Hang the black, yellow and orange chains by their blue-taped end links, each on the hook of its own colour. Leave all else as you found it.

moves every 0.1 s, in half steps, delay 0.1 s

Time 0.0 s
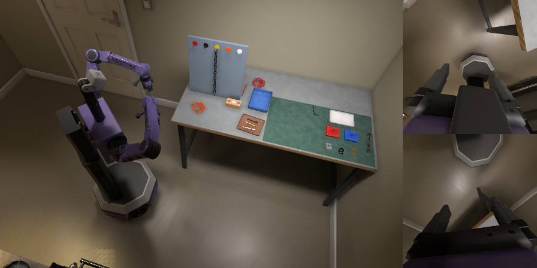C554 R428846522500600500445500584094e439785439 L408849600500600500554500416094e327783618

hold
R500496500 L500496500
R500488500e500488500 L500486500e500488500
R500472500e500472500 L500472500e500472500
R500456500e500456500 L500456500e500456500
R500442500e498446499 L500442500e498446499
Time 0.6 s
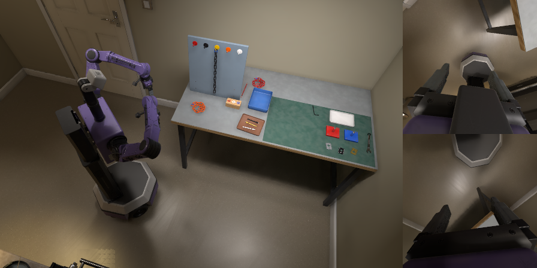C554 R428844522500600500445500584094e438784439 L408848600500600500554500416094e327781618

R500434500e496442499 L500434500e500442497
R500436500e497442500 L500436500e500442497
R500440500e498442499 L500440500e498442499
R500442500e500442500 L500444500e500442500
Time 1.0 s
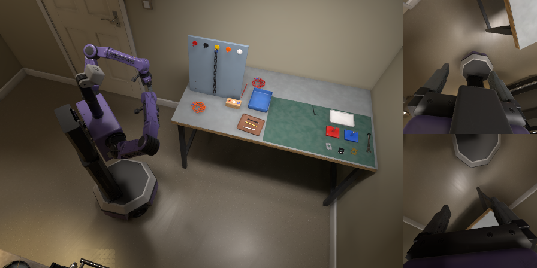C554 R428835522500600500445500584094e438775439 L408838600500600500555500416094e326773618

R500442500e500442500 L500442500e500442500
R500442500e500442500 L500442500e500442500
R498442499e500442500 L498442499e500442500
R498444499e500442500 L500442500e500442500
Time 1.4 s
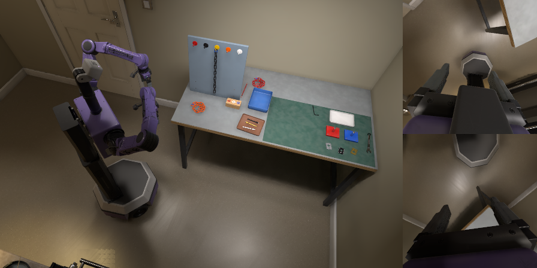C554 R428826522500600500445500584094e438766439 L408829600500600500554500416094e326764618

R500442500e500442500 L500442500e500442500
R500442500e500442500 L500442500e500442500
R500442500e500442500 L500444500e500442500
R500444500e500442500 L500444500e500442500
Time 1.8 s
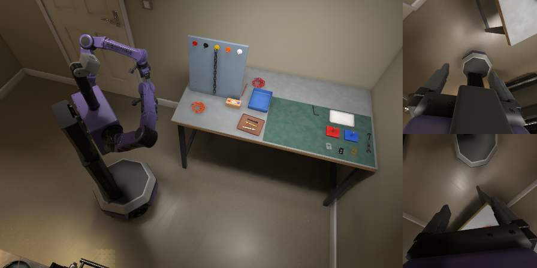C554 R428815522500600500445500584094e438755439 L408819600500600500554500416094e326752618

R500446500e502444501 L500446500e502444501
R500454500e504446501 L500454500e502446504
R500468500e504460501 L500468500e502460504
hold
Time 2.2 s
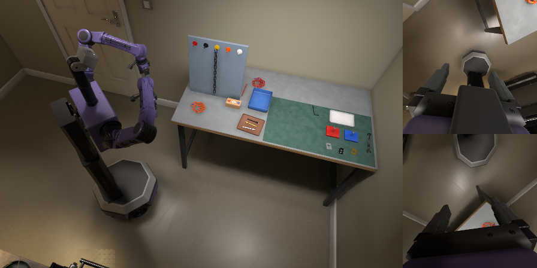C554 R428808522500600500445500584094e438748439 L408811600500600500554500416094e326746618

hold
L500496500
hold
hold
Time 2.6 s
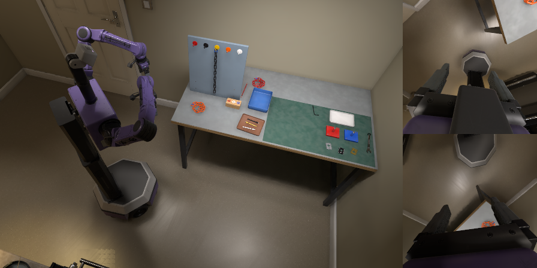C554 R428806522500600500445500584094e439745439 L408810600500600500554500416094e327743618

hold
hold
B503500502
B513500511
B528501524
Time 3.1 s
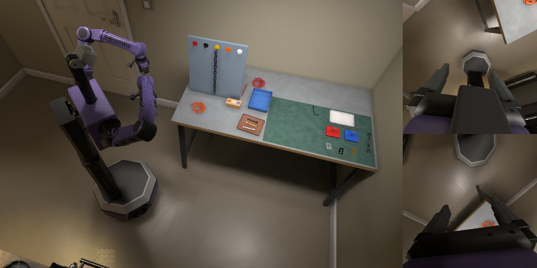C554 R428806522500600500445500584094e439745439 L408809600500600500555500416094e327743618

B544501537
L507506511 B554502544
R507502511 B557502546
B552502544
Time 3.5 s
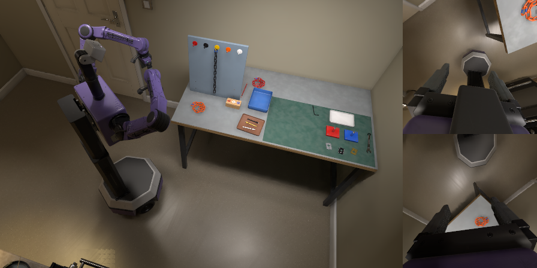C554 R438806539500600500438500579094e457745457 L412809615500600500562500421094e329743626

B541501534
B526501522
R495496491
R496498490 L498496491
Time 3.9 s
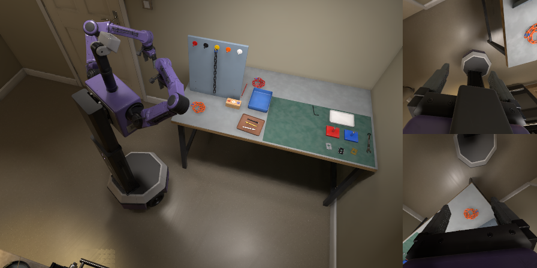C554 R449806560500600499430500572094e475745480 L414810633500600500569500428094e331743634

hold
hold
hold
hold
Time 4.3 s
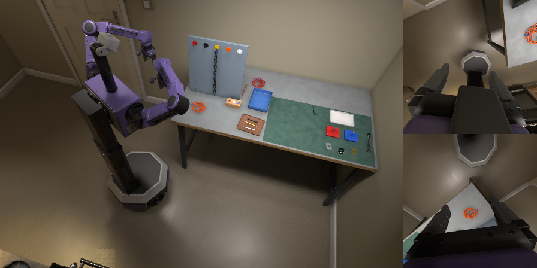C554 R449806559500600500430500572094e475745480 L414809632500600500570500428094e331743634

hold
hold
R508516506500498500475 L509504513504502496474
R519538521500496500460 L524510532506506492460
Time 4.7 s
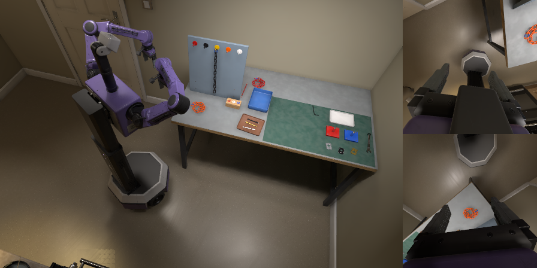C554 R449806559500600500430500572094e475745480 L414809632500600500570500428094e331743634

R537568540500494500465 L543520561512512484465
R552590556500490500474e535534555 L558526583515516478470e513532529
R560604565500490500500e538544565 L568532598521518473500e514540533
R564610569501488499496e540550570 L575532605522520471500e517546536
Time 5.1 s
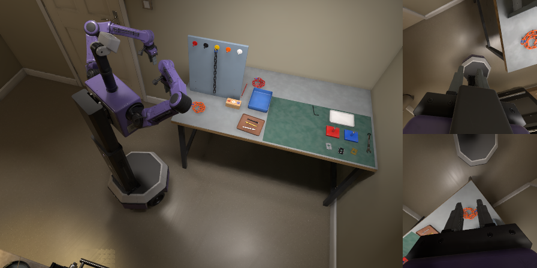C554 R453814564500600500428500570028e478747485 L419812639507600505566499425024e333745637

R565612571501488499500e535552574 L579532607524520470500e518546535
R568612571501488499500e531556572 L579532607523520468500e520548533
R567614569501488499500e528560572 L579532607524520467500e520548531
R564616569501488499500e524564570 L575530602523520468500e520548528
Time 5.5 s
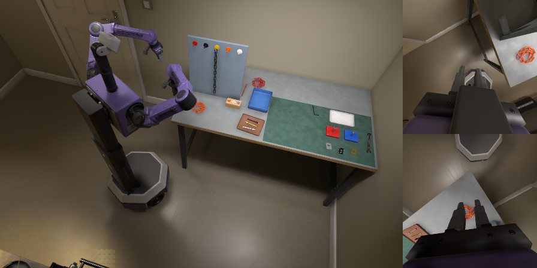C554 R463831575500600499424500565024e484755496 L431817655523596514558498418024e336752642

R560618565501488499500e520568569 L564524588521518473500e519540523
R557622562503488500500e517572566 L551518567516514479500e513532518
R550626554503488500500e513576564 L532510541512508486500
R545628549504488499500e509578560 L516504520
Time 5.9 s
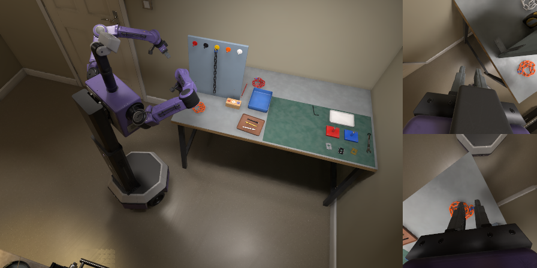C554 R473849585500600499420500560024e488766508 L442821670538590521549499413024e339758646

R535614538503490497500e505570550
R526592528503492497500e503558535
R515558516501494499500
hold
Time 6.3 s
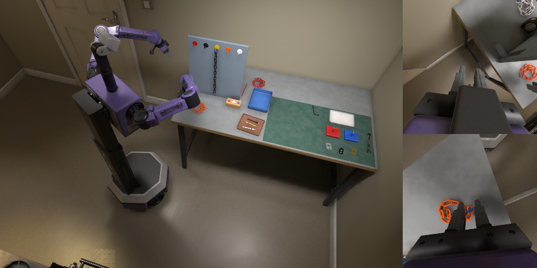C554 R479868592500600499417500556024e489777517 L444822672541588523548500412024e340760646

hold
hold
hold
R499524501
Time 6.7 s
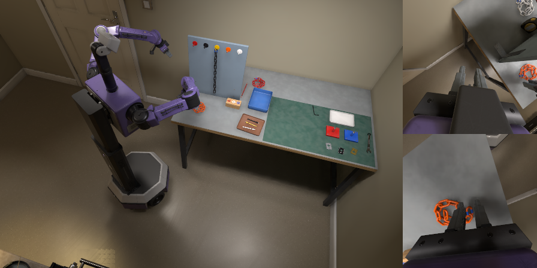C554 R480872593500600500416500554024e489779518 L444822672541588523548500412024e340760646

R499544501
R497554500
R501546499
R507532496501498499500
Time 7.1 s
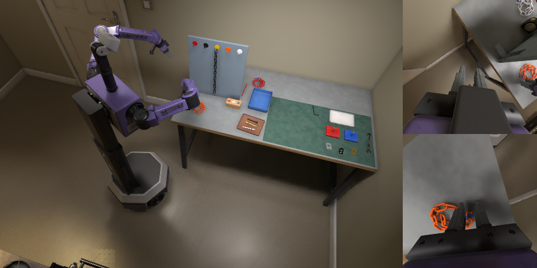C554 R480877593500600500416500554024e489782519 L444822672541588523548500412024e340760646

R516518491
R528510483e509512481
R535504479
R532502481
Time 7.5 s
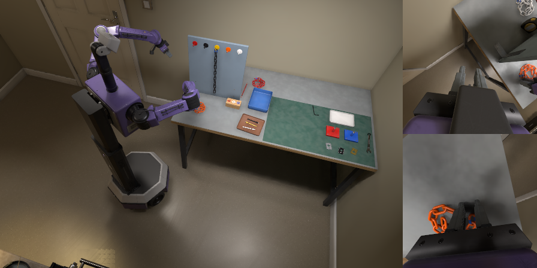C554 R482881591500600500416500554024e489784519 L444822672541588523548500412024e340760646

R519500488
R493500504
R474498519499500499500
R478496529493500490500
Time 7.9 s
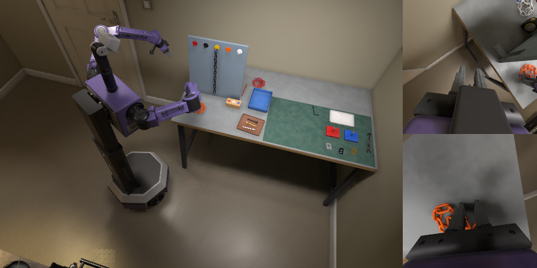C554 R485881590500600501416500554024e490784516 L444822672541588523548501412024e340760646

R494496532488500481500
R513496534485500478500
R520496536487500477500e469500558
R517496528
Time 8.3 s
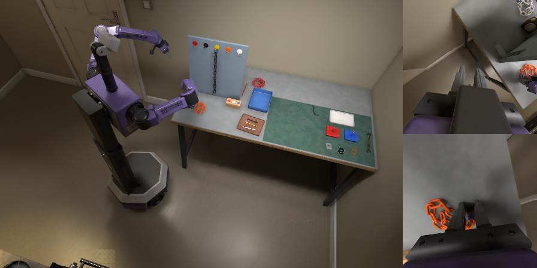C554 R484880595509599495416510553024e486783525 L444822672541588523548501412024e340760646

R512500516
R507502507
hold
hold
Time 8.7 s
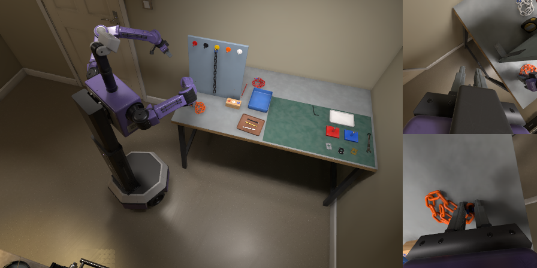C554 R485880598514599492417516553024e484784530 L444822672541588523548501412024e340760646

hold
R501502501500502500497
hold
hold
R501502501500500500497
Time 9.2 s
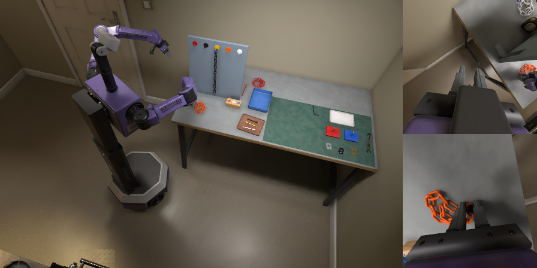C554 R485880598514599491417516553021e484784530 L444822672541588523548501412024e340760646

hold
hold
R500502500
hold
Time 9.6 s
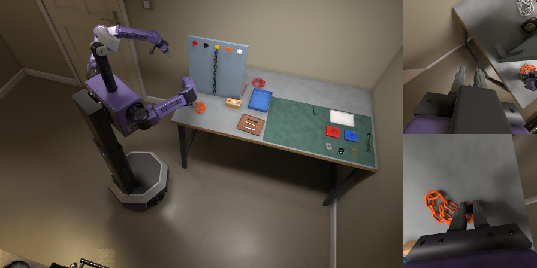C554 R486880598514599491417516553020e484784530 L444822672541588523548500412024e340760646

hold
R500496500504500504500
R500488500505500509500
R500476500508498512500
R499464499505496512500
R499460499504488510500
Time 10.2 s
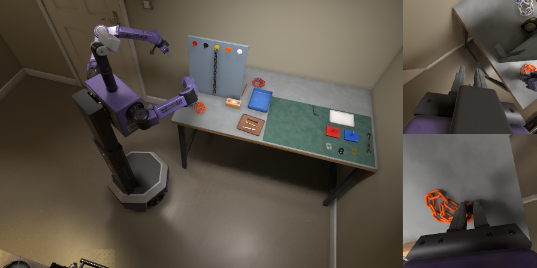C554 R486878598510599494416511553020e485783528 L444822672541588523548500412024e340760646

R499460499501482510500
R500456500502478511500
R500452500502474514500e512496472
R499444499501470513500
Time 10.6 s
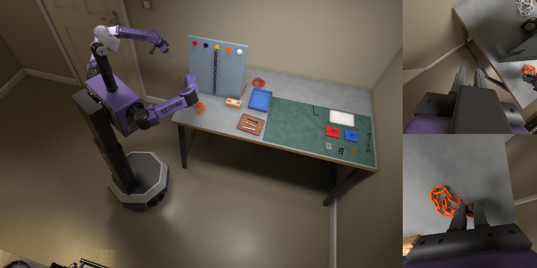C554 R485872598505600496411506546020e486781525 L444822672541588523548500412024e340760646

R499438499498464510500
R500438497495458507500
R500442500493452504500
R501446499491450502500
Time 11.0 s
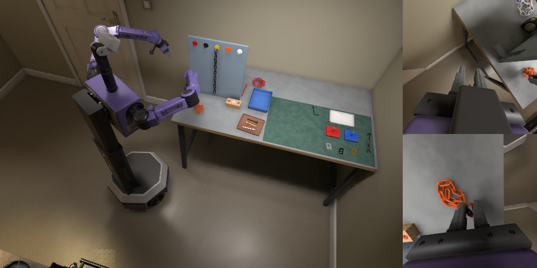C554 R485862598500600496404501527020e487779521 L444822672541588523548501412024e340760646

R501448499490448501500e496488504
R501450499490448501500e495492507
R500450497489448500500e494490508
R500450497489448500500e493488510
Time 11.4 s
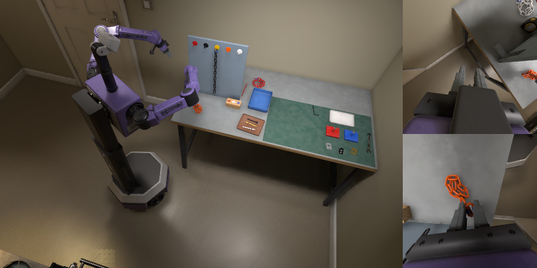C554 R486854598501600491400501499020e487777521 L444822672541588523548501412024e340760646

R500448497487448498500e491484511
R500448497489450497500e493484507
R500446497489450497500
R503446497487450495500
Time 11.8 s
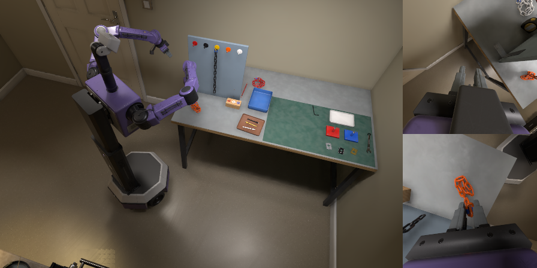C554 R486846597505599486404501472020e486775522 L444822672541588523548500412024e340760646

R503446497487448495500
R503444497489448494500
R501442499490448493500
R502442496489450491500e493480501
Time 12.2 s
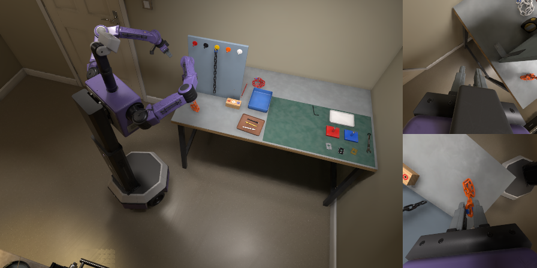C554 R486838597512598482416501446020e484771523 L444822672541588523548500412024e340760646

R502442496489450491500e493480498
R502440496488450490500e494482497
R503440497489450488500
R503438497491450487500
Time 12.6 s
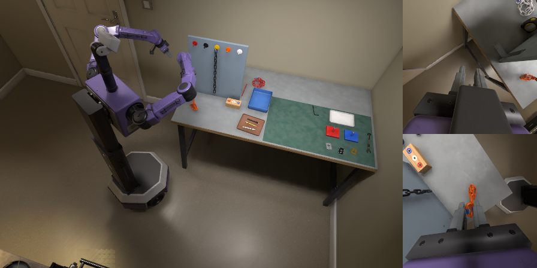C554 R486829596522596481434501425020e483768523 L444822672541588523548501412024e340760646

R503436497492450486500
R503434494492450486500
R504432496492450486500
R504430496494450484500e499482479
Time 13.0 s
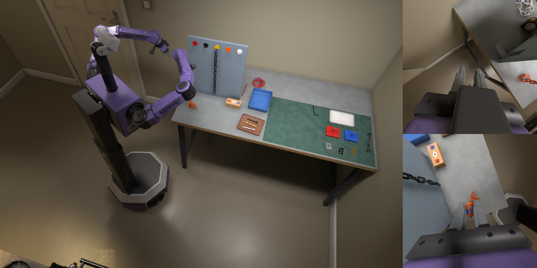C554 R487819596534593485457501410020e482764521 L444822672541588523548500412024e340760646

R503428497495450483500e501484477
R502424496495452480500e502486476
R503420494497452479500
R503416494497452479500
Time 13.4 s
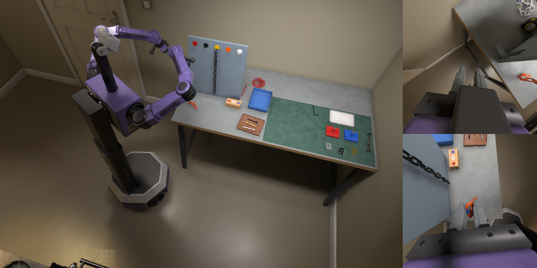C554 R488807595545589493483501402020e482761518 L444822672541588523548500412024e340760646

R506412495498452477500
R506406495500454476500e504488466
R509400495503458473500e506492465
R517404495504458472500e513504464
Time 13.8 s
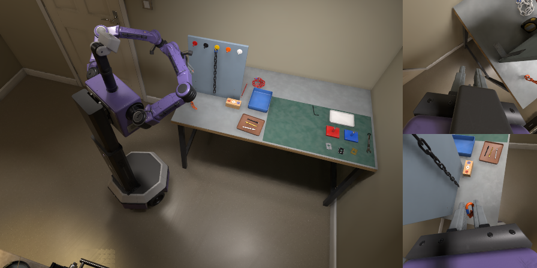C554 R488793595556583506509501400020e483759513 L444822672541588523548500412024e340760646

R531410496507458472500
R545420496507458472500
R555426495510458472500
R564426496510458472500
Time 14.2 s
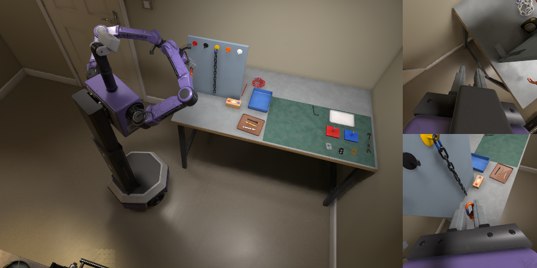C554 R493779594564573522531501405020e485760507 L444822672541588523548500412024e340760646

R568428497512458472500
R579438498514458474500e529566446
R593450498515456475500
R605462499517456477500
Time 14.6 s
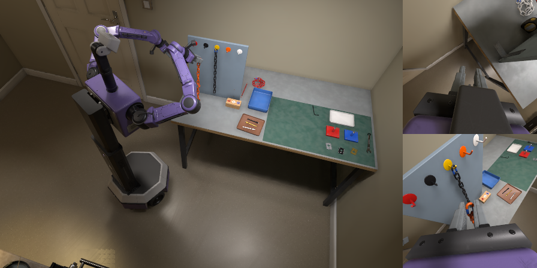C554 R504769594567562542552501415020e490768499 L444822672541588523548500412024e340760646

R612468500518454478500
R612470503519454480500
R607472507519456480500e508556452
R595474508519460482500
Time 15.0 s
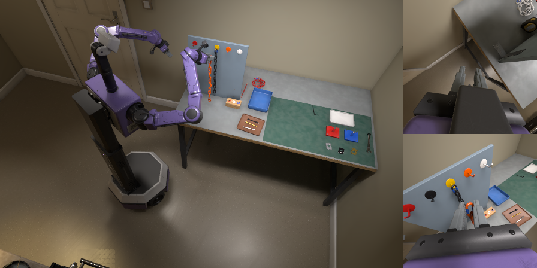C554 R521764594560551562572501430020e493778489 L444822672541588523548501412024e340760646

R580478508516466485500
R569482507516472488500
R561484507513476491500
R551486508512478492500
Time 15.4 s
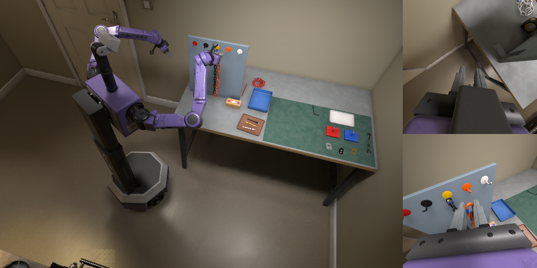C554 R534760595551540576583500445020e493784485 L444822672541588523548500412024e340760646

R542488510510480493500
R528492510
hold
hold
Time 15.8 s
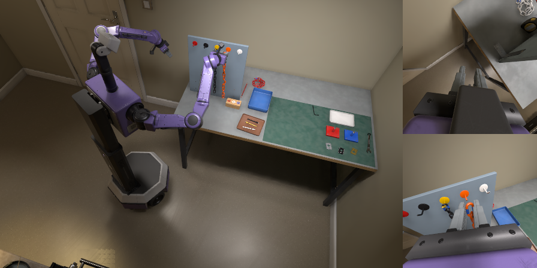C554 R540759597544535583588500453020e494786485 L444822672541588523548501412024e340760646

R500498500501500499500
hold
hold
R501500499
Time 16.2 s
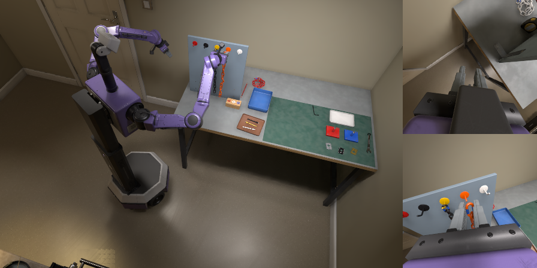C554 R540758597544534583588500453020e494786485 L444822672541588523548500412024e340760646

hold
R500500500
R501502507
R505506520
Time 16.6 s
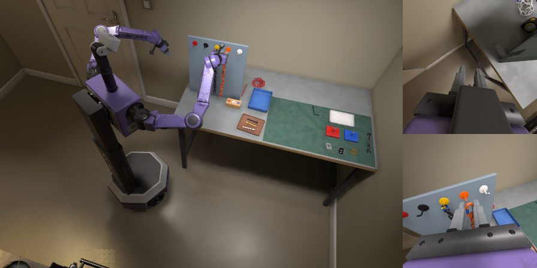C554 R541758597544534583588500453020e494786485 L444822672541588523548501412024e340760646

R508512539
R512516554500498500500
R513522561e502506552
R513524556e501512548
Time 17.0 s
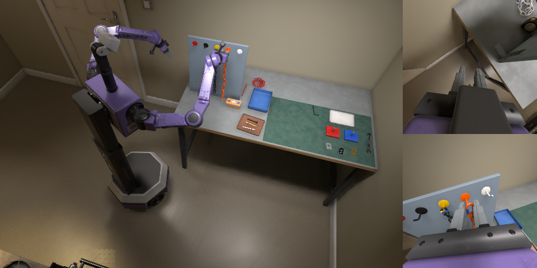C554 R542760602543534583589500454020e494786489 L444822672541588523548501412024e340760646

R512528546
R510528537
R509530530
R507528526
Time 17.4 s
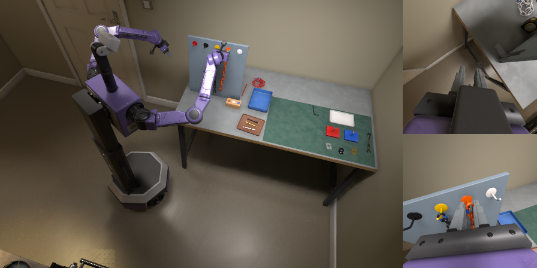C554 R544764610543534583589500454020e494788496 L444822672541588523548501412024e340760646

R505524520
R505516514
R501510507
hold
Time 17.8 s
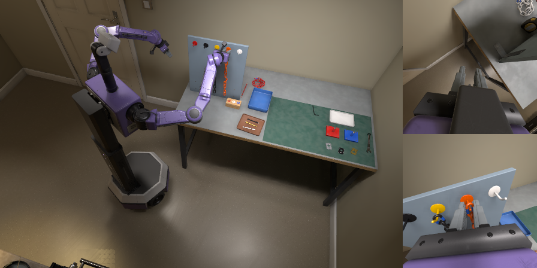C554 R545768613543534583589500454020e494789498 L444822672541588523548501412024e340760646

hold
R500500500
hold
hold
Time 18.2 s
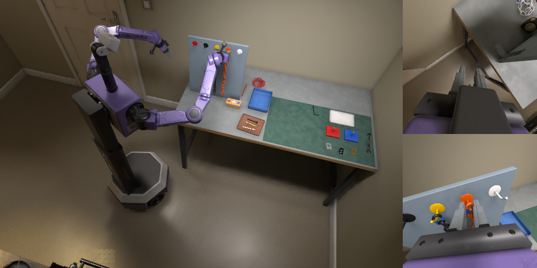C554 R545769613543534583589500454020e494789498 L444822672541588523548501412024e340760646

hold
hold
hold
hold
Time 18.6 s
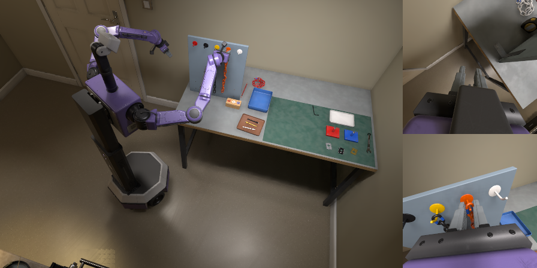C554 R545769613543534584589500454020e494789498 L444822672541588523548501412024e340760646

hold
hold
hold
R500500500500500500522
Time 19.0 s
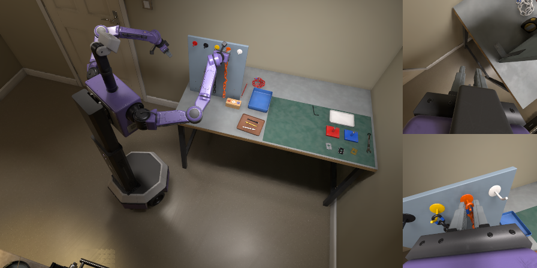C554 R545769613543534584589500454020e494789498 L444822672541588523548500412024e340760646

hold
hold
hold
R500500500500500500504
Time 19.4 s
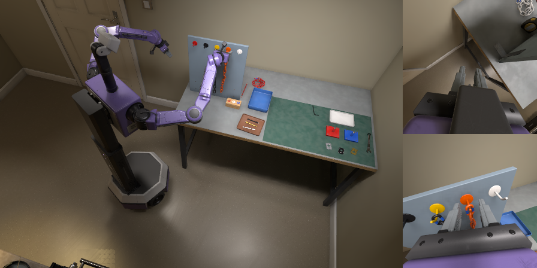C554 R545769613543534584589500454042e494789498 L444822672541588523548501412024e340760646

hold
R499500499
R497500497
R495500488
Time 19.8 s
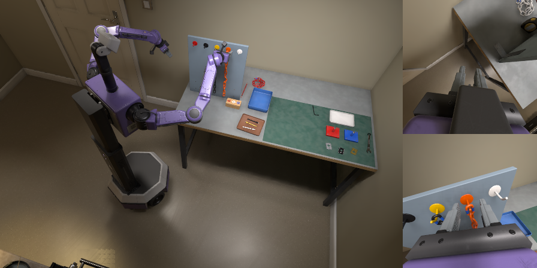C554 R545769613543534584589500454046e494789498 L444822672541588523548501412024e340760646

R492500477
R488498457
R481496436503500500500
R471494424503496500493e498514421
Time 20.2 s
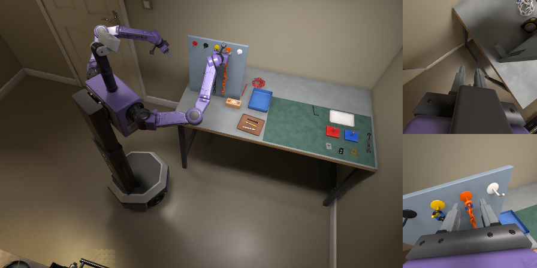C554 R544769610543534583589500454046e494789495 L444822672541588523548500412024e340760646

R456492426504492499500
R435494451509486498500
R411498489514478495500
R404500517519474494500
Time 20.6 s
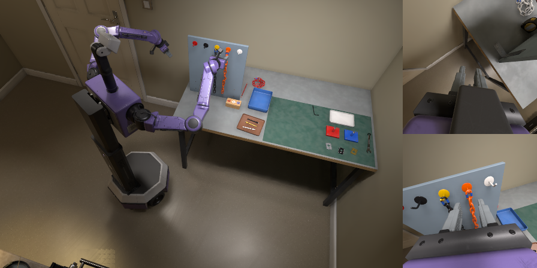C554 R537768599540531586591500458039e494791482 L444822672541588523548501412024e340760646

R414500533519474494500
R438502530514480495500
R462500518
Re500510503 Le499500501
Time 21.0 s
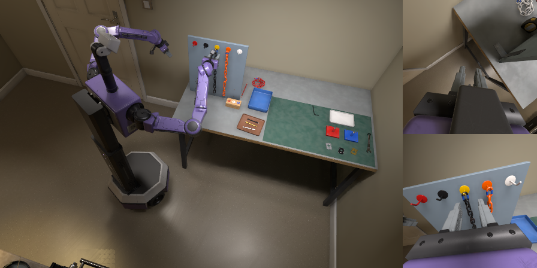C554 R524768603530521593595501469039e493793478 L444822672541588523548500412024e340760646

hold
R499500501500498500500
hold
hold
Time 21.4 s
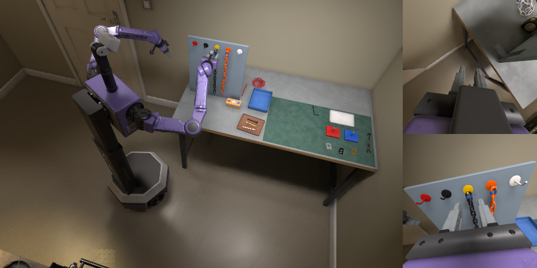C554 R523768604528520594596501471039e493794478 L444822672541588523548501412024e340760646

hold
R504504513500494500500
R507508529499490499500
R513514553499484499500
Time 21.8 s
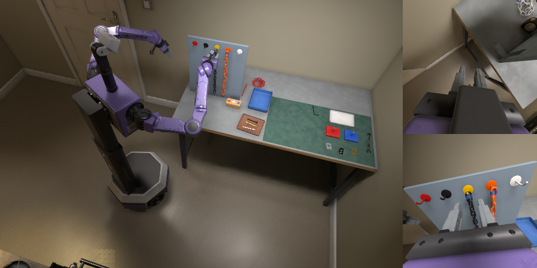C554 R523768605527520594596501472039e493794479 L444822672541588523548501412024e340760647

R519516567499484499497
R518516570500488500500
R517512563500492500497
R512508546
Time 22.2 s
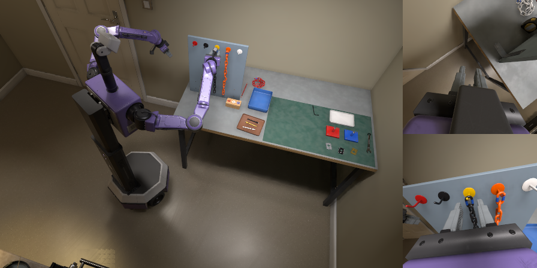C554 R526770615519521596598500480033e494795488 L444822672541588523548501412024e340760646

R509502530e500504535
R505500517e499504520
Re500504511
hold
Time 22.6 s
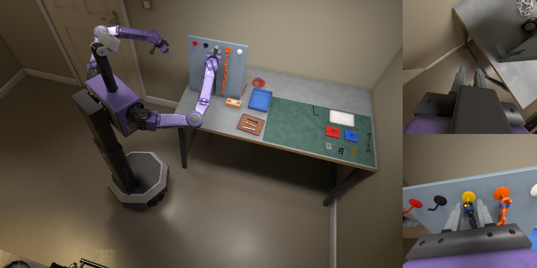C554 R527771620518521596598500481033e494795494 L444822672541588523548501412024e340760646

R500500500500500500497
hold
hold
R499500499500500500497
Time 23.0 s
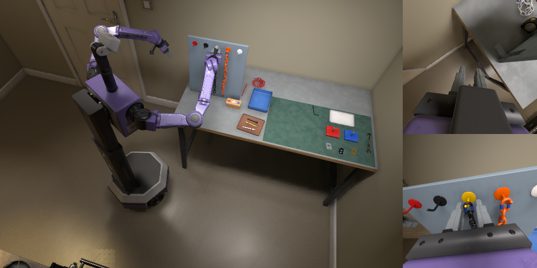C554 R527771620518521596598500481030e494795495 L444822672541588523548501412024e340760647

hold
R500500500501500499497
R500500500
R500500500500500500497
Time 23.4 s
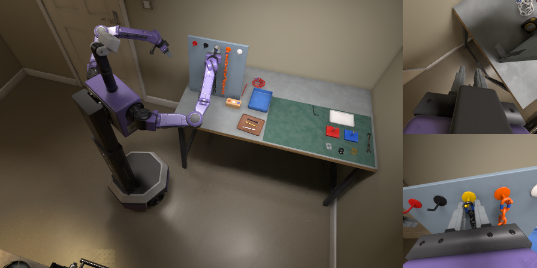C554 R527771620518521596598500481024e494796494 L444822672541588523548500412024e340760647

hold
R501500499500502500497
hold
hold
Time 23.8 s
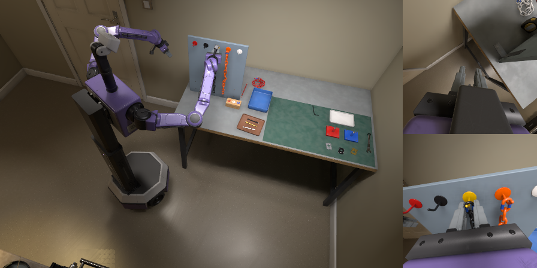C554 R527771620518521596598500481020e494796494 L444822672541588523548500412024e340760647

R501500499500500500500
hold
hold
hold
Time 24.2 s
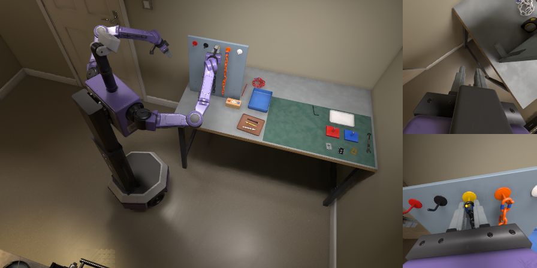C554 R527771620519521596598500481020e494796494 L444822672541588523548500412024e340760647

R500496497
R500492494
R499484487
R495476480
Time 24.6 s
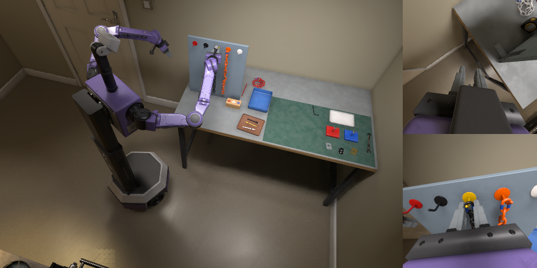C554 R527770619519521596598500481020e494795494 L444822672541588523548500412024e340760647

R491468470
R485462460499502501500
R469464455496508501500e500484465
R452468457491514502500
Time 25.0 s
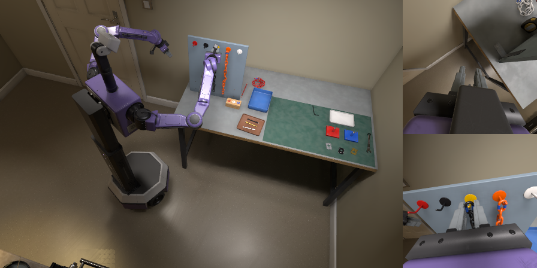C554 R526766615519521596598500481020e494794491 L444822672541588523548500412024e340760647

R427478474487522504500
R412484496486526505500
R416494521487522504500
R430502540490516504500e500476547
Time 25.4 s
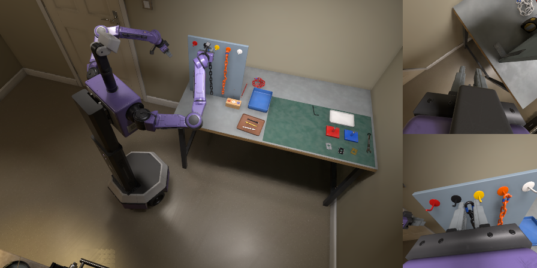C554 R515762611529528592595500470020e494789487 L444822672541588523548501412024e340760647

R457512548494510503500e499490550
R480522549e500502547
R497528544e500510535
R504530537
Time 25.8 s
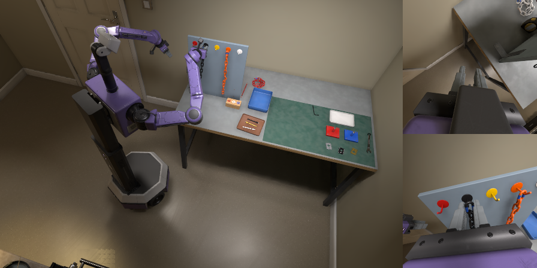C554 R508764618534531589594500465020e494787494 L444822672541588523548501412024e340761646

R506530530
R507530526
R506524519
R504516513
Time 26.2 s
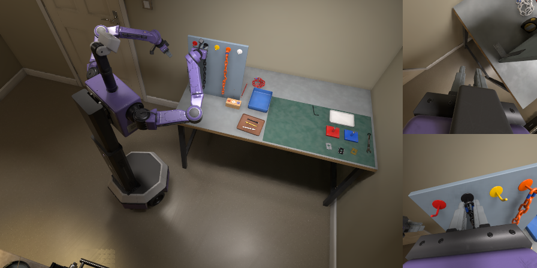C554 R509769623534531589594500465020e494788498 L444822672541588523548500412024e340760647

hold
R500504503
hold
hold
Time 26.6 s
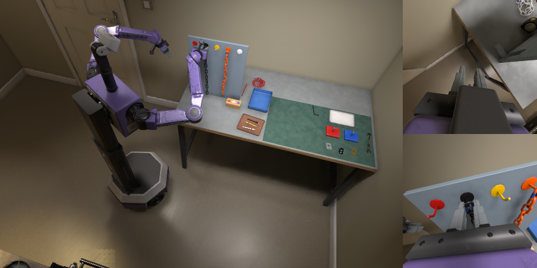C554 R509771624534531589594500465020e494789499 L444822672541588523548501412024e340760647

hold
R500500500
hold
hold
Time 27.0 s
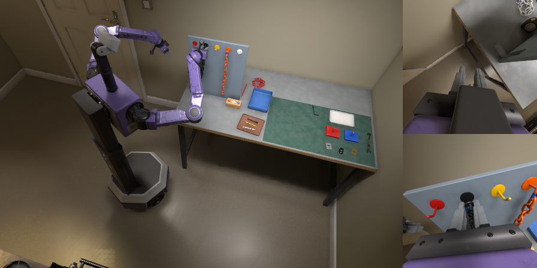C554 R509771625534531589594500465020e494789499 L444822672541588523548500412024e340760647

hold
hold
hold
hold
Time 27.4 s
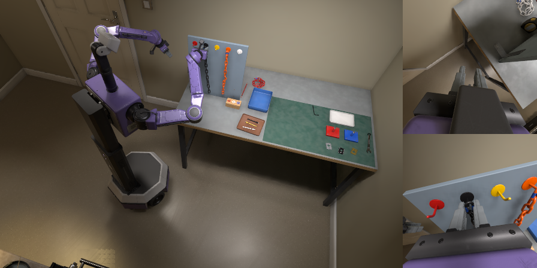C554 R509771625534531589594500465020e494789499 L444822672541588523548500412024e340760647

hold
hold
hold
hold
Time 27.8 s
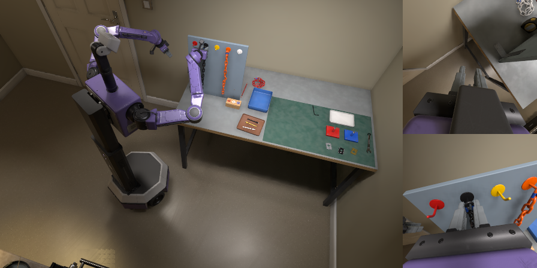C554 R509771625534531589594500465020e494789499 L444822672541588523548500412024e340760647

hold
hold
hold
hold
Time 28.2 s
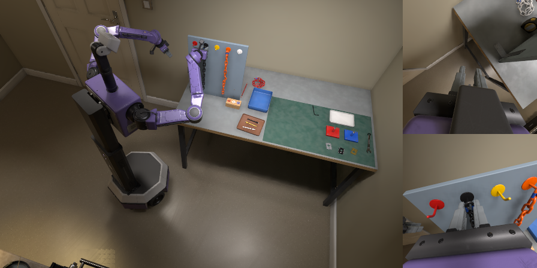C554 R509771625534531589594500465020e494789499 L444822672541588523548500412024e340760647

hold
hold
hold
hold
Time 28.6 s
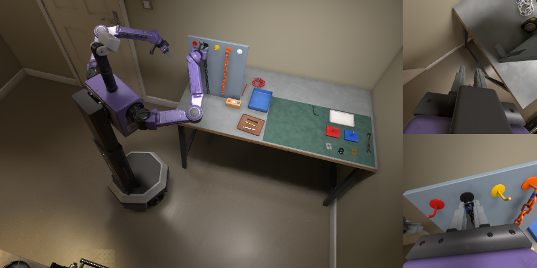C554 R509771625534531589594500465020e494789499 L444822672541588523548500412024e340760647

hold
hold
hold
hold
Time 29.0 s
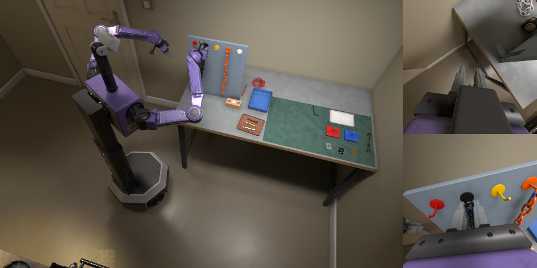C554 R509771625534531589594500465020e494789499 L444822672541588523548500412024e340760647

hold
hold
hold
hold
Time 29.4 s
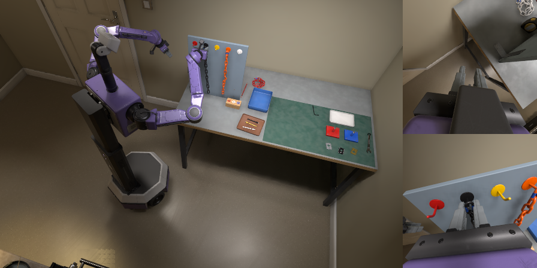C554 R509771625534531589594500465020e494789499 L444822672541588523548501412024e340760647

R500500500500500500525 L480510494497498503500
L457522488495496507500
L422538480491492511500
R499500499500502500500 L395550475489490515500
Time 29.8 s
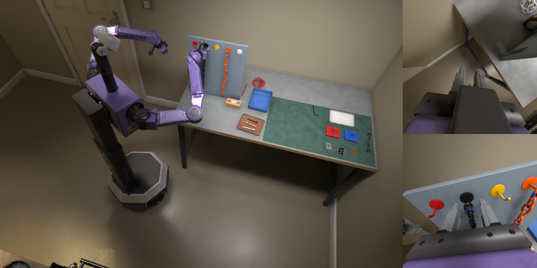C554 R510771625534531589594500465045e494789499 L441824671539589522549500413024e338760647

R497500494497504500500 L375560468488488519500e419516501
R496500487496506501500 L367564465486488521500
R493500471496506501500 L366566463486488521500
R489500453496508501500 L364566462485488522500
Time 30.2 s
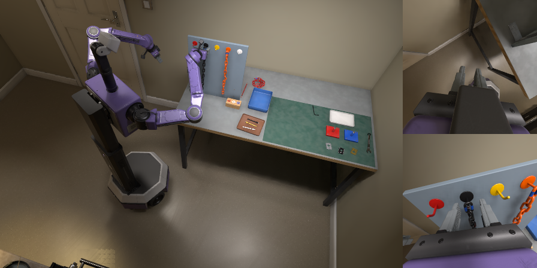C554 R509771623535533588593500462045e494788499 L420834666528594518555500416024e323763647

R483498426496508501500e502498443 L364566462485486522500e410544491
R480498407494508503497e500498426 L364566462485486522500e408558489
R486508402490512504500e497496429 L364566462485486522500
R495522412487520507497e495492442 L364566462484486521500
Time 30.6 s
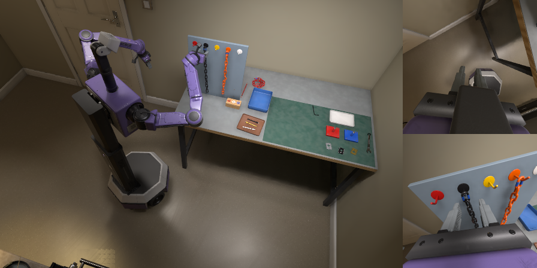C554 R506771610539535585591500458042e494788488 L398844661517598512561500421024e308771645

R507534431481528509500e497492470 L363566460484486521500
R515542448477536513497 L364568462484488521500
R519544461475540517500 L366568461484488521500e405680435
R518544464475542517497 L371566461484488521500e418684417
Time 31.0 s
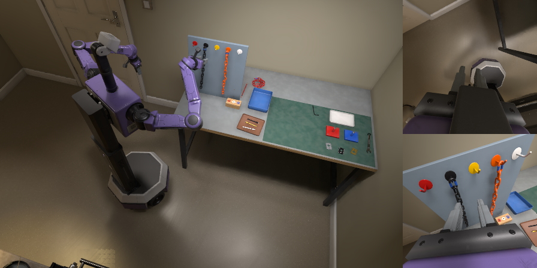C554 R507776601548544575584500446036e494787485 L380853656508600506566499425024e295785641

R518544464477544519500 L387556466487490518500
R520544463478544520497 L408544474489492515500
R519542461478544523500 L438528483494494511500
R519542461479544525497
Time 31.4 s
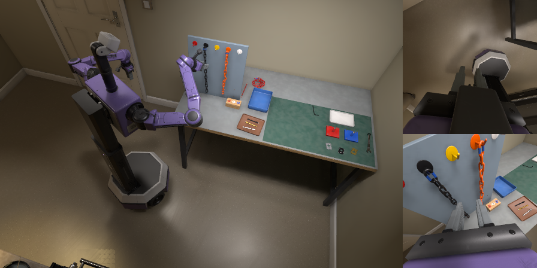C554 R510783596558558557570501428030e494784488 L363861651500600499569499428024e284811629

R517542462479544525500
R516544464482544525497
R514542462483544526500 L499500501499500501500
R514542462486544526500 L500500500
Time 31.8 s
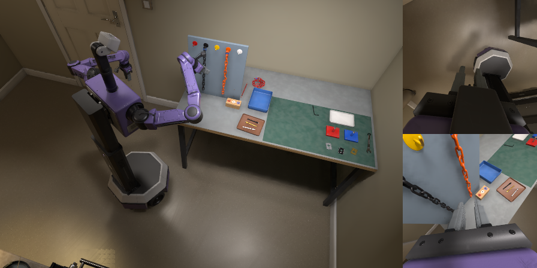C554 R513790590560571536551501414024e493780492 L360863650498600498570500429024e282813625

R511542462488544528500e496484520
R510542464488542528500e496486517
R510542464490542528500e497488514
R511540465492542529500e497488511
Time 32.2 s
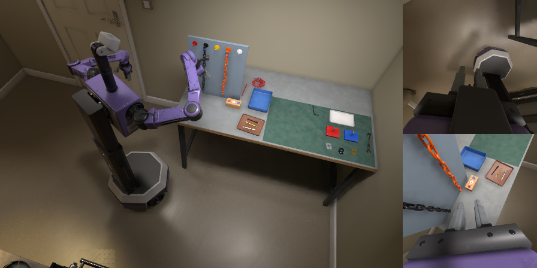C554 R515796584555582517529501404024e493777495 L360863650498600497570500429024e282813626

R510540466495544530500
R507540466496544531500
R507540466497544530500
R507540466499542531500
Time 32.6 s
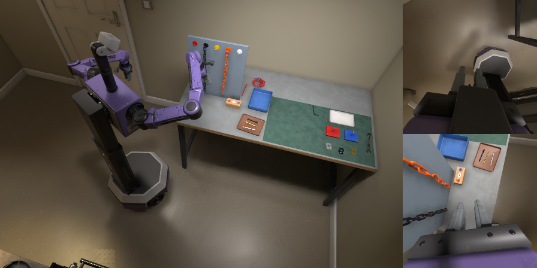C554 R516803579543590503506500400024e492775496 L360863650498600497570500429024e282813626

R508540468502542531500
R507540469504542531500
R508538471506544530500
R507538472507544529500e505516487
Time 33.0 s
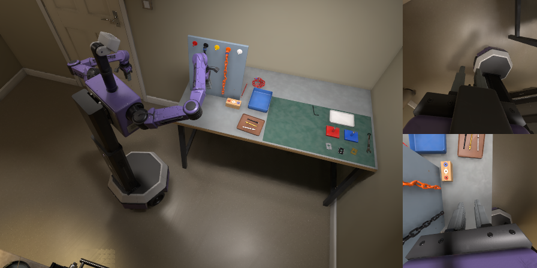C554 R517809574528596496483501401024e492775495 L360863650498600497570500429024e282813626

R507538472507544529500e504516480
R507538472510542529500e505522476
R508538473512542527500
R507536475513540526500
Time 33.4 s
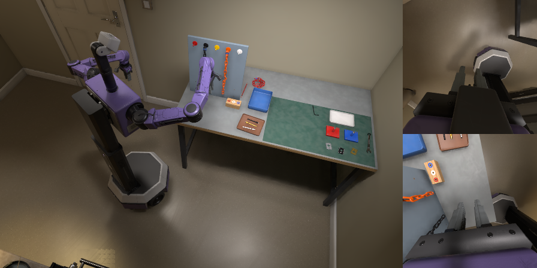C554 R518815570511599496460500408024e493777492 L360863650498600497570500429024e282813626

R506532480512536522500
R505526485511528517500
R503516492507518513500
hold
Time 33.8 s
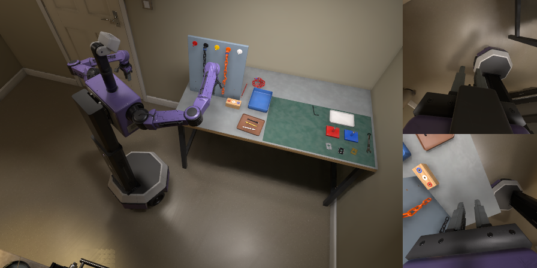C554 R519820566499600501443500418024e493779488 L360863650498600497570500429024e282813626

R500502497
R499500499500502500500
hold
hold
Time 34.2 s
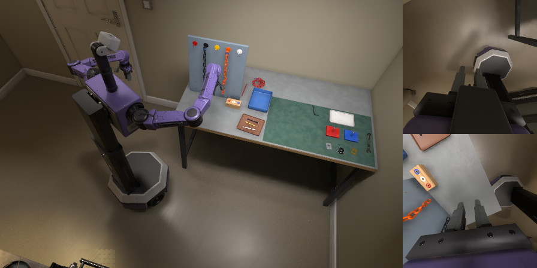C554 R519821566497600502441500419024e493780487 L360863650498600497570500429024e282813626

hold
E498500
E483501
E455503
E420506
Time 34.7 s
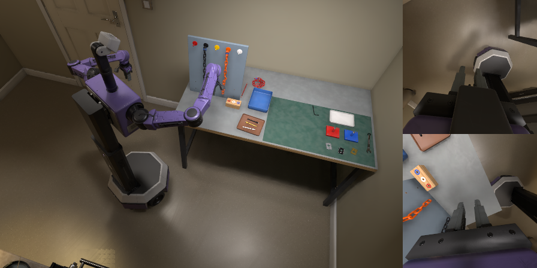C554 R519820566497600502441500419024e493780487 L360863650498600497570500429024e282813626

E388508
E365510
E355510
E360510
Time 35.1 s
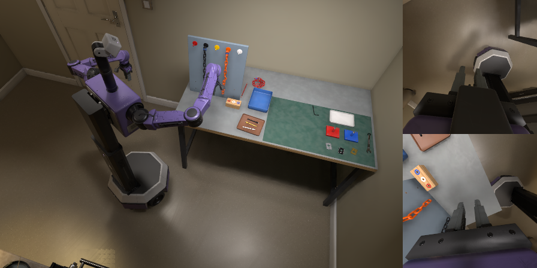C554 R519820566497600502441500419024e493780487 L360863650498600497570500429024e282813626

R500500500 E380509
E413506
hold
hold
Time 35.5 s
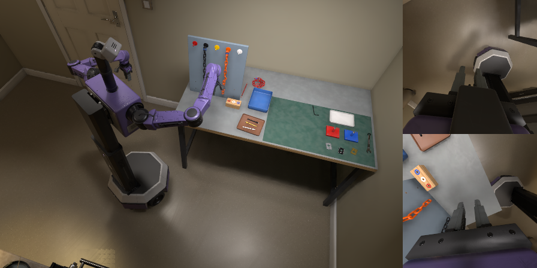C554 R519820566497600502441500419024e493780487 L360863650498600497570500429024e282813626

hold
hold
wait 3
B500500499
B500500495
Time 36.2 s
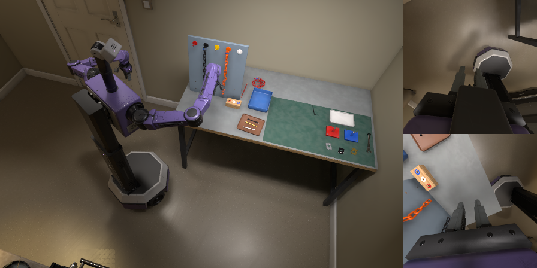C554 R519821566497600502441500419024e493780487 L360863650498600497570500429024e282813626

B500500489
B500500481
B500500474
R502500498 B500500467
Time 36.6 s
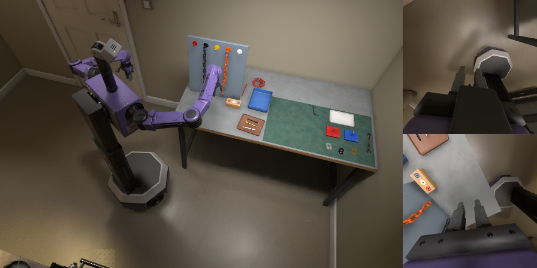C554 R520820562497600502439500421024e492780484 L364863650498600497568500427024e285813628

B500500461
L502498499 B500500454
R501500498 B500500448
B501500443
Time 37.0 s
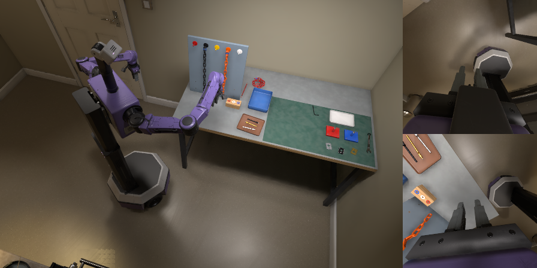C554 R524820542498600502429500429024e484780465 L379863650497600498559500419024e301813639

B501500438
R499500498 B501500432
B500500427
L501500497 B501500424
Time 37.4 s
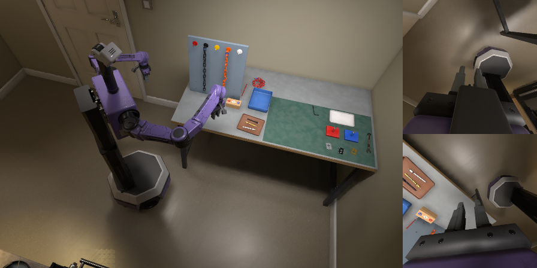C554 R525821517498600503419500441024e475780450 L399862646497600498545500411024e317813647

B501500421
R499500498 B501500417
B500500414
B501500412
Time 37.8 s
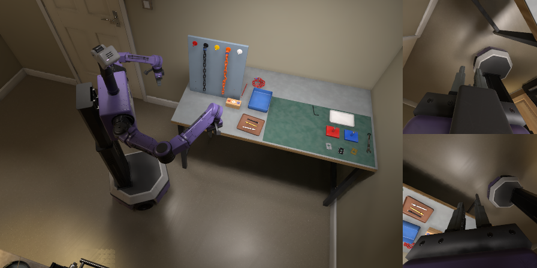C554 R519821482499600503408500461024e456780427 L425863635496600499524500403024e345813655

B501500411
B501500409
B501500409
B501500409
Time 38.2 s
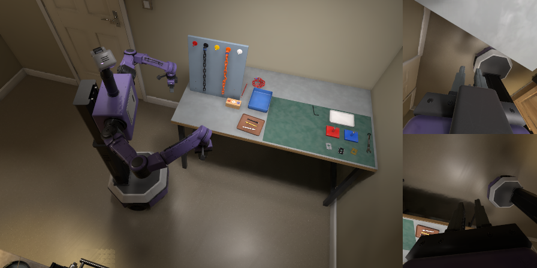C554 R503821445499600503401500485024e428780408 L451862617496600500499500400024e378812656

B501501410
B501501411
B501501413
B501501415
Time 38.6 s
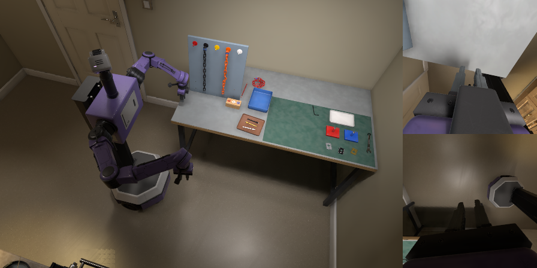C554 R478821413500600503401500510024e396780396 L471862593496600501474500403024e411812648

B500501418
B501501422
B501501427
B501501431
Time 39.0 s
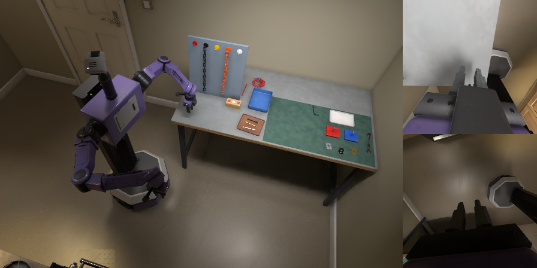C554 R449821390501600503406500533024e365780392 L484862566497600502452500412024e439812635

R502500500 B501501435
L500500502 B501501440
B501501446
B500501451
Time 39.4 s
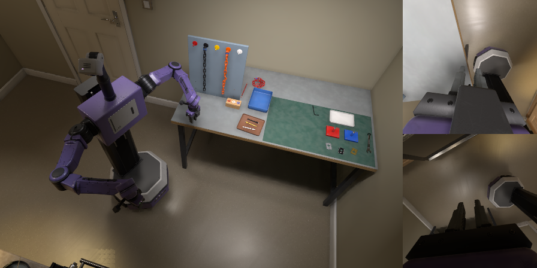C554 R422821377502600503414500550024e341780395 L490862543497600502437500423024e458812619

R502498502 B501501458
L500500502 B501501465
B501501472
B500501478
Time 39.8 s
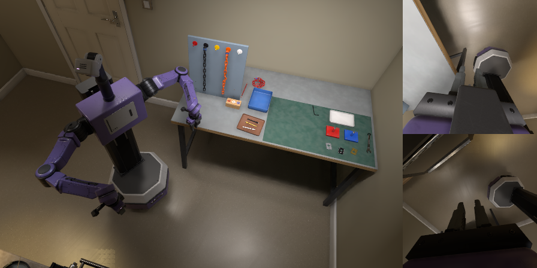C554 R403820371502600503420500561024e325780399 L491862528497600503428500431024e469813607

R502500502 B501501485
L499498502 B501501492
L500500502 B503501498
B508501503
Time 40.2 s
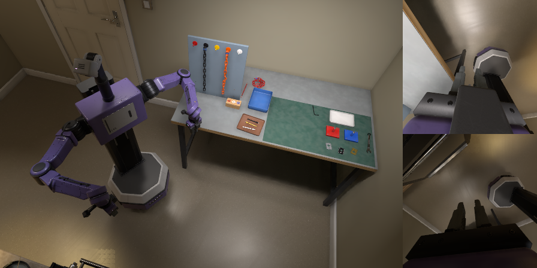C554 R396820369502600503423500564024e319780401 L491862522498600503424500435024e472813602

B518501508
B527501508
B536501506
B543500506
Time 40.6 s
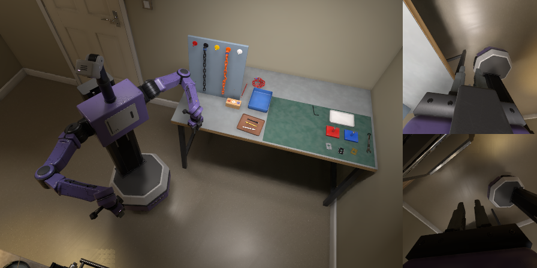C554 R407820367502600502421500561024e329780394 L495862524498600502427500431024e473813602

B551500509
B557500514
B563500519
B568500521
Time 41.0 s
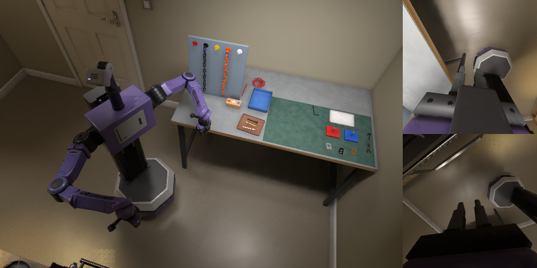C554 R429820354502600503417500556024e350780378 L509862516497600502431500427024e482813593

R504500499 B571500524
L500500500 B573500527
B574500530
B575500531
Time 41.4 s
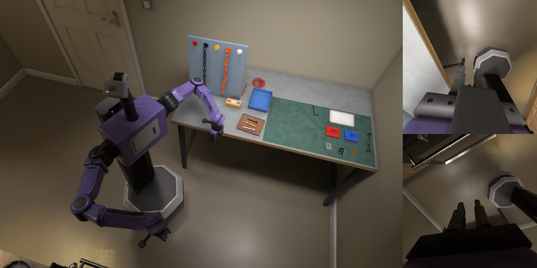C554 R463821339502600503413500550024e382780357 L529862506497600502437500422024e496813582

R502500502 L500500502 B573500532
B571500532
B567500532
B563500531
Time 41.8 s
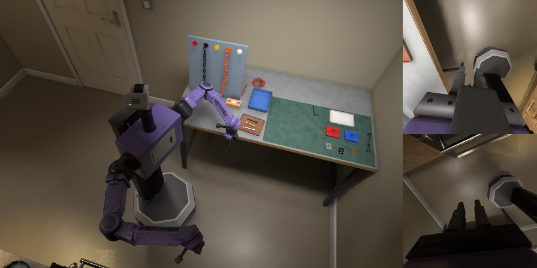C554 R500821326501600503409500542024e417780337 L551863499497600502444500417024e511813571

B557500529
B551500526
B543500522
B535500518
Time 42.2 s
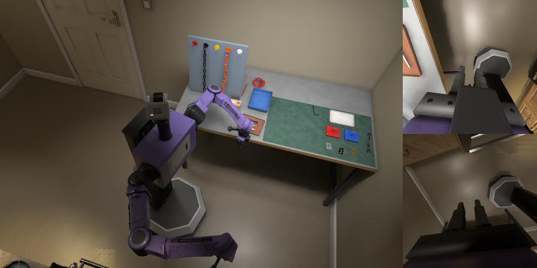C554 R531821319501600503406500535024e447780323 L569863495497600502450500413024e524813564

R494498501 L498498500 B527500514
B518499510
B508499505
B503499503
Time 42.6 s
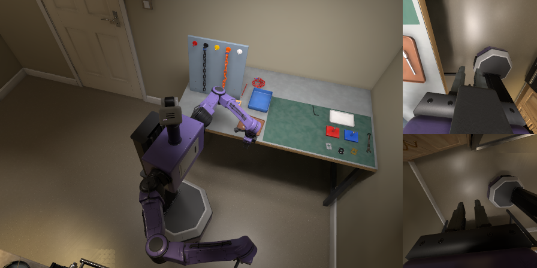C554 R546821317501600503405500531024e463780317 L577863494496600502454500411024e530813561

B502499505
B504499510
B506499516
R504502499 B509499521
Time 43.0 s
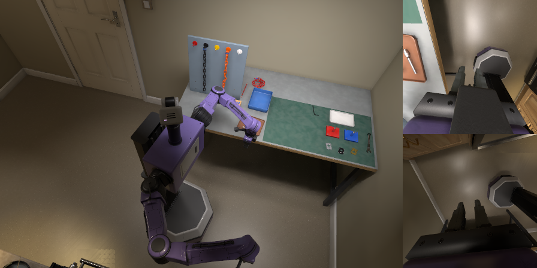C554 R549820318501600503405500530024e466780317 L577862495497600501455500410024e529813562

R504500501 L500502502 B511500527
B513500533
B514500538
B516500542
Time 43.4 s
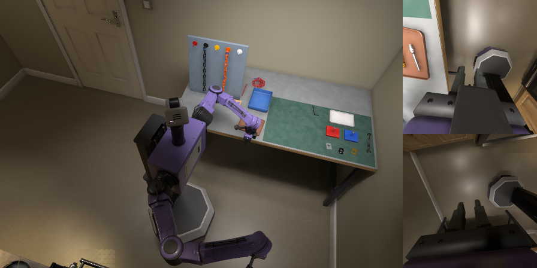C554 R562821322501600503403500523024e479780316 L578862502497600501462500408024e525813564

B519500548
B521500553
R502500501500498500500 B523501559
L501500503 B524501564
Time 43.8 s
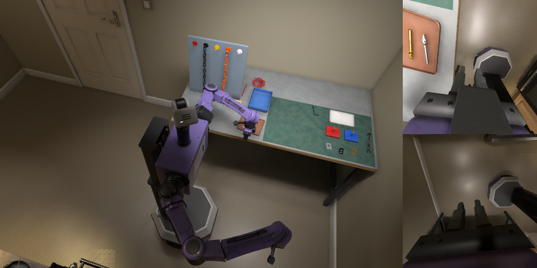C554 R583820332500600503401500511024e502780316 L577862512497600501473500404024e517813568

R501500503 B526501568
R501500503 B527502571
B529502576
B530502579
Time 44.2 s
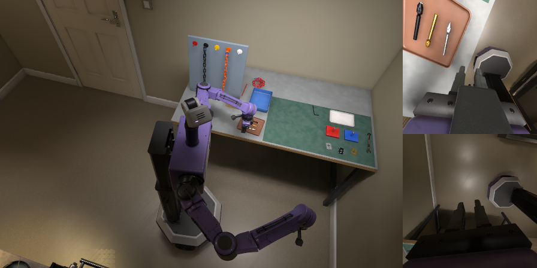C554 R611820352500600503400500493024e534780321 L574862528496600500490500400024e505813572

B531502581
B532503585
L497500500 B534503588
B535503589
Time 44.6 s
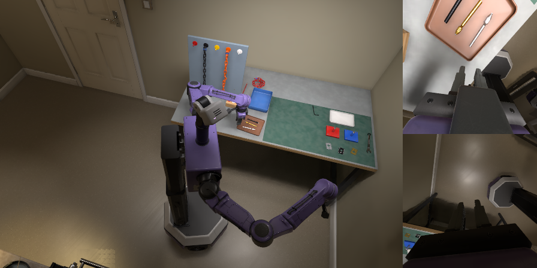C554 R640821382499600503404500472024e571780335 L566862546496600499512500401024e489813574

B535504590
R501500502 B536504592
B537504592
B538504591
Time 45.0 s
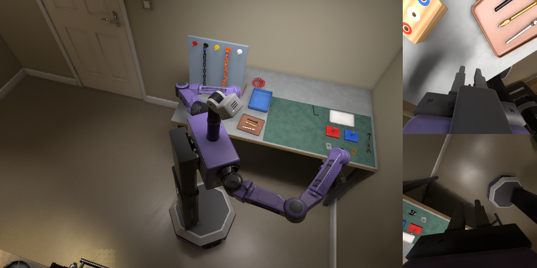C554 R665821424498600503414500449024e610780361 L552862563497600498536500407024e470814571

B538504593
B538504592
B538504592
B538504592
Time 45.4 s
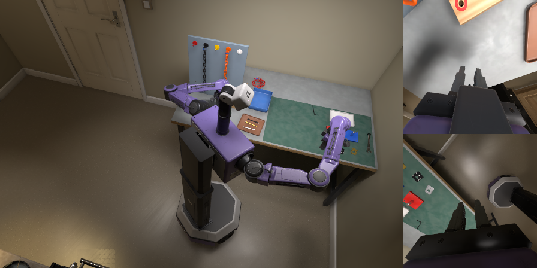C554 R680821479497600502433500426024e648780409 L531862579497600498562500422024e448814562

B537504591
B537504590
B537504589
B537504588
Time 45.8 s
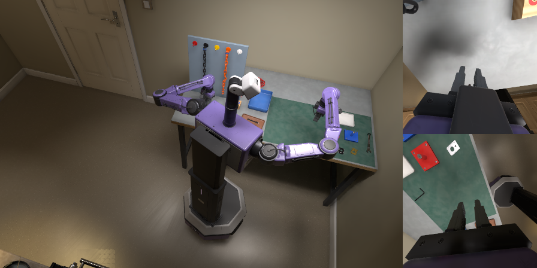C554 R680821524497600502452500412024e663780442 L511862587498600497578500438024e437814553

B536504586
B535504585
B534504583
B533504580
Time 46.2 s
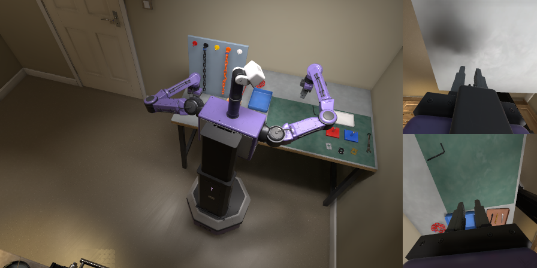C554 R668821572497600501476500403024e673780489 L489862591499600496592500460024e425814538

B533504577
L500500500 B532503574
B530503571
B528503568
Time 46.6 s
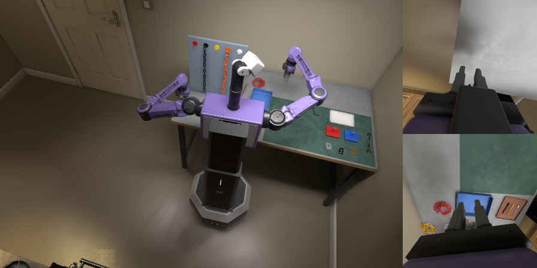C554 R647821612497600500499500400024e670780532 L468862588500600496598500482024e418814523

R500498496 B527503565
B526503559
L500500500 B524502555
B522502550
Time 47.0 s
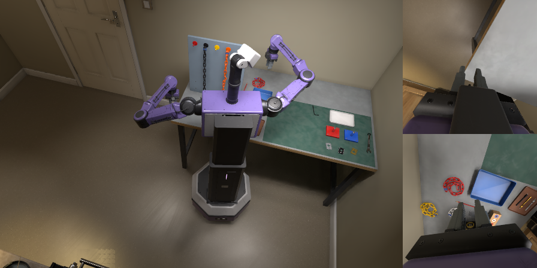C554 R621820641497600499519500402024e661780567 L451863583500600496600500502024e415813509

B520502547
B519502544
L500500500 B517502539
B515502534
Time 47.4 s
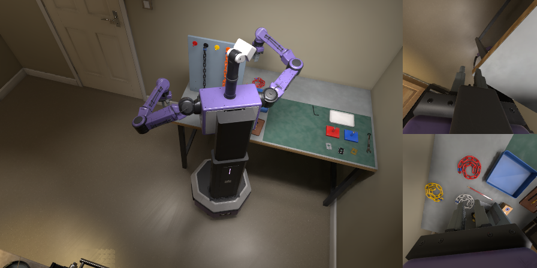C554 R599821659497600499533500406024e649780592 L439862576501600496599500517024e415813498

B513502530
R503500497 B511501526
B509501521
B507501516
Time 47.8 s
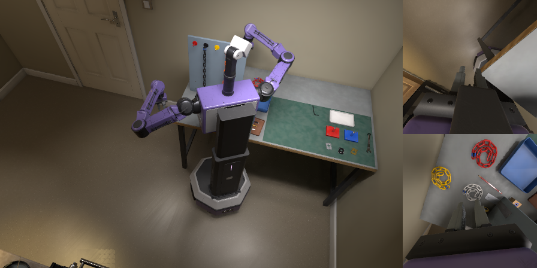C554 R583821669497600499542500409024e639780607 L432863572501600497596500526024e415813491

R504500499 L501498502 B505501513
R503500500500502500500 B503501509
hold
R502498499
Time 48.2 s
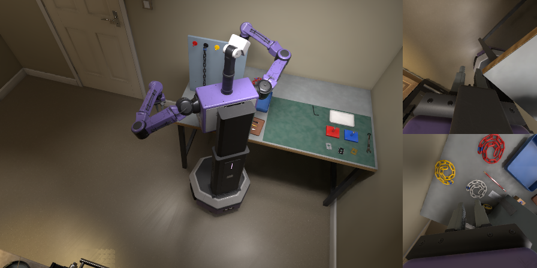C554 R578821673497600498545500411024e636780613 L430863570501600497596500530024e415813490

hold
hold
hold
hold
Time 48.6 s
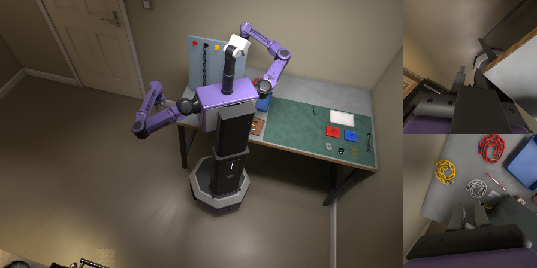C554 R578820673497600499545500410024e636780613 L430862570501600497595500530024e415813489

hold
hold
R500502500500502500500 B500500500
R500510503500508500500
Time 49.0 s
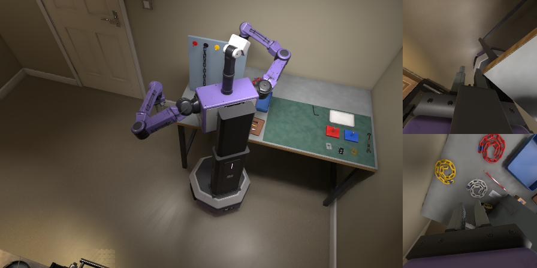C554 R577820673497600498545500411024e636780613 L430862570501600497595500530024e415813489

R499520508500516500500
R498536514500530500500
R496550521500540500500
R497560525499548498500
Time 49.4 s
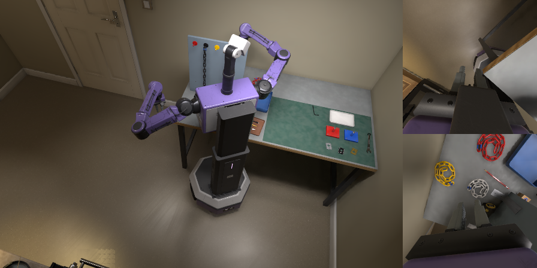C554 R577824674497600499536500407024e635780613 L430862570501600497595500530024e416813489

R497564525500552497500
R497564525500552497500
R497564525502552499500e486518511
R497564525502552499500e484522512
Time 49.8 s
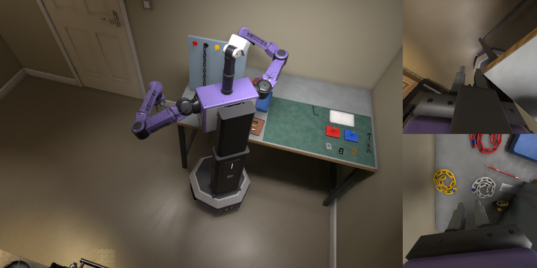C554 R576834678498600499509499400024e633782615 L430862570501600497595500530024e415813489

R498564524500552500500e484526512
R498564524500552500500
R498564524500552500500
R499566521502552499500
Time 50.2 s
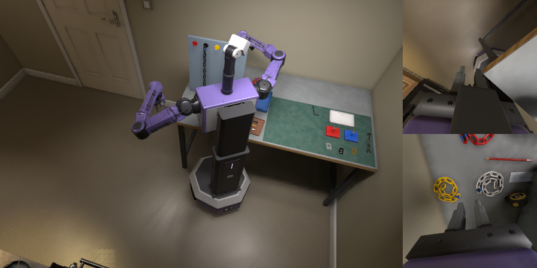C554 R576844682498600499481499402024e630785617 L430862570501600497595500530024e415813489

R499566521502552499500
R499566518502552499500
R499566518502552499500
R498566517502552499500
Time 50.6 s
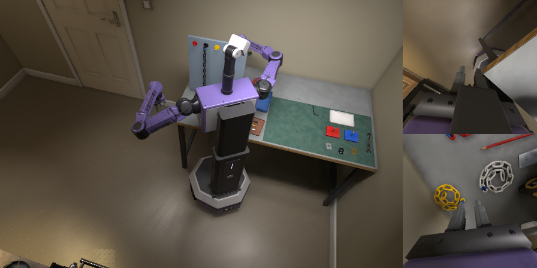C554 R576854685499600500454499411024e627788619 L430862570501600497595500530024e415813489

R498568514499552498500
R500568513500552500500e479526512
R499566511500552500500e477528510
R499558508502544499500e484526505
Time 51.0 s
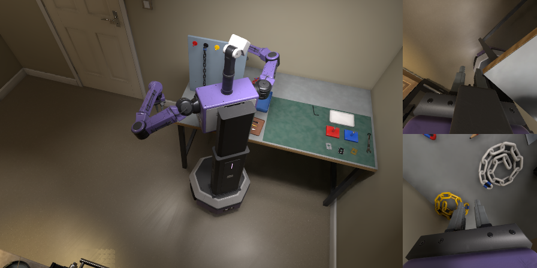C554 R576865688500600500431499428024e623791620 L430862570501600497595500530024e415813489

R499544506502536499500
R502528503
hold
R500506500500504500500
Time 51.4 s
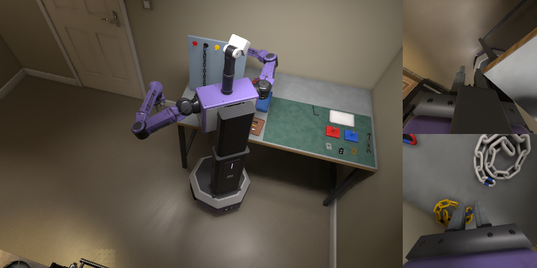C554 R575872689500600500418500442024e621794621 L430862570501600497595500530024e415813489

hold
R500500500
hold
R500502500
R499518498
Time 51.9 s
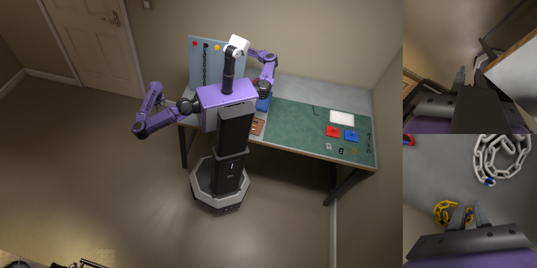C554 R575872689500600500418500443024e621795621 L430862570501600497595500530024e415813489

R495536496500502500500
R496544498
R500542500
R506530505
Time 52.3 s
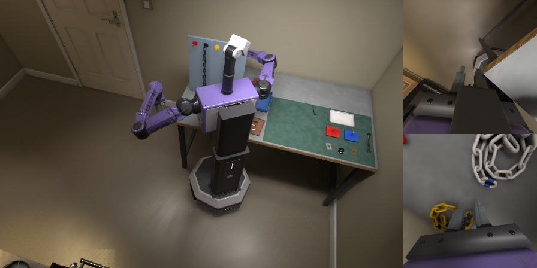C554 R575877688500600500417500444024e620796622 L430862570501600497595500530024e415813489

R513520510
R523508517
R530504522
R529502521
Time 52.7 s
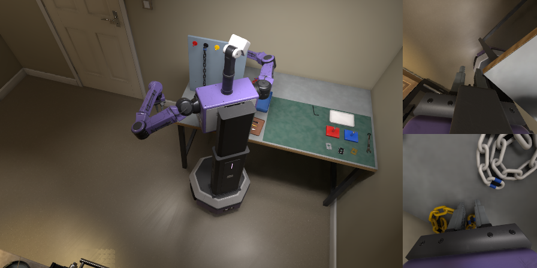C554 R577880690500600500417500444024e618798622 L430862570501600497595500530024e415813489

hold
R495500496
R475498484502500499500e501500502
R465496491507500492500e491496502
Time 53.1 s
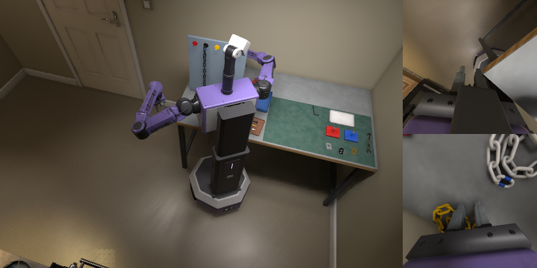C554 R579881692500600500417500444024e618799622 L430862570501600497595500530024e415813489

R469494506512500483500e473494508
R473494524516500478500e454496513
R477496533516500478500
R482498529511500484500
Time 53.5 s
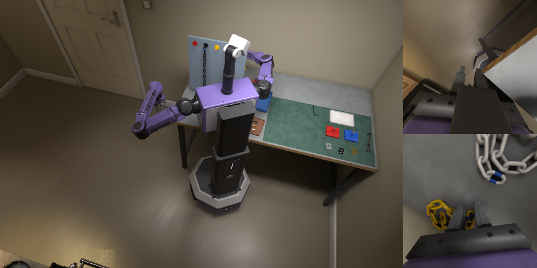C554 R575880692508600506418510444024e615798623 L430862570501600497595500530024e415813489

R487500520
R495502509
hold
hold
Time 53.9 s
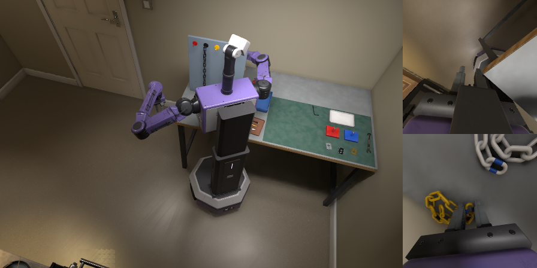C554 R573880696513599509418516444024e609799624 L430862570501600497595500530024e415813489

hold
R500500500500500500497
hold
R500500500500500500497
hold
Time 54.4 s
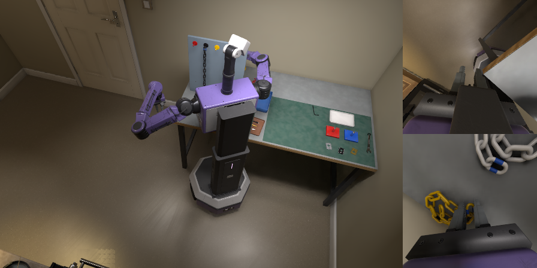C554 R573880696513599509418516444021e609799624 L430862570501600497595500530024e415813489

hold
hold
R500494500496500505500
R500486500495500509500
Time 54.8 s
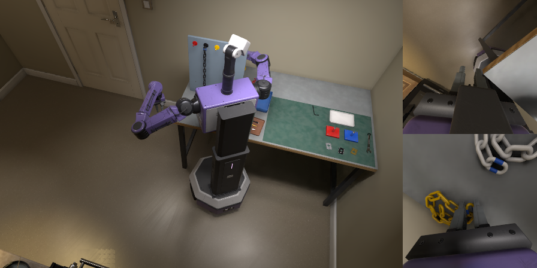C554 R573880696513599509418516444020e609799624 L430862570501600497595500530024e415813489

R502474499491498512500
R502466499493496511500
R500462497493490508500
R499464498494482505500
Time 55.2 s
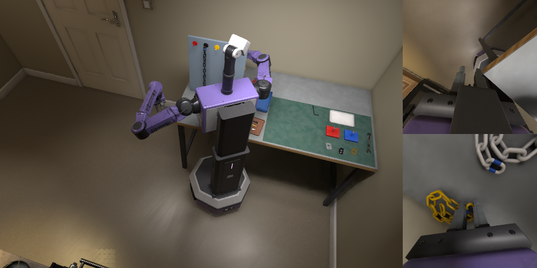C554 R573877696508599506418510443020e610798624 L430862570501600497595500530024e415813489

R499462498492478506500
R499460498489474509500
R500452497488472507500
R500448497491466505500
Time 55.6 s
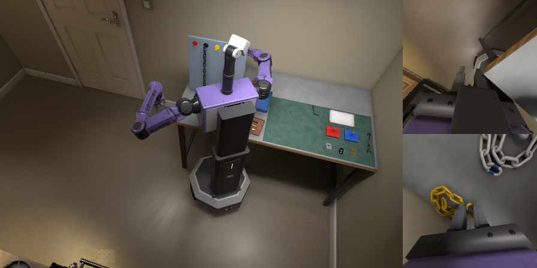C554 R572871695504600503424505435020e611796624 L429862570501600497595500530024e415813489

R500448497493460501500e502488499
R500452497496454498500e504490499
R500458497495450496500
R500464497496450495500
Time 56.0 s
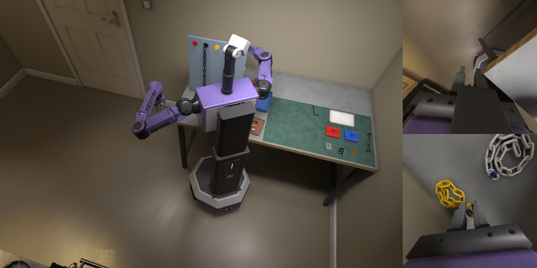C554 R573863695503600499439501421020e612793624 L430862570501600497595500530024e415813489

R500466497496448495500
R500466497498448494500
R502464496498448494500
R502464496498450494500
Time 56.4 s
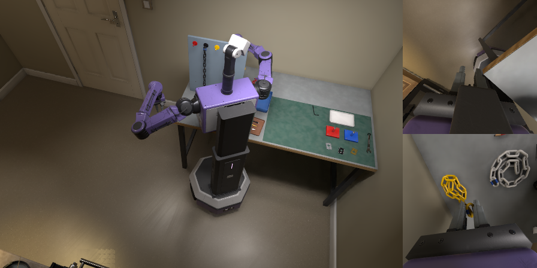C554 R573858695506600498463500407020e612792624 L430862570501600497595500530024e415813489

R502462496498450494500e508492497
R502462496498448494500
R502462496501448494500
R502462496501448494500
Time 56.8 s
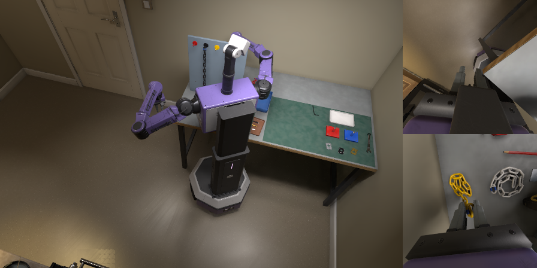C554 R573852694509600499490500400020e613790624 L430862570501600497595500530024e415813489

R502460496501448494500
R502458496501450494500
R501456494502450493500
R501456494502450493500
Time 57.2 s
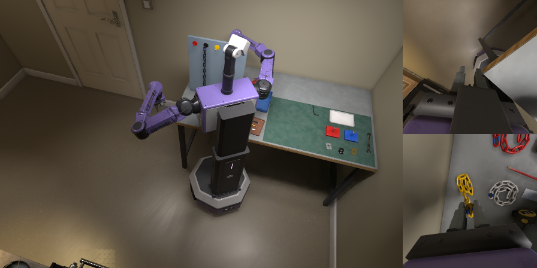C554 R573846694512599503519501402020e615787623 L430862570501600497595500530024e415813489

R501452494502448493500e516488495
R501452494502448493500e518490494
R502450493504448492500e521492494
R502448493504450492500
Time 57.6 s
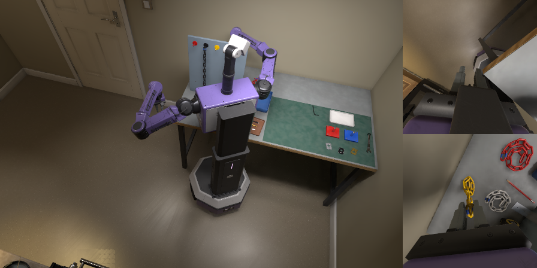C554 R573839693514599508545501411020e617785622 L430862570501600497595500530024e415813489

R504444492504450492500
R504442492505450494500
R503438490505450494500
R503436490508448494500
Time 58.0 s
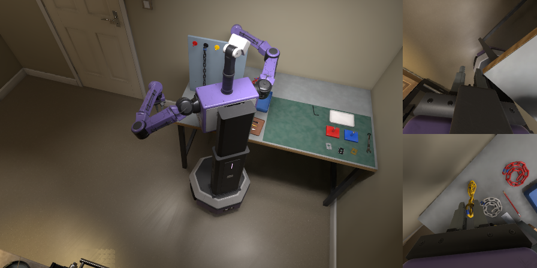C554 R574830692515598514568500426020e621783621 L430862570501600497595500530024e416812489

R501430489508450494500
R503424488509450493500e527488486
R503414485511450494500
R505408484512450493500
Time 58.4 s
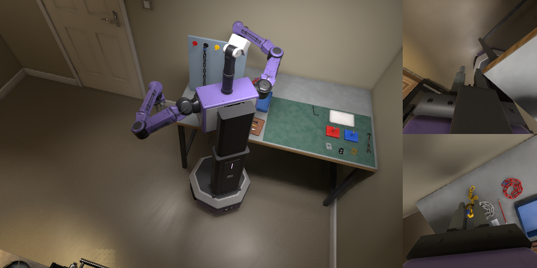C554 R574820690513597522585501448020e625780619 L430862570501600497595500530024e416812489

R505398481514454495500
R504392479514456495500
R504386476515460496500
R506380475518464497500e521470478
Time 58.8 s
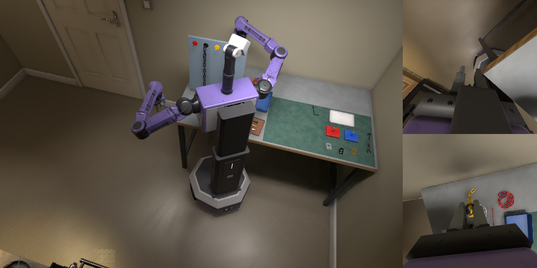C554 R575804687509594532596500472020e630776616 L430862570501600497595500530024e416812489

R508374474518470497500e515470481
R506372472518474497500e511470481
R506380475518478497500e506468485
R503396478516482498500e505470486
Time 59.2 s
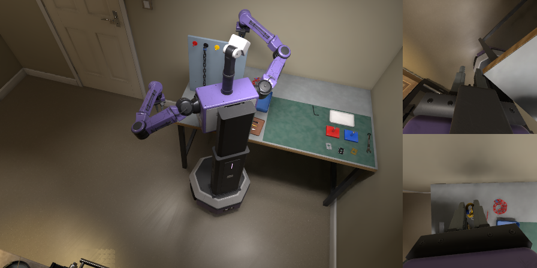C554 R576785683504591542599500490020e633772613 L430862570501600497595500530024e415813489

R505412481513488497500e501474489
R504422482512492499500
R503432485510494500500
R503440488508496501500
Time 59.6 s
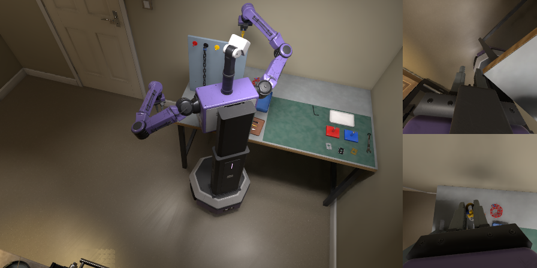C554 R576770680501587550600500498020e633767611 L430862570501600497595500530024e415813489

R503458490506498501500
hold
hold
hold
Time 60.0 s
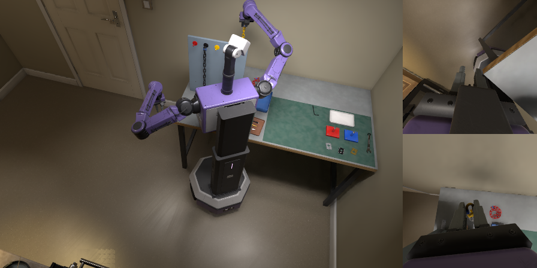C554 R577762678500585553600500500020e633764609 L430862570501600497595500530024e415813489

hold
R500500500
hold
hold
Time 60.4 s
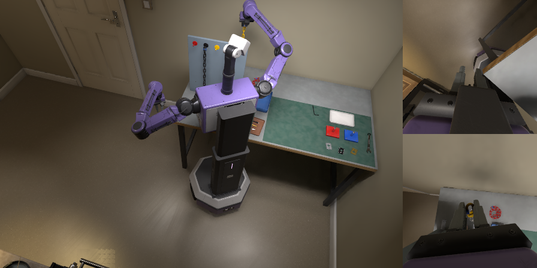C554 R577762678500585553600500500020e633764609 L430862570501600497595500530024e415813489

hold
hold
hold
hold
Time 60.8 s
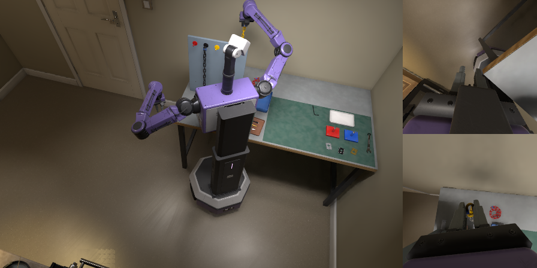C554 R577762678500585553600500500020e633764609 L430862570501600497595500530024e415813489

hold
hold
hold
hold
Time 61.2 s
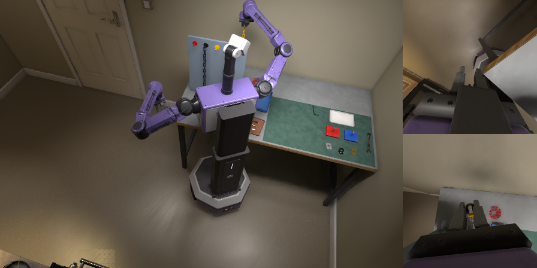C554 R577762678500585553600500500020e633764609 L430862570501600497595500530024e415813489

hold
hold
hold
hold
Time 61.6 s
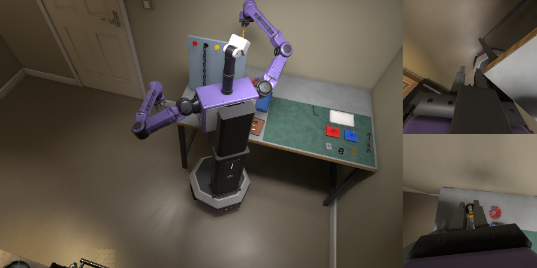C554 R577762678500585553600500500020e633764609 L430862570501600497595500530024e415813489

B495500499
B484500495
B469500491
B455500488
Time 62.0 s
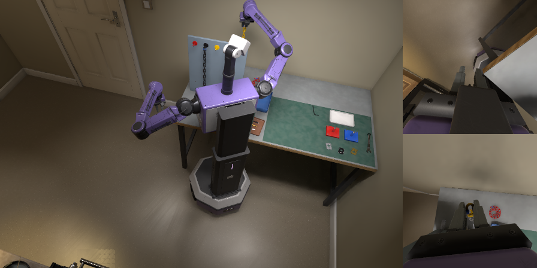C554 R578763677501585553600500499020e634764607 L430863569502600496596500530024e416813487

B445501485
B438501483
B436501482
B437501484
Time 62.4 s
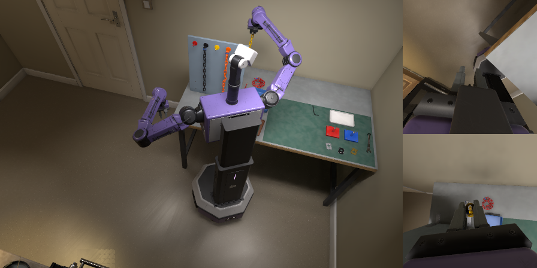C554 R591762654503585553600500495020e643764583 L439862553501600497597500525024e420813473

B443501483
B452501487
B464500491
B479500495
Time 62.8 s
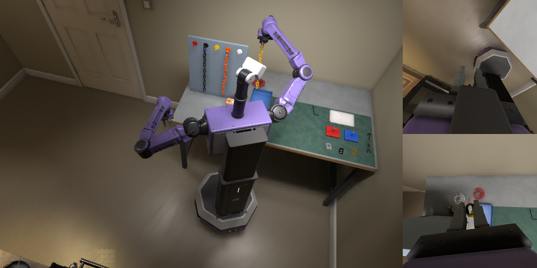C554 R603762628505585553600500491020e652764555 L447862534501600497598500521024e425813456

hold
hold
hold
hold
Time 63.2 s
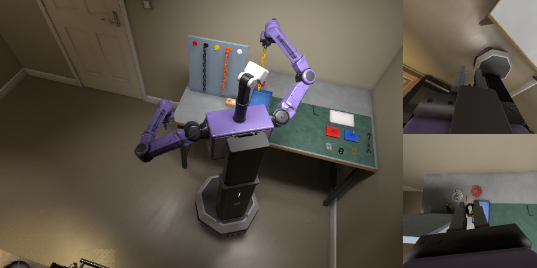C554 R605762623506585553599500490020e654764549 L448862530501600497598500520024e426813451

hold
hold
hold
hold
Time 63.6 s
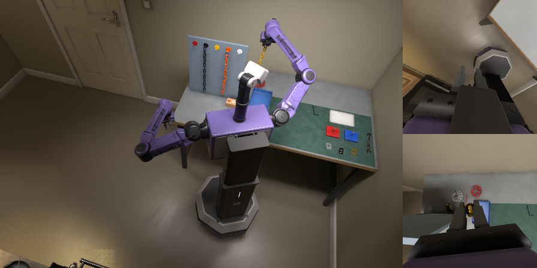C554 R605762623506585553599500490020e654764549 L448862530501600497598500520024e426813452

hold
hold
hold
hold
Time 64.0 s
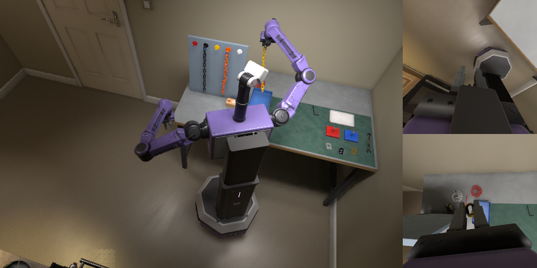C554 R605762623506585553599500490020e654764549 L448862531501600496598500520024e426813452

hold
hold
hold
hold
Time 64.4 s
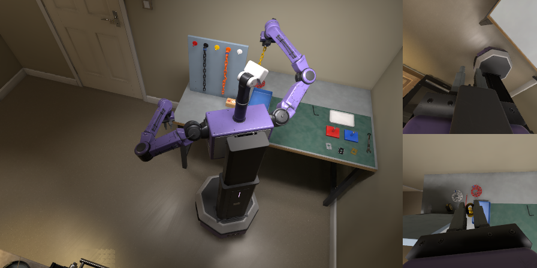C554 R605762624506585553599500490020e654764549 L448862531501600496598500520024e426813452

hold
R499500499
R492502486503502500500
R484504471506504500500
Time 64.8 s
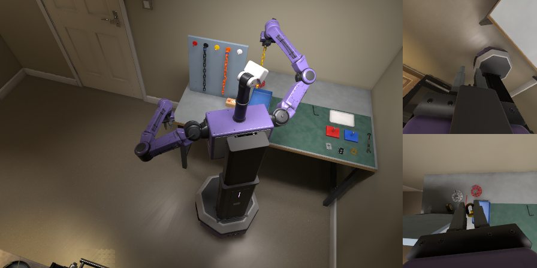C554 R605762623506585553599500490020e654764549 L448862531501600496598500520024e426813452

R473506457510506499500
R465506448510506499500
R458508444511506497500
R451508439513508499500
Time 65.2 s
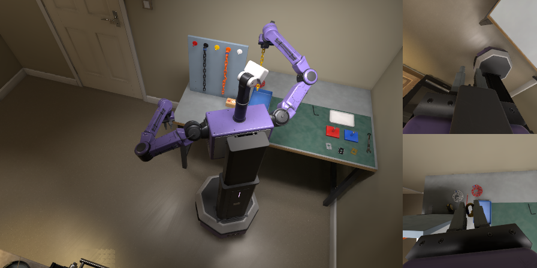C554 R602763618507582556599500487020e656764548 L448862531501600496598500520024e426813452

R438508429516510496500
R424510417518512496500e486468491
R410510409521512496500e470456495
R400510410521514496500
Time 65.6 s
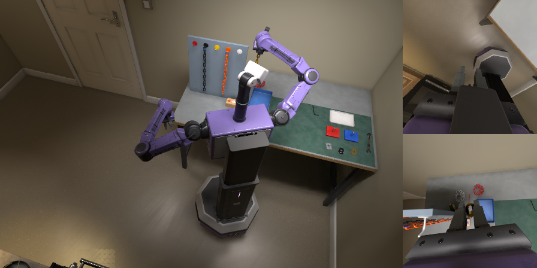C554 R593764608512577562598500482020e656760546 L448862531501600496598500520024e426813452

R392506415523514495500
R386506424523514495500
R381502436524514494500e391416490
R377500449524514494500e374422490
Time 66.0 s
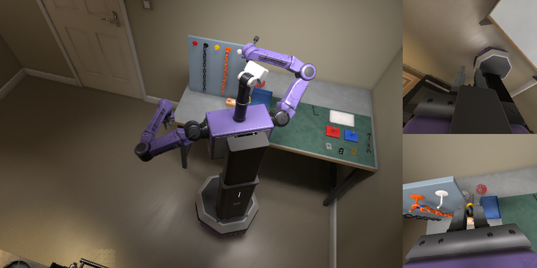C554 R577765594519569570597500475020e647750545 L448862531501600496598500520024e426813452

R372496467523514492500e359432488
R370492483523514492500e350444485
R371488501523514492500e346462486
R375486519523514492500
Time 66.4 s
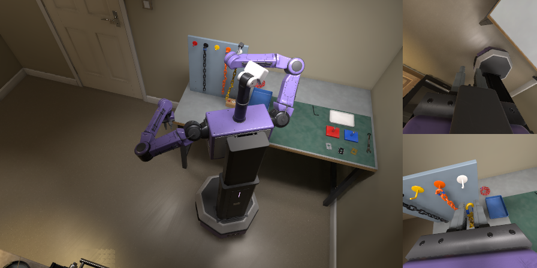C554 R557765588527558576594499467020e626738543 L448862531501600496598500520024e426813452

R383484540523512492500
R393482552523512492500
R407482556520510492500
R421482553519508493500
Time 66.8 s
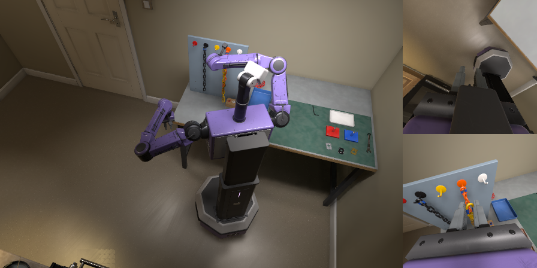C554 R538763592536547580591499459020e602736541 L448862531501600496598500520024e426813452

R435484551514506495500e414542508
R446484551514506495500e426548512
R461486551511506495500
R470488550510504496500
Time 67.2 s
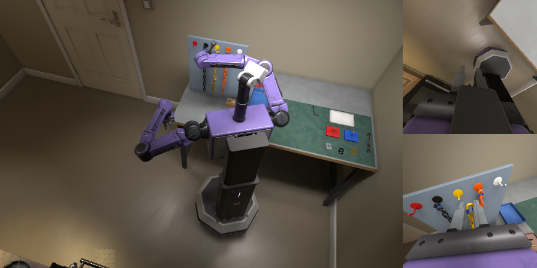C554 R527760600542539582589500455020e587742542 L448862531501600497598500520024e426813452

R483492538
hold
R501498510501500499500
hold
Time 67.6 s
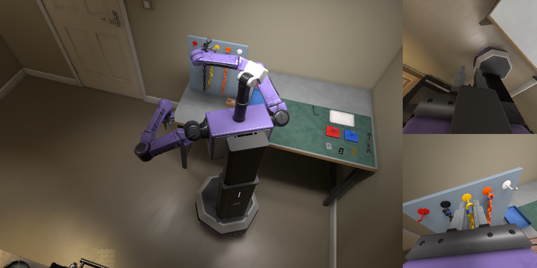C554 R523759607544535582588500453020e580747543 L448862531501600496598500520024e426813452

hold
hold
hold
hold
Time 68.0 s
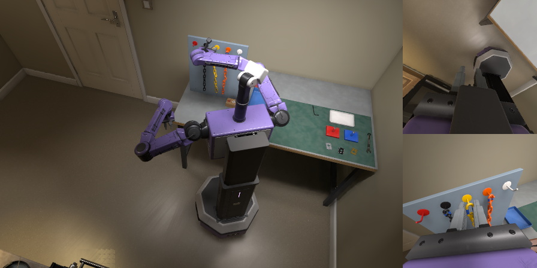C554 R523759607545534583588500453020e580747543 L448862531501600497598500520024e426813452

hold
hold
hold
hold
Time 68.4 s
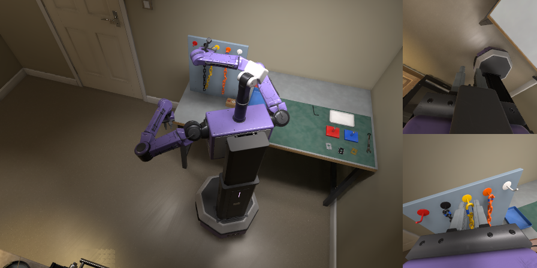C554 R523759607545534583588500453020e580747543 L448862531501600497598500520024e426813452

hold
hold
hold
hold
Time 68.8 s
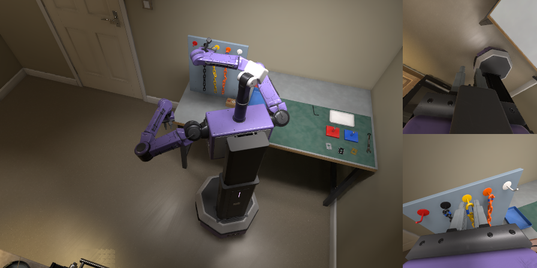C554 R523759607545534583588500453020e580747543 L448862531501600496598500520024e426813452

hold
hold
hold
hold
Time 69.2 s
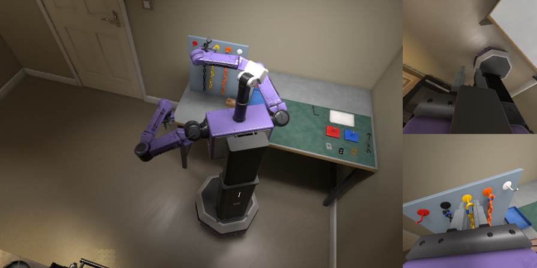C554 R523759607545534583588500453020e580747543 L448862531501600496598500520024e426813452

hold
hold
hold
hold
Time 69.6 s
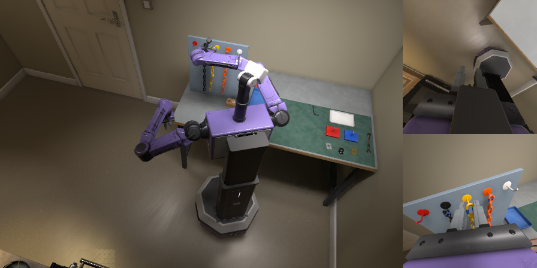C554 R523759607545534583588500453020e580747543 L448862531501600496598500520024e426813452

hold
hold
hold
hold
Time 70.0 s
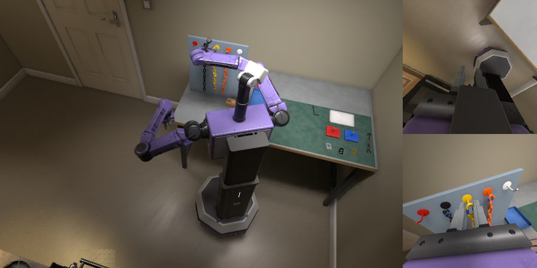C554 R523759607545534583588500453020e580747543 L448862531501600496598500520024e426813452

hold
hold
hold
R504506510
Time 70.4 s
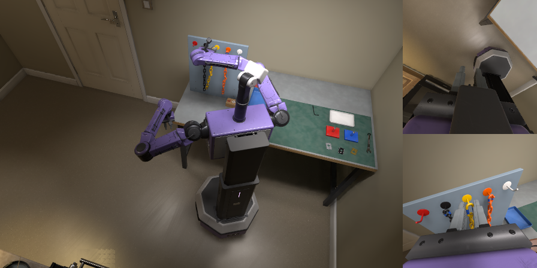C554 R523759607545534583588500453020e580747543 L448862531501600496598500520024e426813452

R509512521
R515522533
R519528540
R516532540
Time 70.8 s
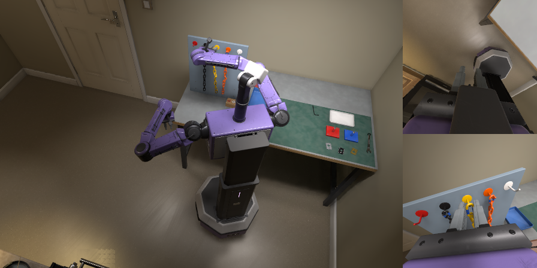C554 R524760610545534583588500453020e581748544 L448862531501600497598500520024e426813452

R513532537
R511532531
R509530527e508520520
R507524521
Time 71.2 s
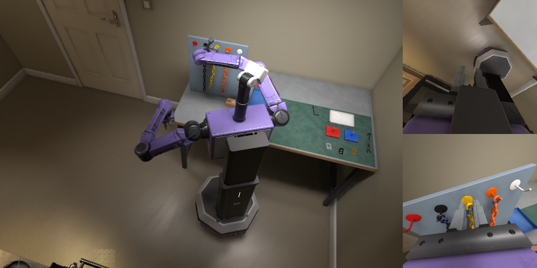C554 R526765616545535582588500452020e583751548 L448862531501600497598500520024e426813452

R505518514
hold
hold
R500500500
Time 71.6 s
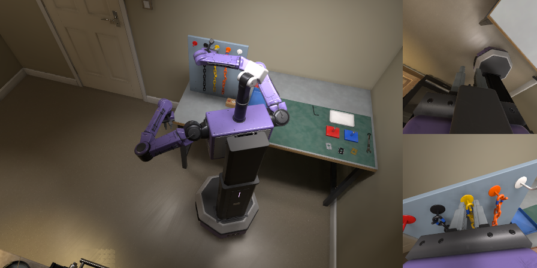C554 R527769618545535583588500453020e583753550 L448862531501600496598500520024e426813452

hold
hold
hold
hold
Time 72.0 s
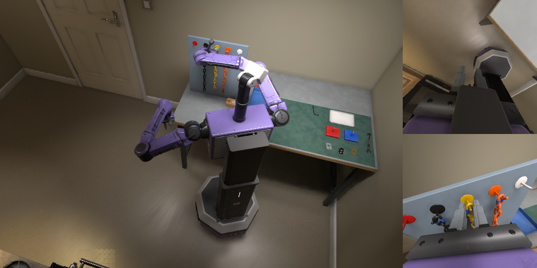C554 R527769618545535583588500453020e583753550 L448862531501600496598500520024e426813452

hold
hold
hold
hold
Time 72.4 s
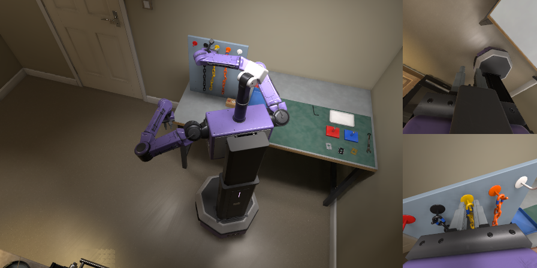C554 R527769618545535583588500453020e583753550 L448862531501600496598500520024e426813452

hold
hold
hold
hold
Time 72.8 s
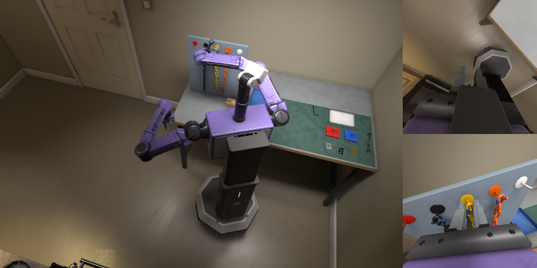C554 R527769618545535583588500453020e583753550 L448862531501600496598500520024e426813452

hold
hold
hold
hold
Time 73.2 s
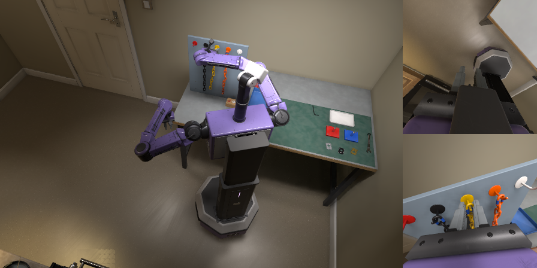C554 R527769618545535583588500453020e583753550 L448862531501600496598500520024e426813452

hold
hold
hold
hold
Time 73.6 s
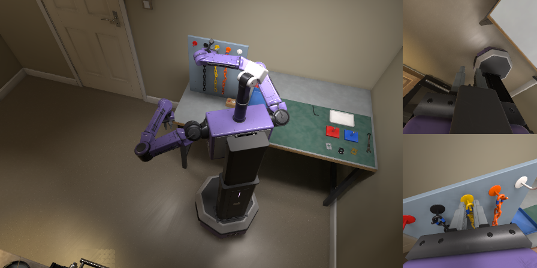C554 R527769618545535583588500453020e583753550 L448862531501600496598500520024e426813452

hold
hold
hold
hold
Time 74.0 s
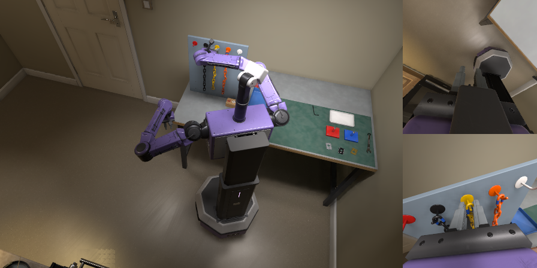C554 R527769618545535583588500453020e583753550 L448862531501600496598500520024e426813452

hold
hold
hold
hold
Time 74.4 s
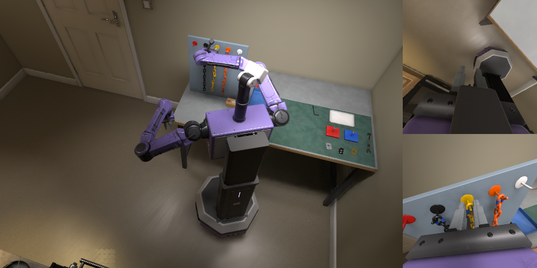C554 R527769618545535583588500453020e583753550 L448862531501600496598500520024e426813452

hold
R500500500500500500522
hold
hold
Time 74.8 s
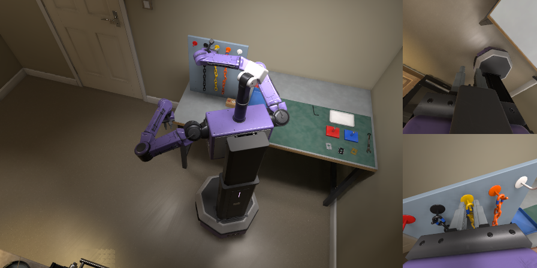C554 R527769618545535583588500453031e583753550 L448862531501600496598500520024e426813452

hold
R501500501501500501504
hold
R501500499
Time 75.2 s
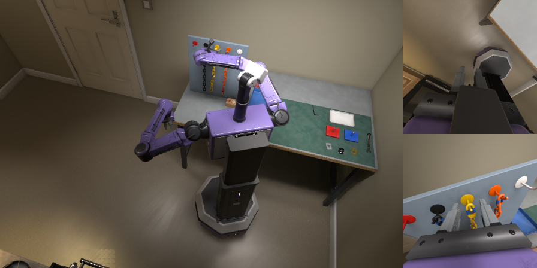C554 R527769618545534583588500453046e583753550 L448862531501600496598500520024e426813452

hold
R499500496500500500503
R496500487
R492500474499500499517
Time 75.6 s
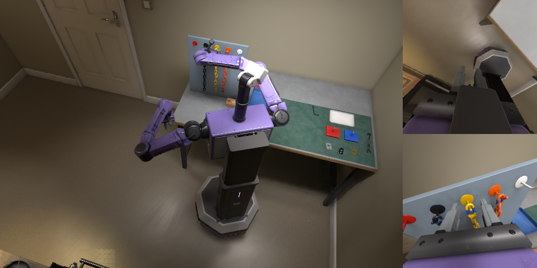C554 R527769618544534583588501453049e583753550 L448862531501600496598500520024e426813452

R487500452
R482498432
R483496436500500500500e493482481
R488498456e497502500
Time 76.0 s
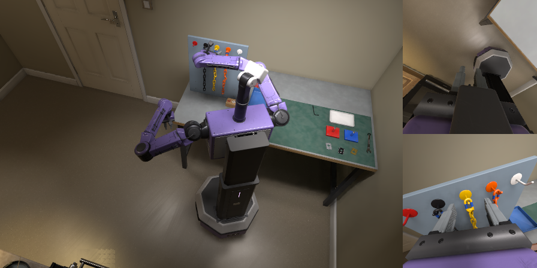C554 R525769613544534583588500453066e583750547 L448862531501600496598500520024e426813452

R495500477500500500514e500516514
R491500467
R483496439
R477494417
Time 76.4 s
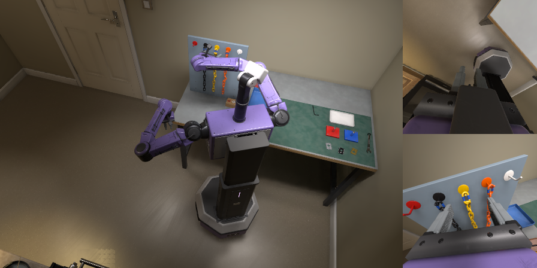C554 R524769606544534583588500453080e582751547 L448862531501600496598500520024e426813452

R479492417
R486496442
hold
hold
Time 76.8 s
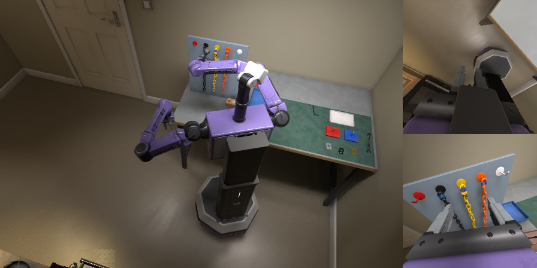C554 R520768594544534583588500453080e580745540 L448862530501600497598500520024e426813452

hold
hold
hold
hold
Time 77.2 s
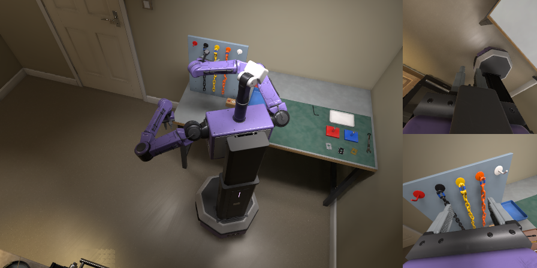C554 R520768593544534583588500453080e579745539 L448862531501600496598500520024e426813452

hold
hold
hold
hold
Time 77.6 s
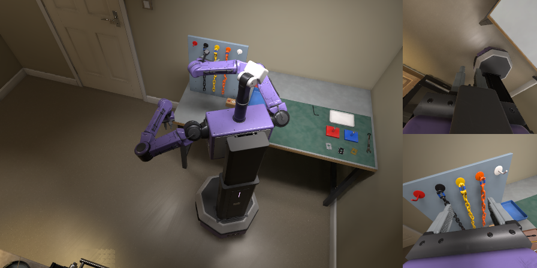C554 R520768593544534583588500453080e579745539 L448862531501600496598500520024e426813452

hold
hold
hold
hold
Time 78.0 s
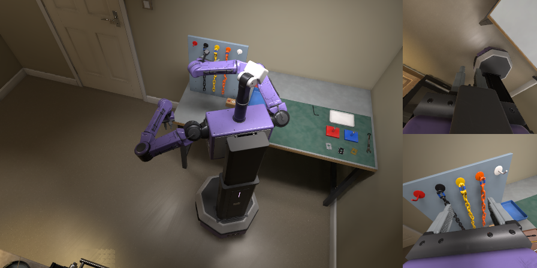C554 R520768593544534583588500453080e579745539 L448862531501600497598500520024e426813452

hold
hold
hold
hold
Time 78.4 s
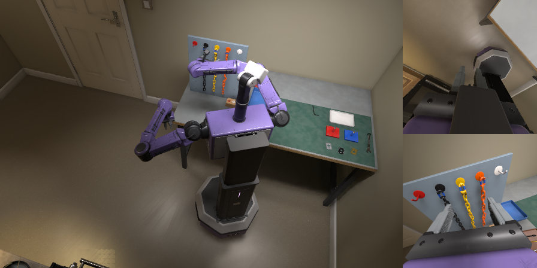C554 R520768593544534583588500453080e579745539 L448862531501600496598500520024e426813452

done
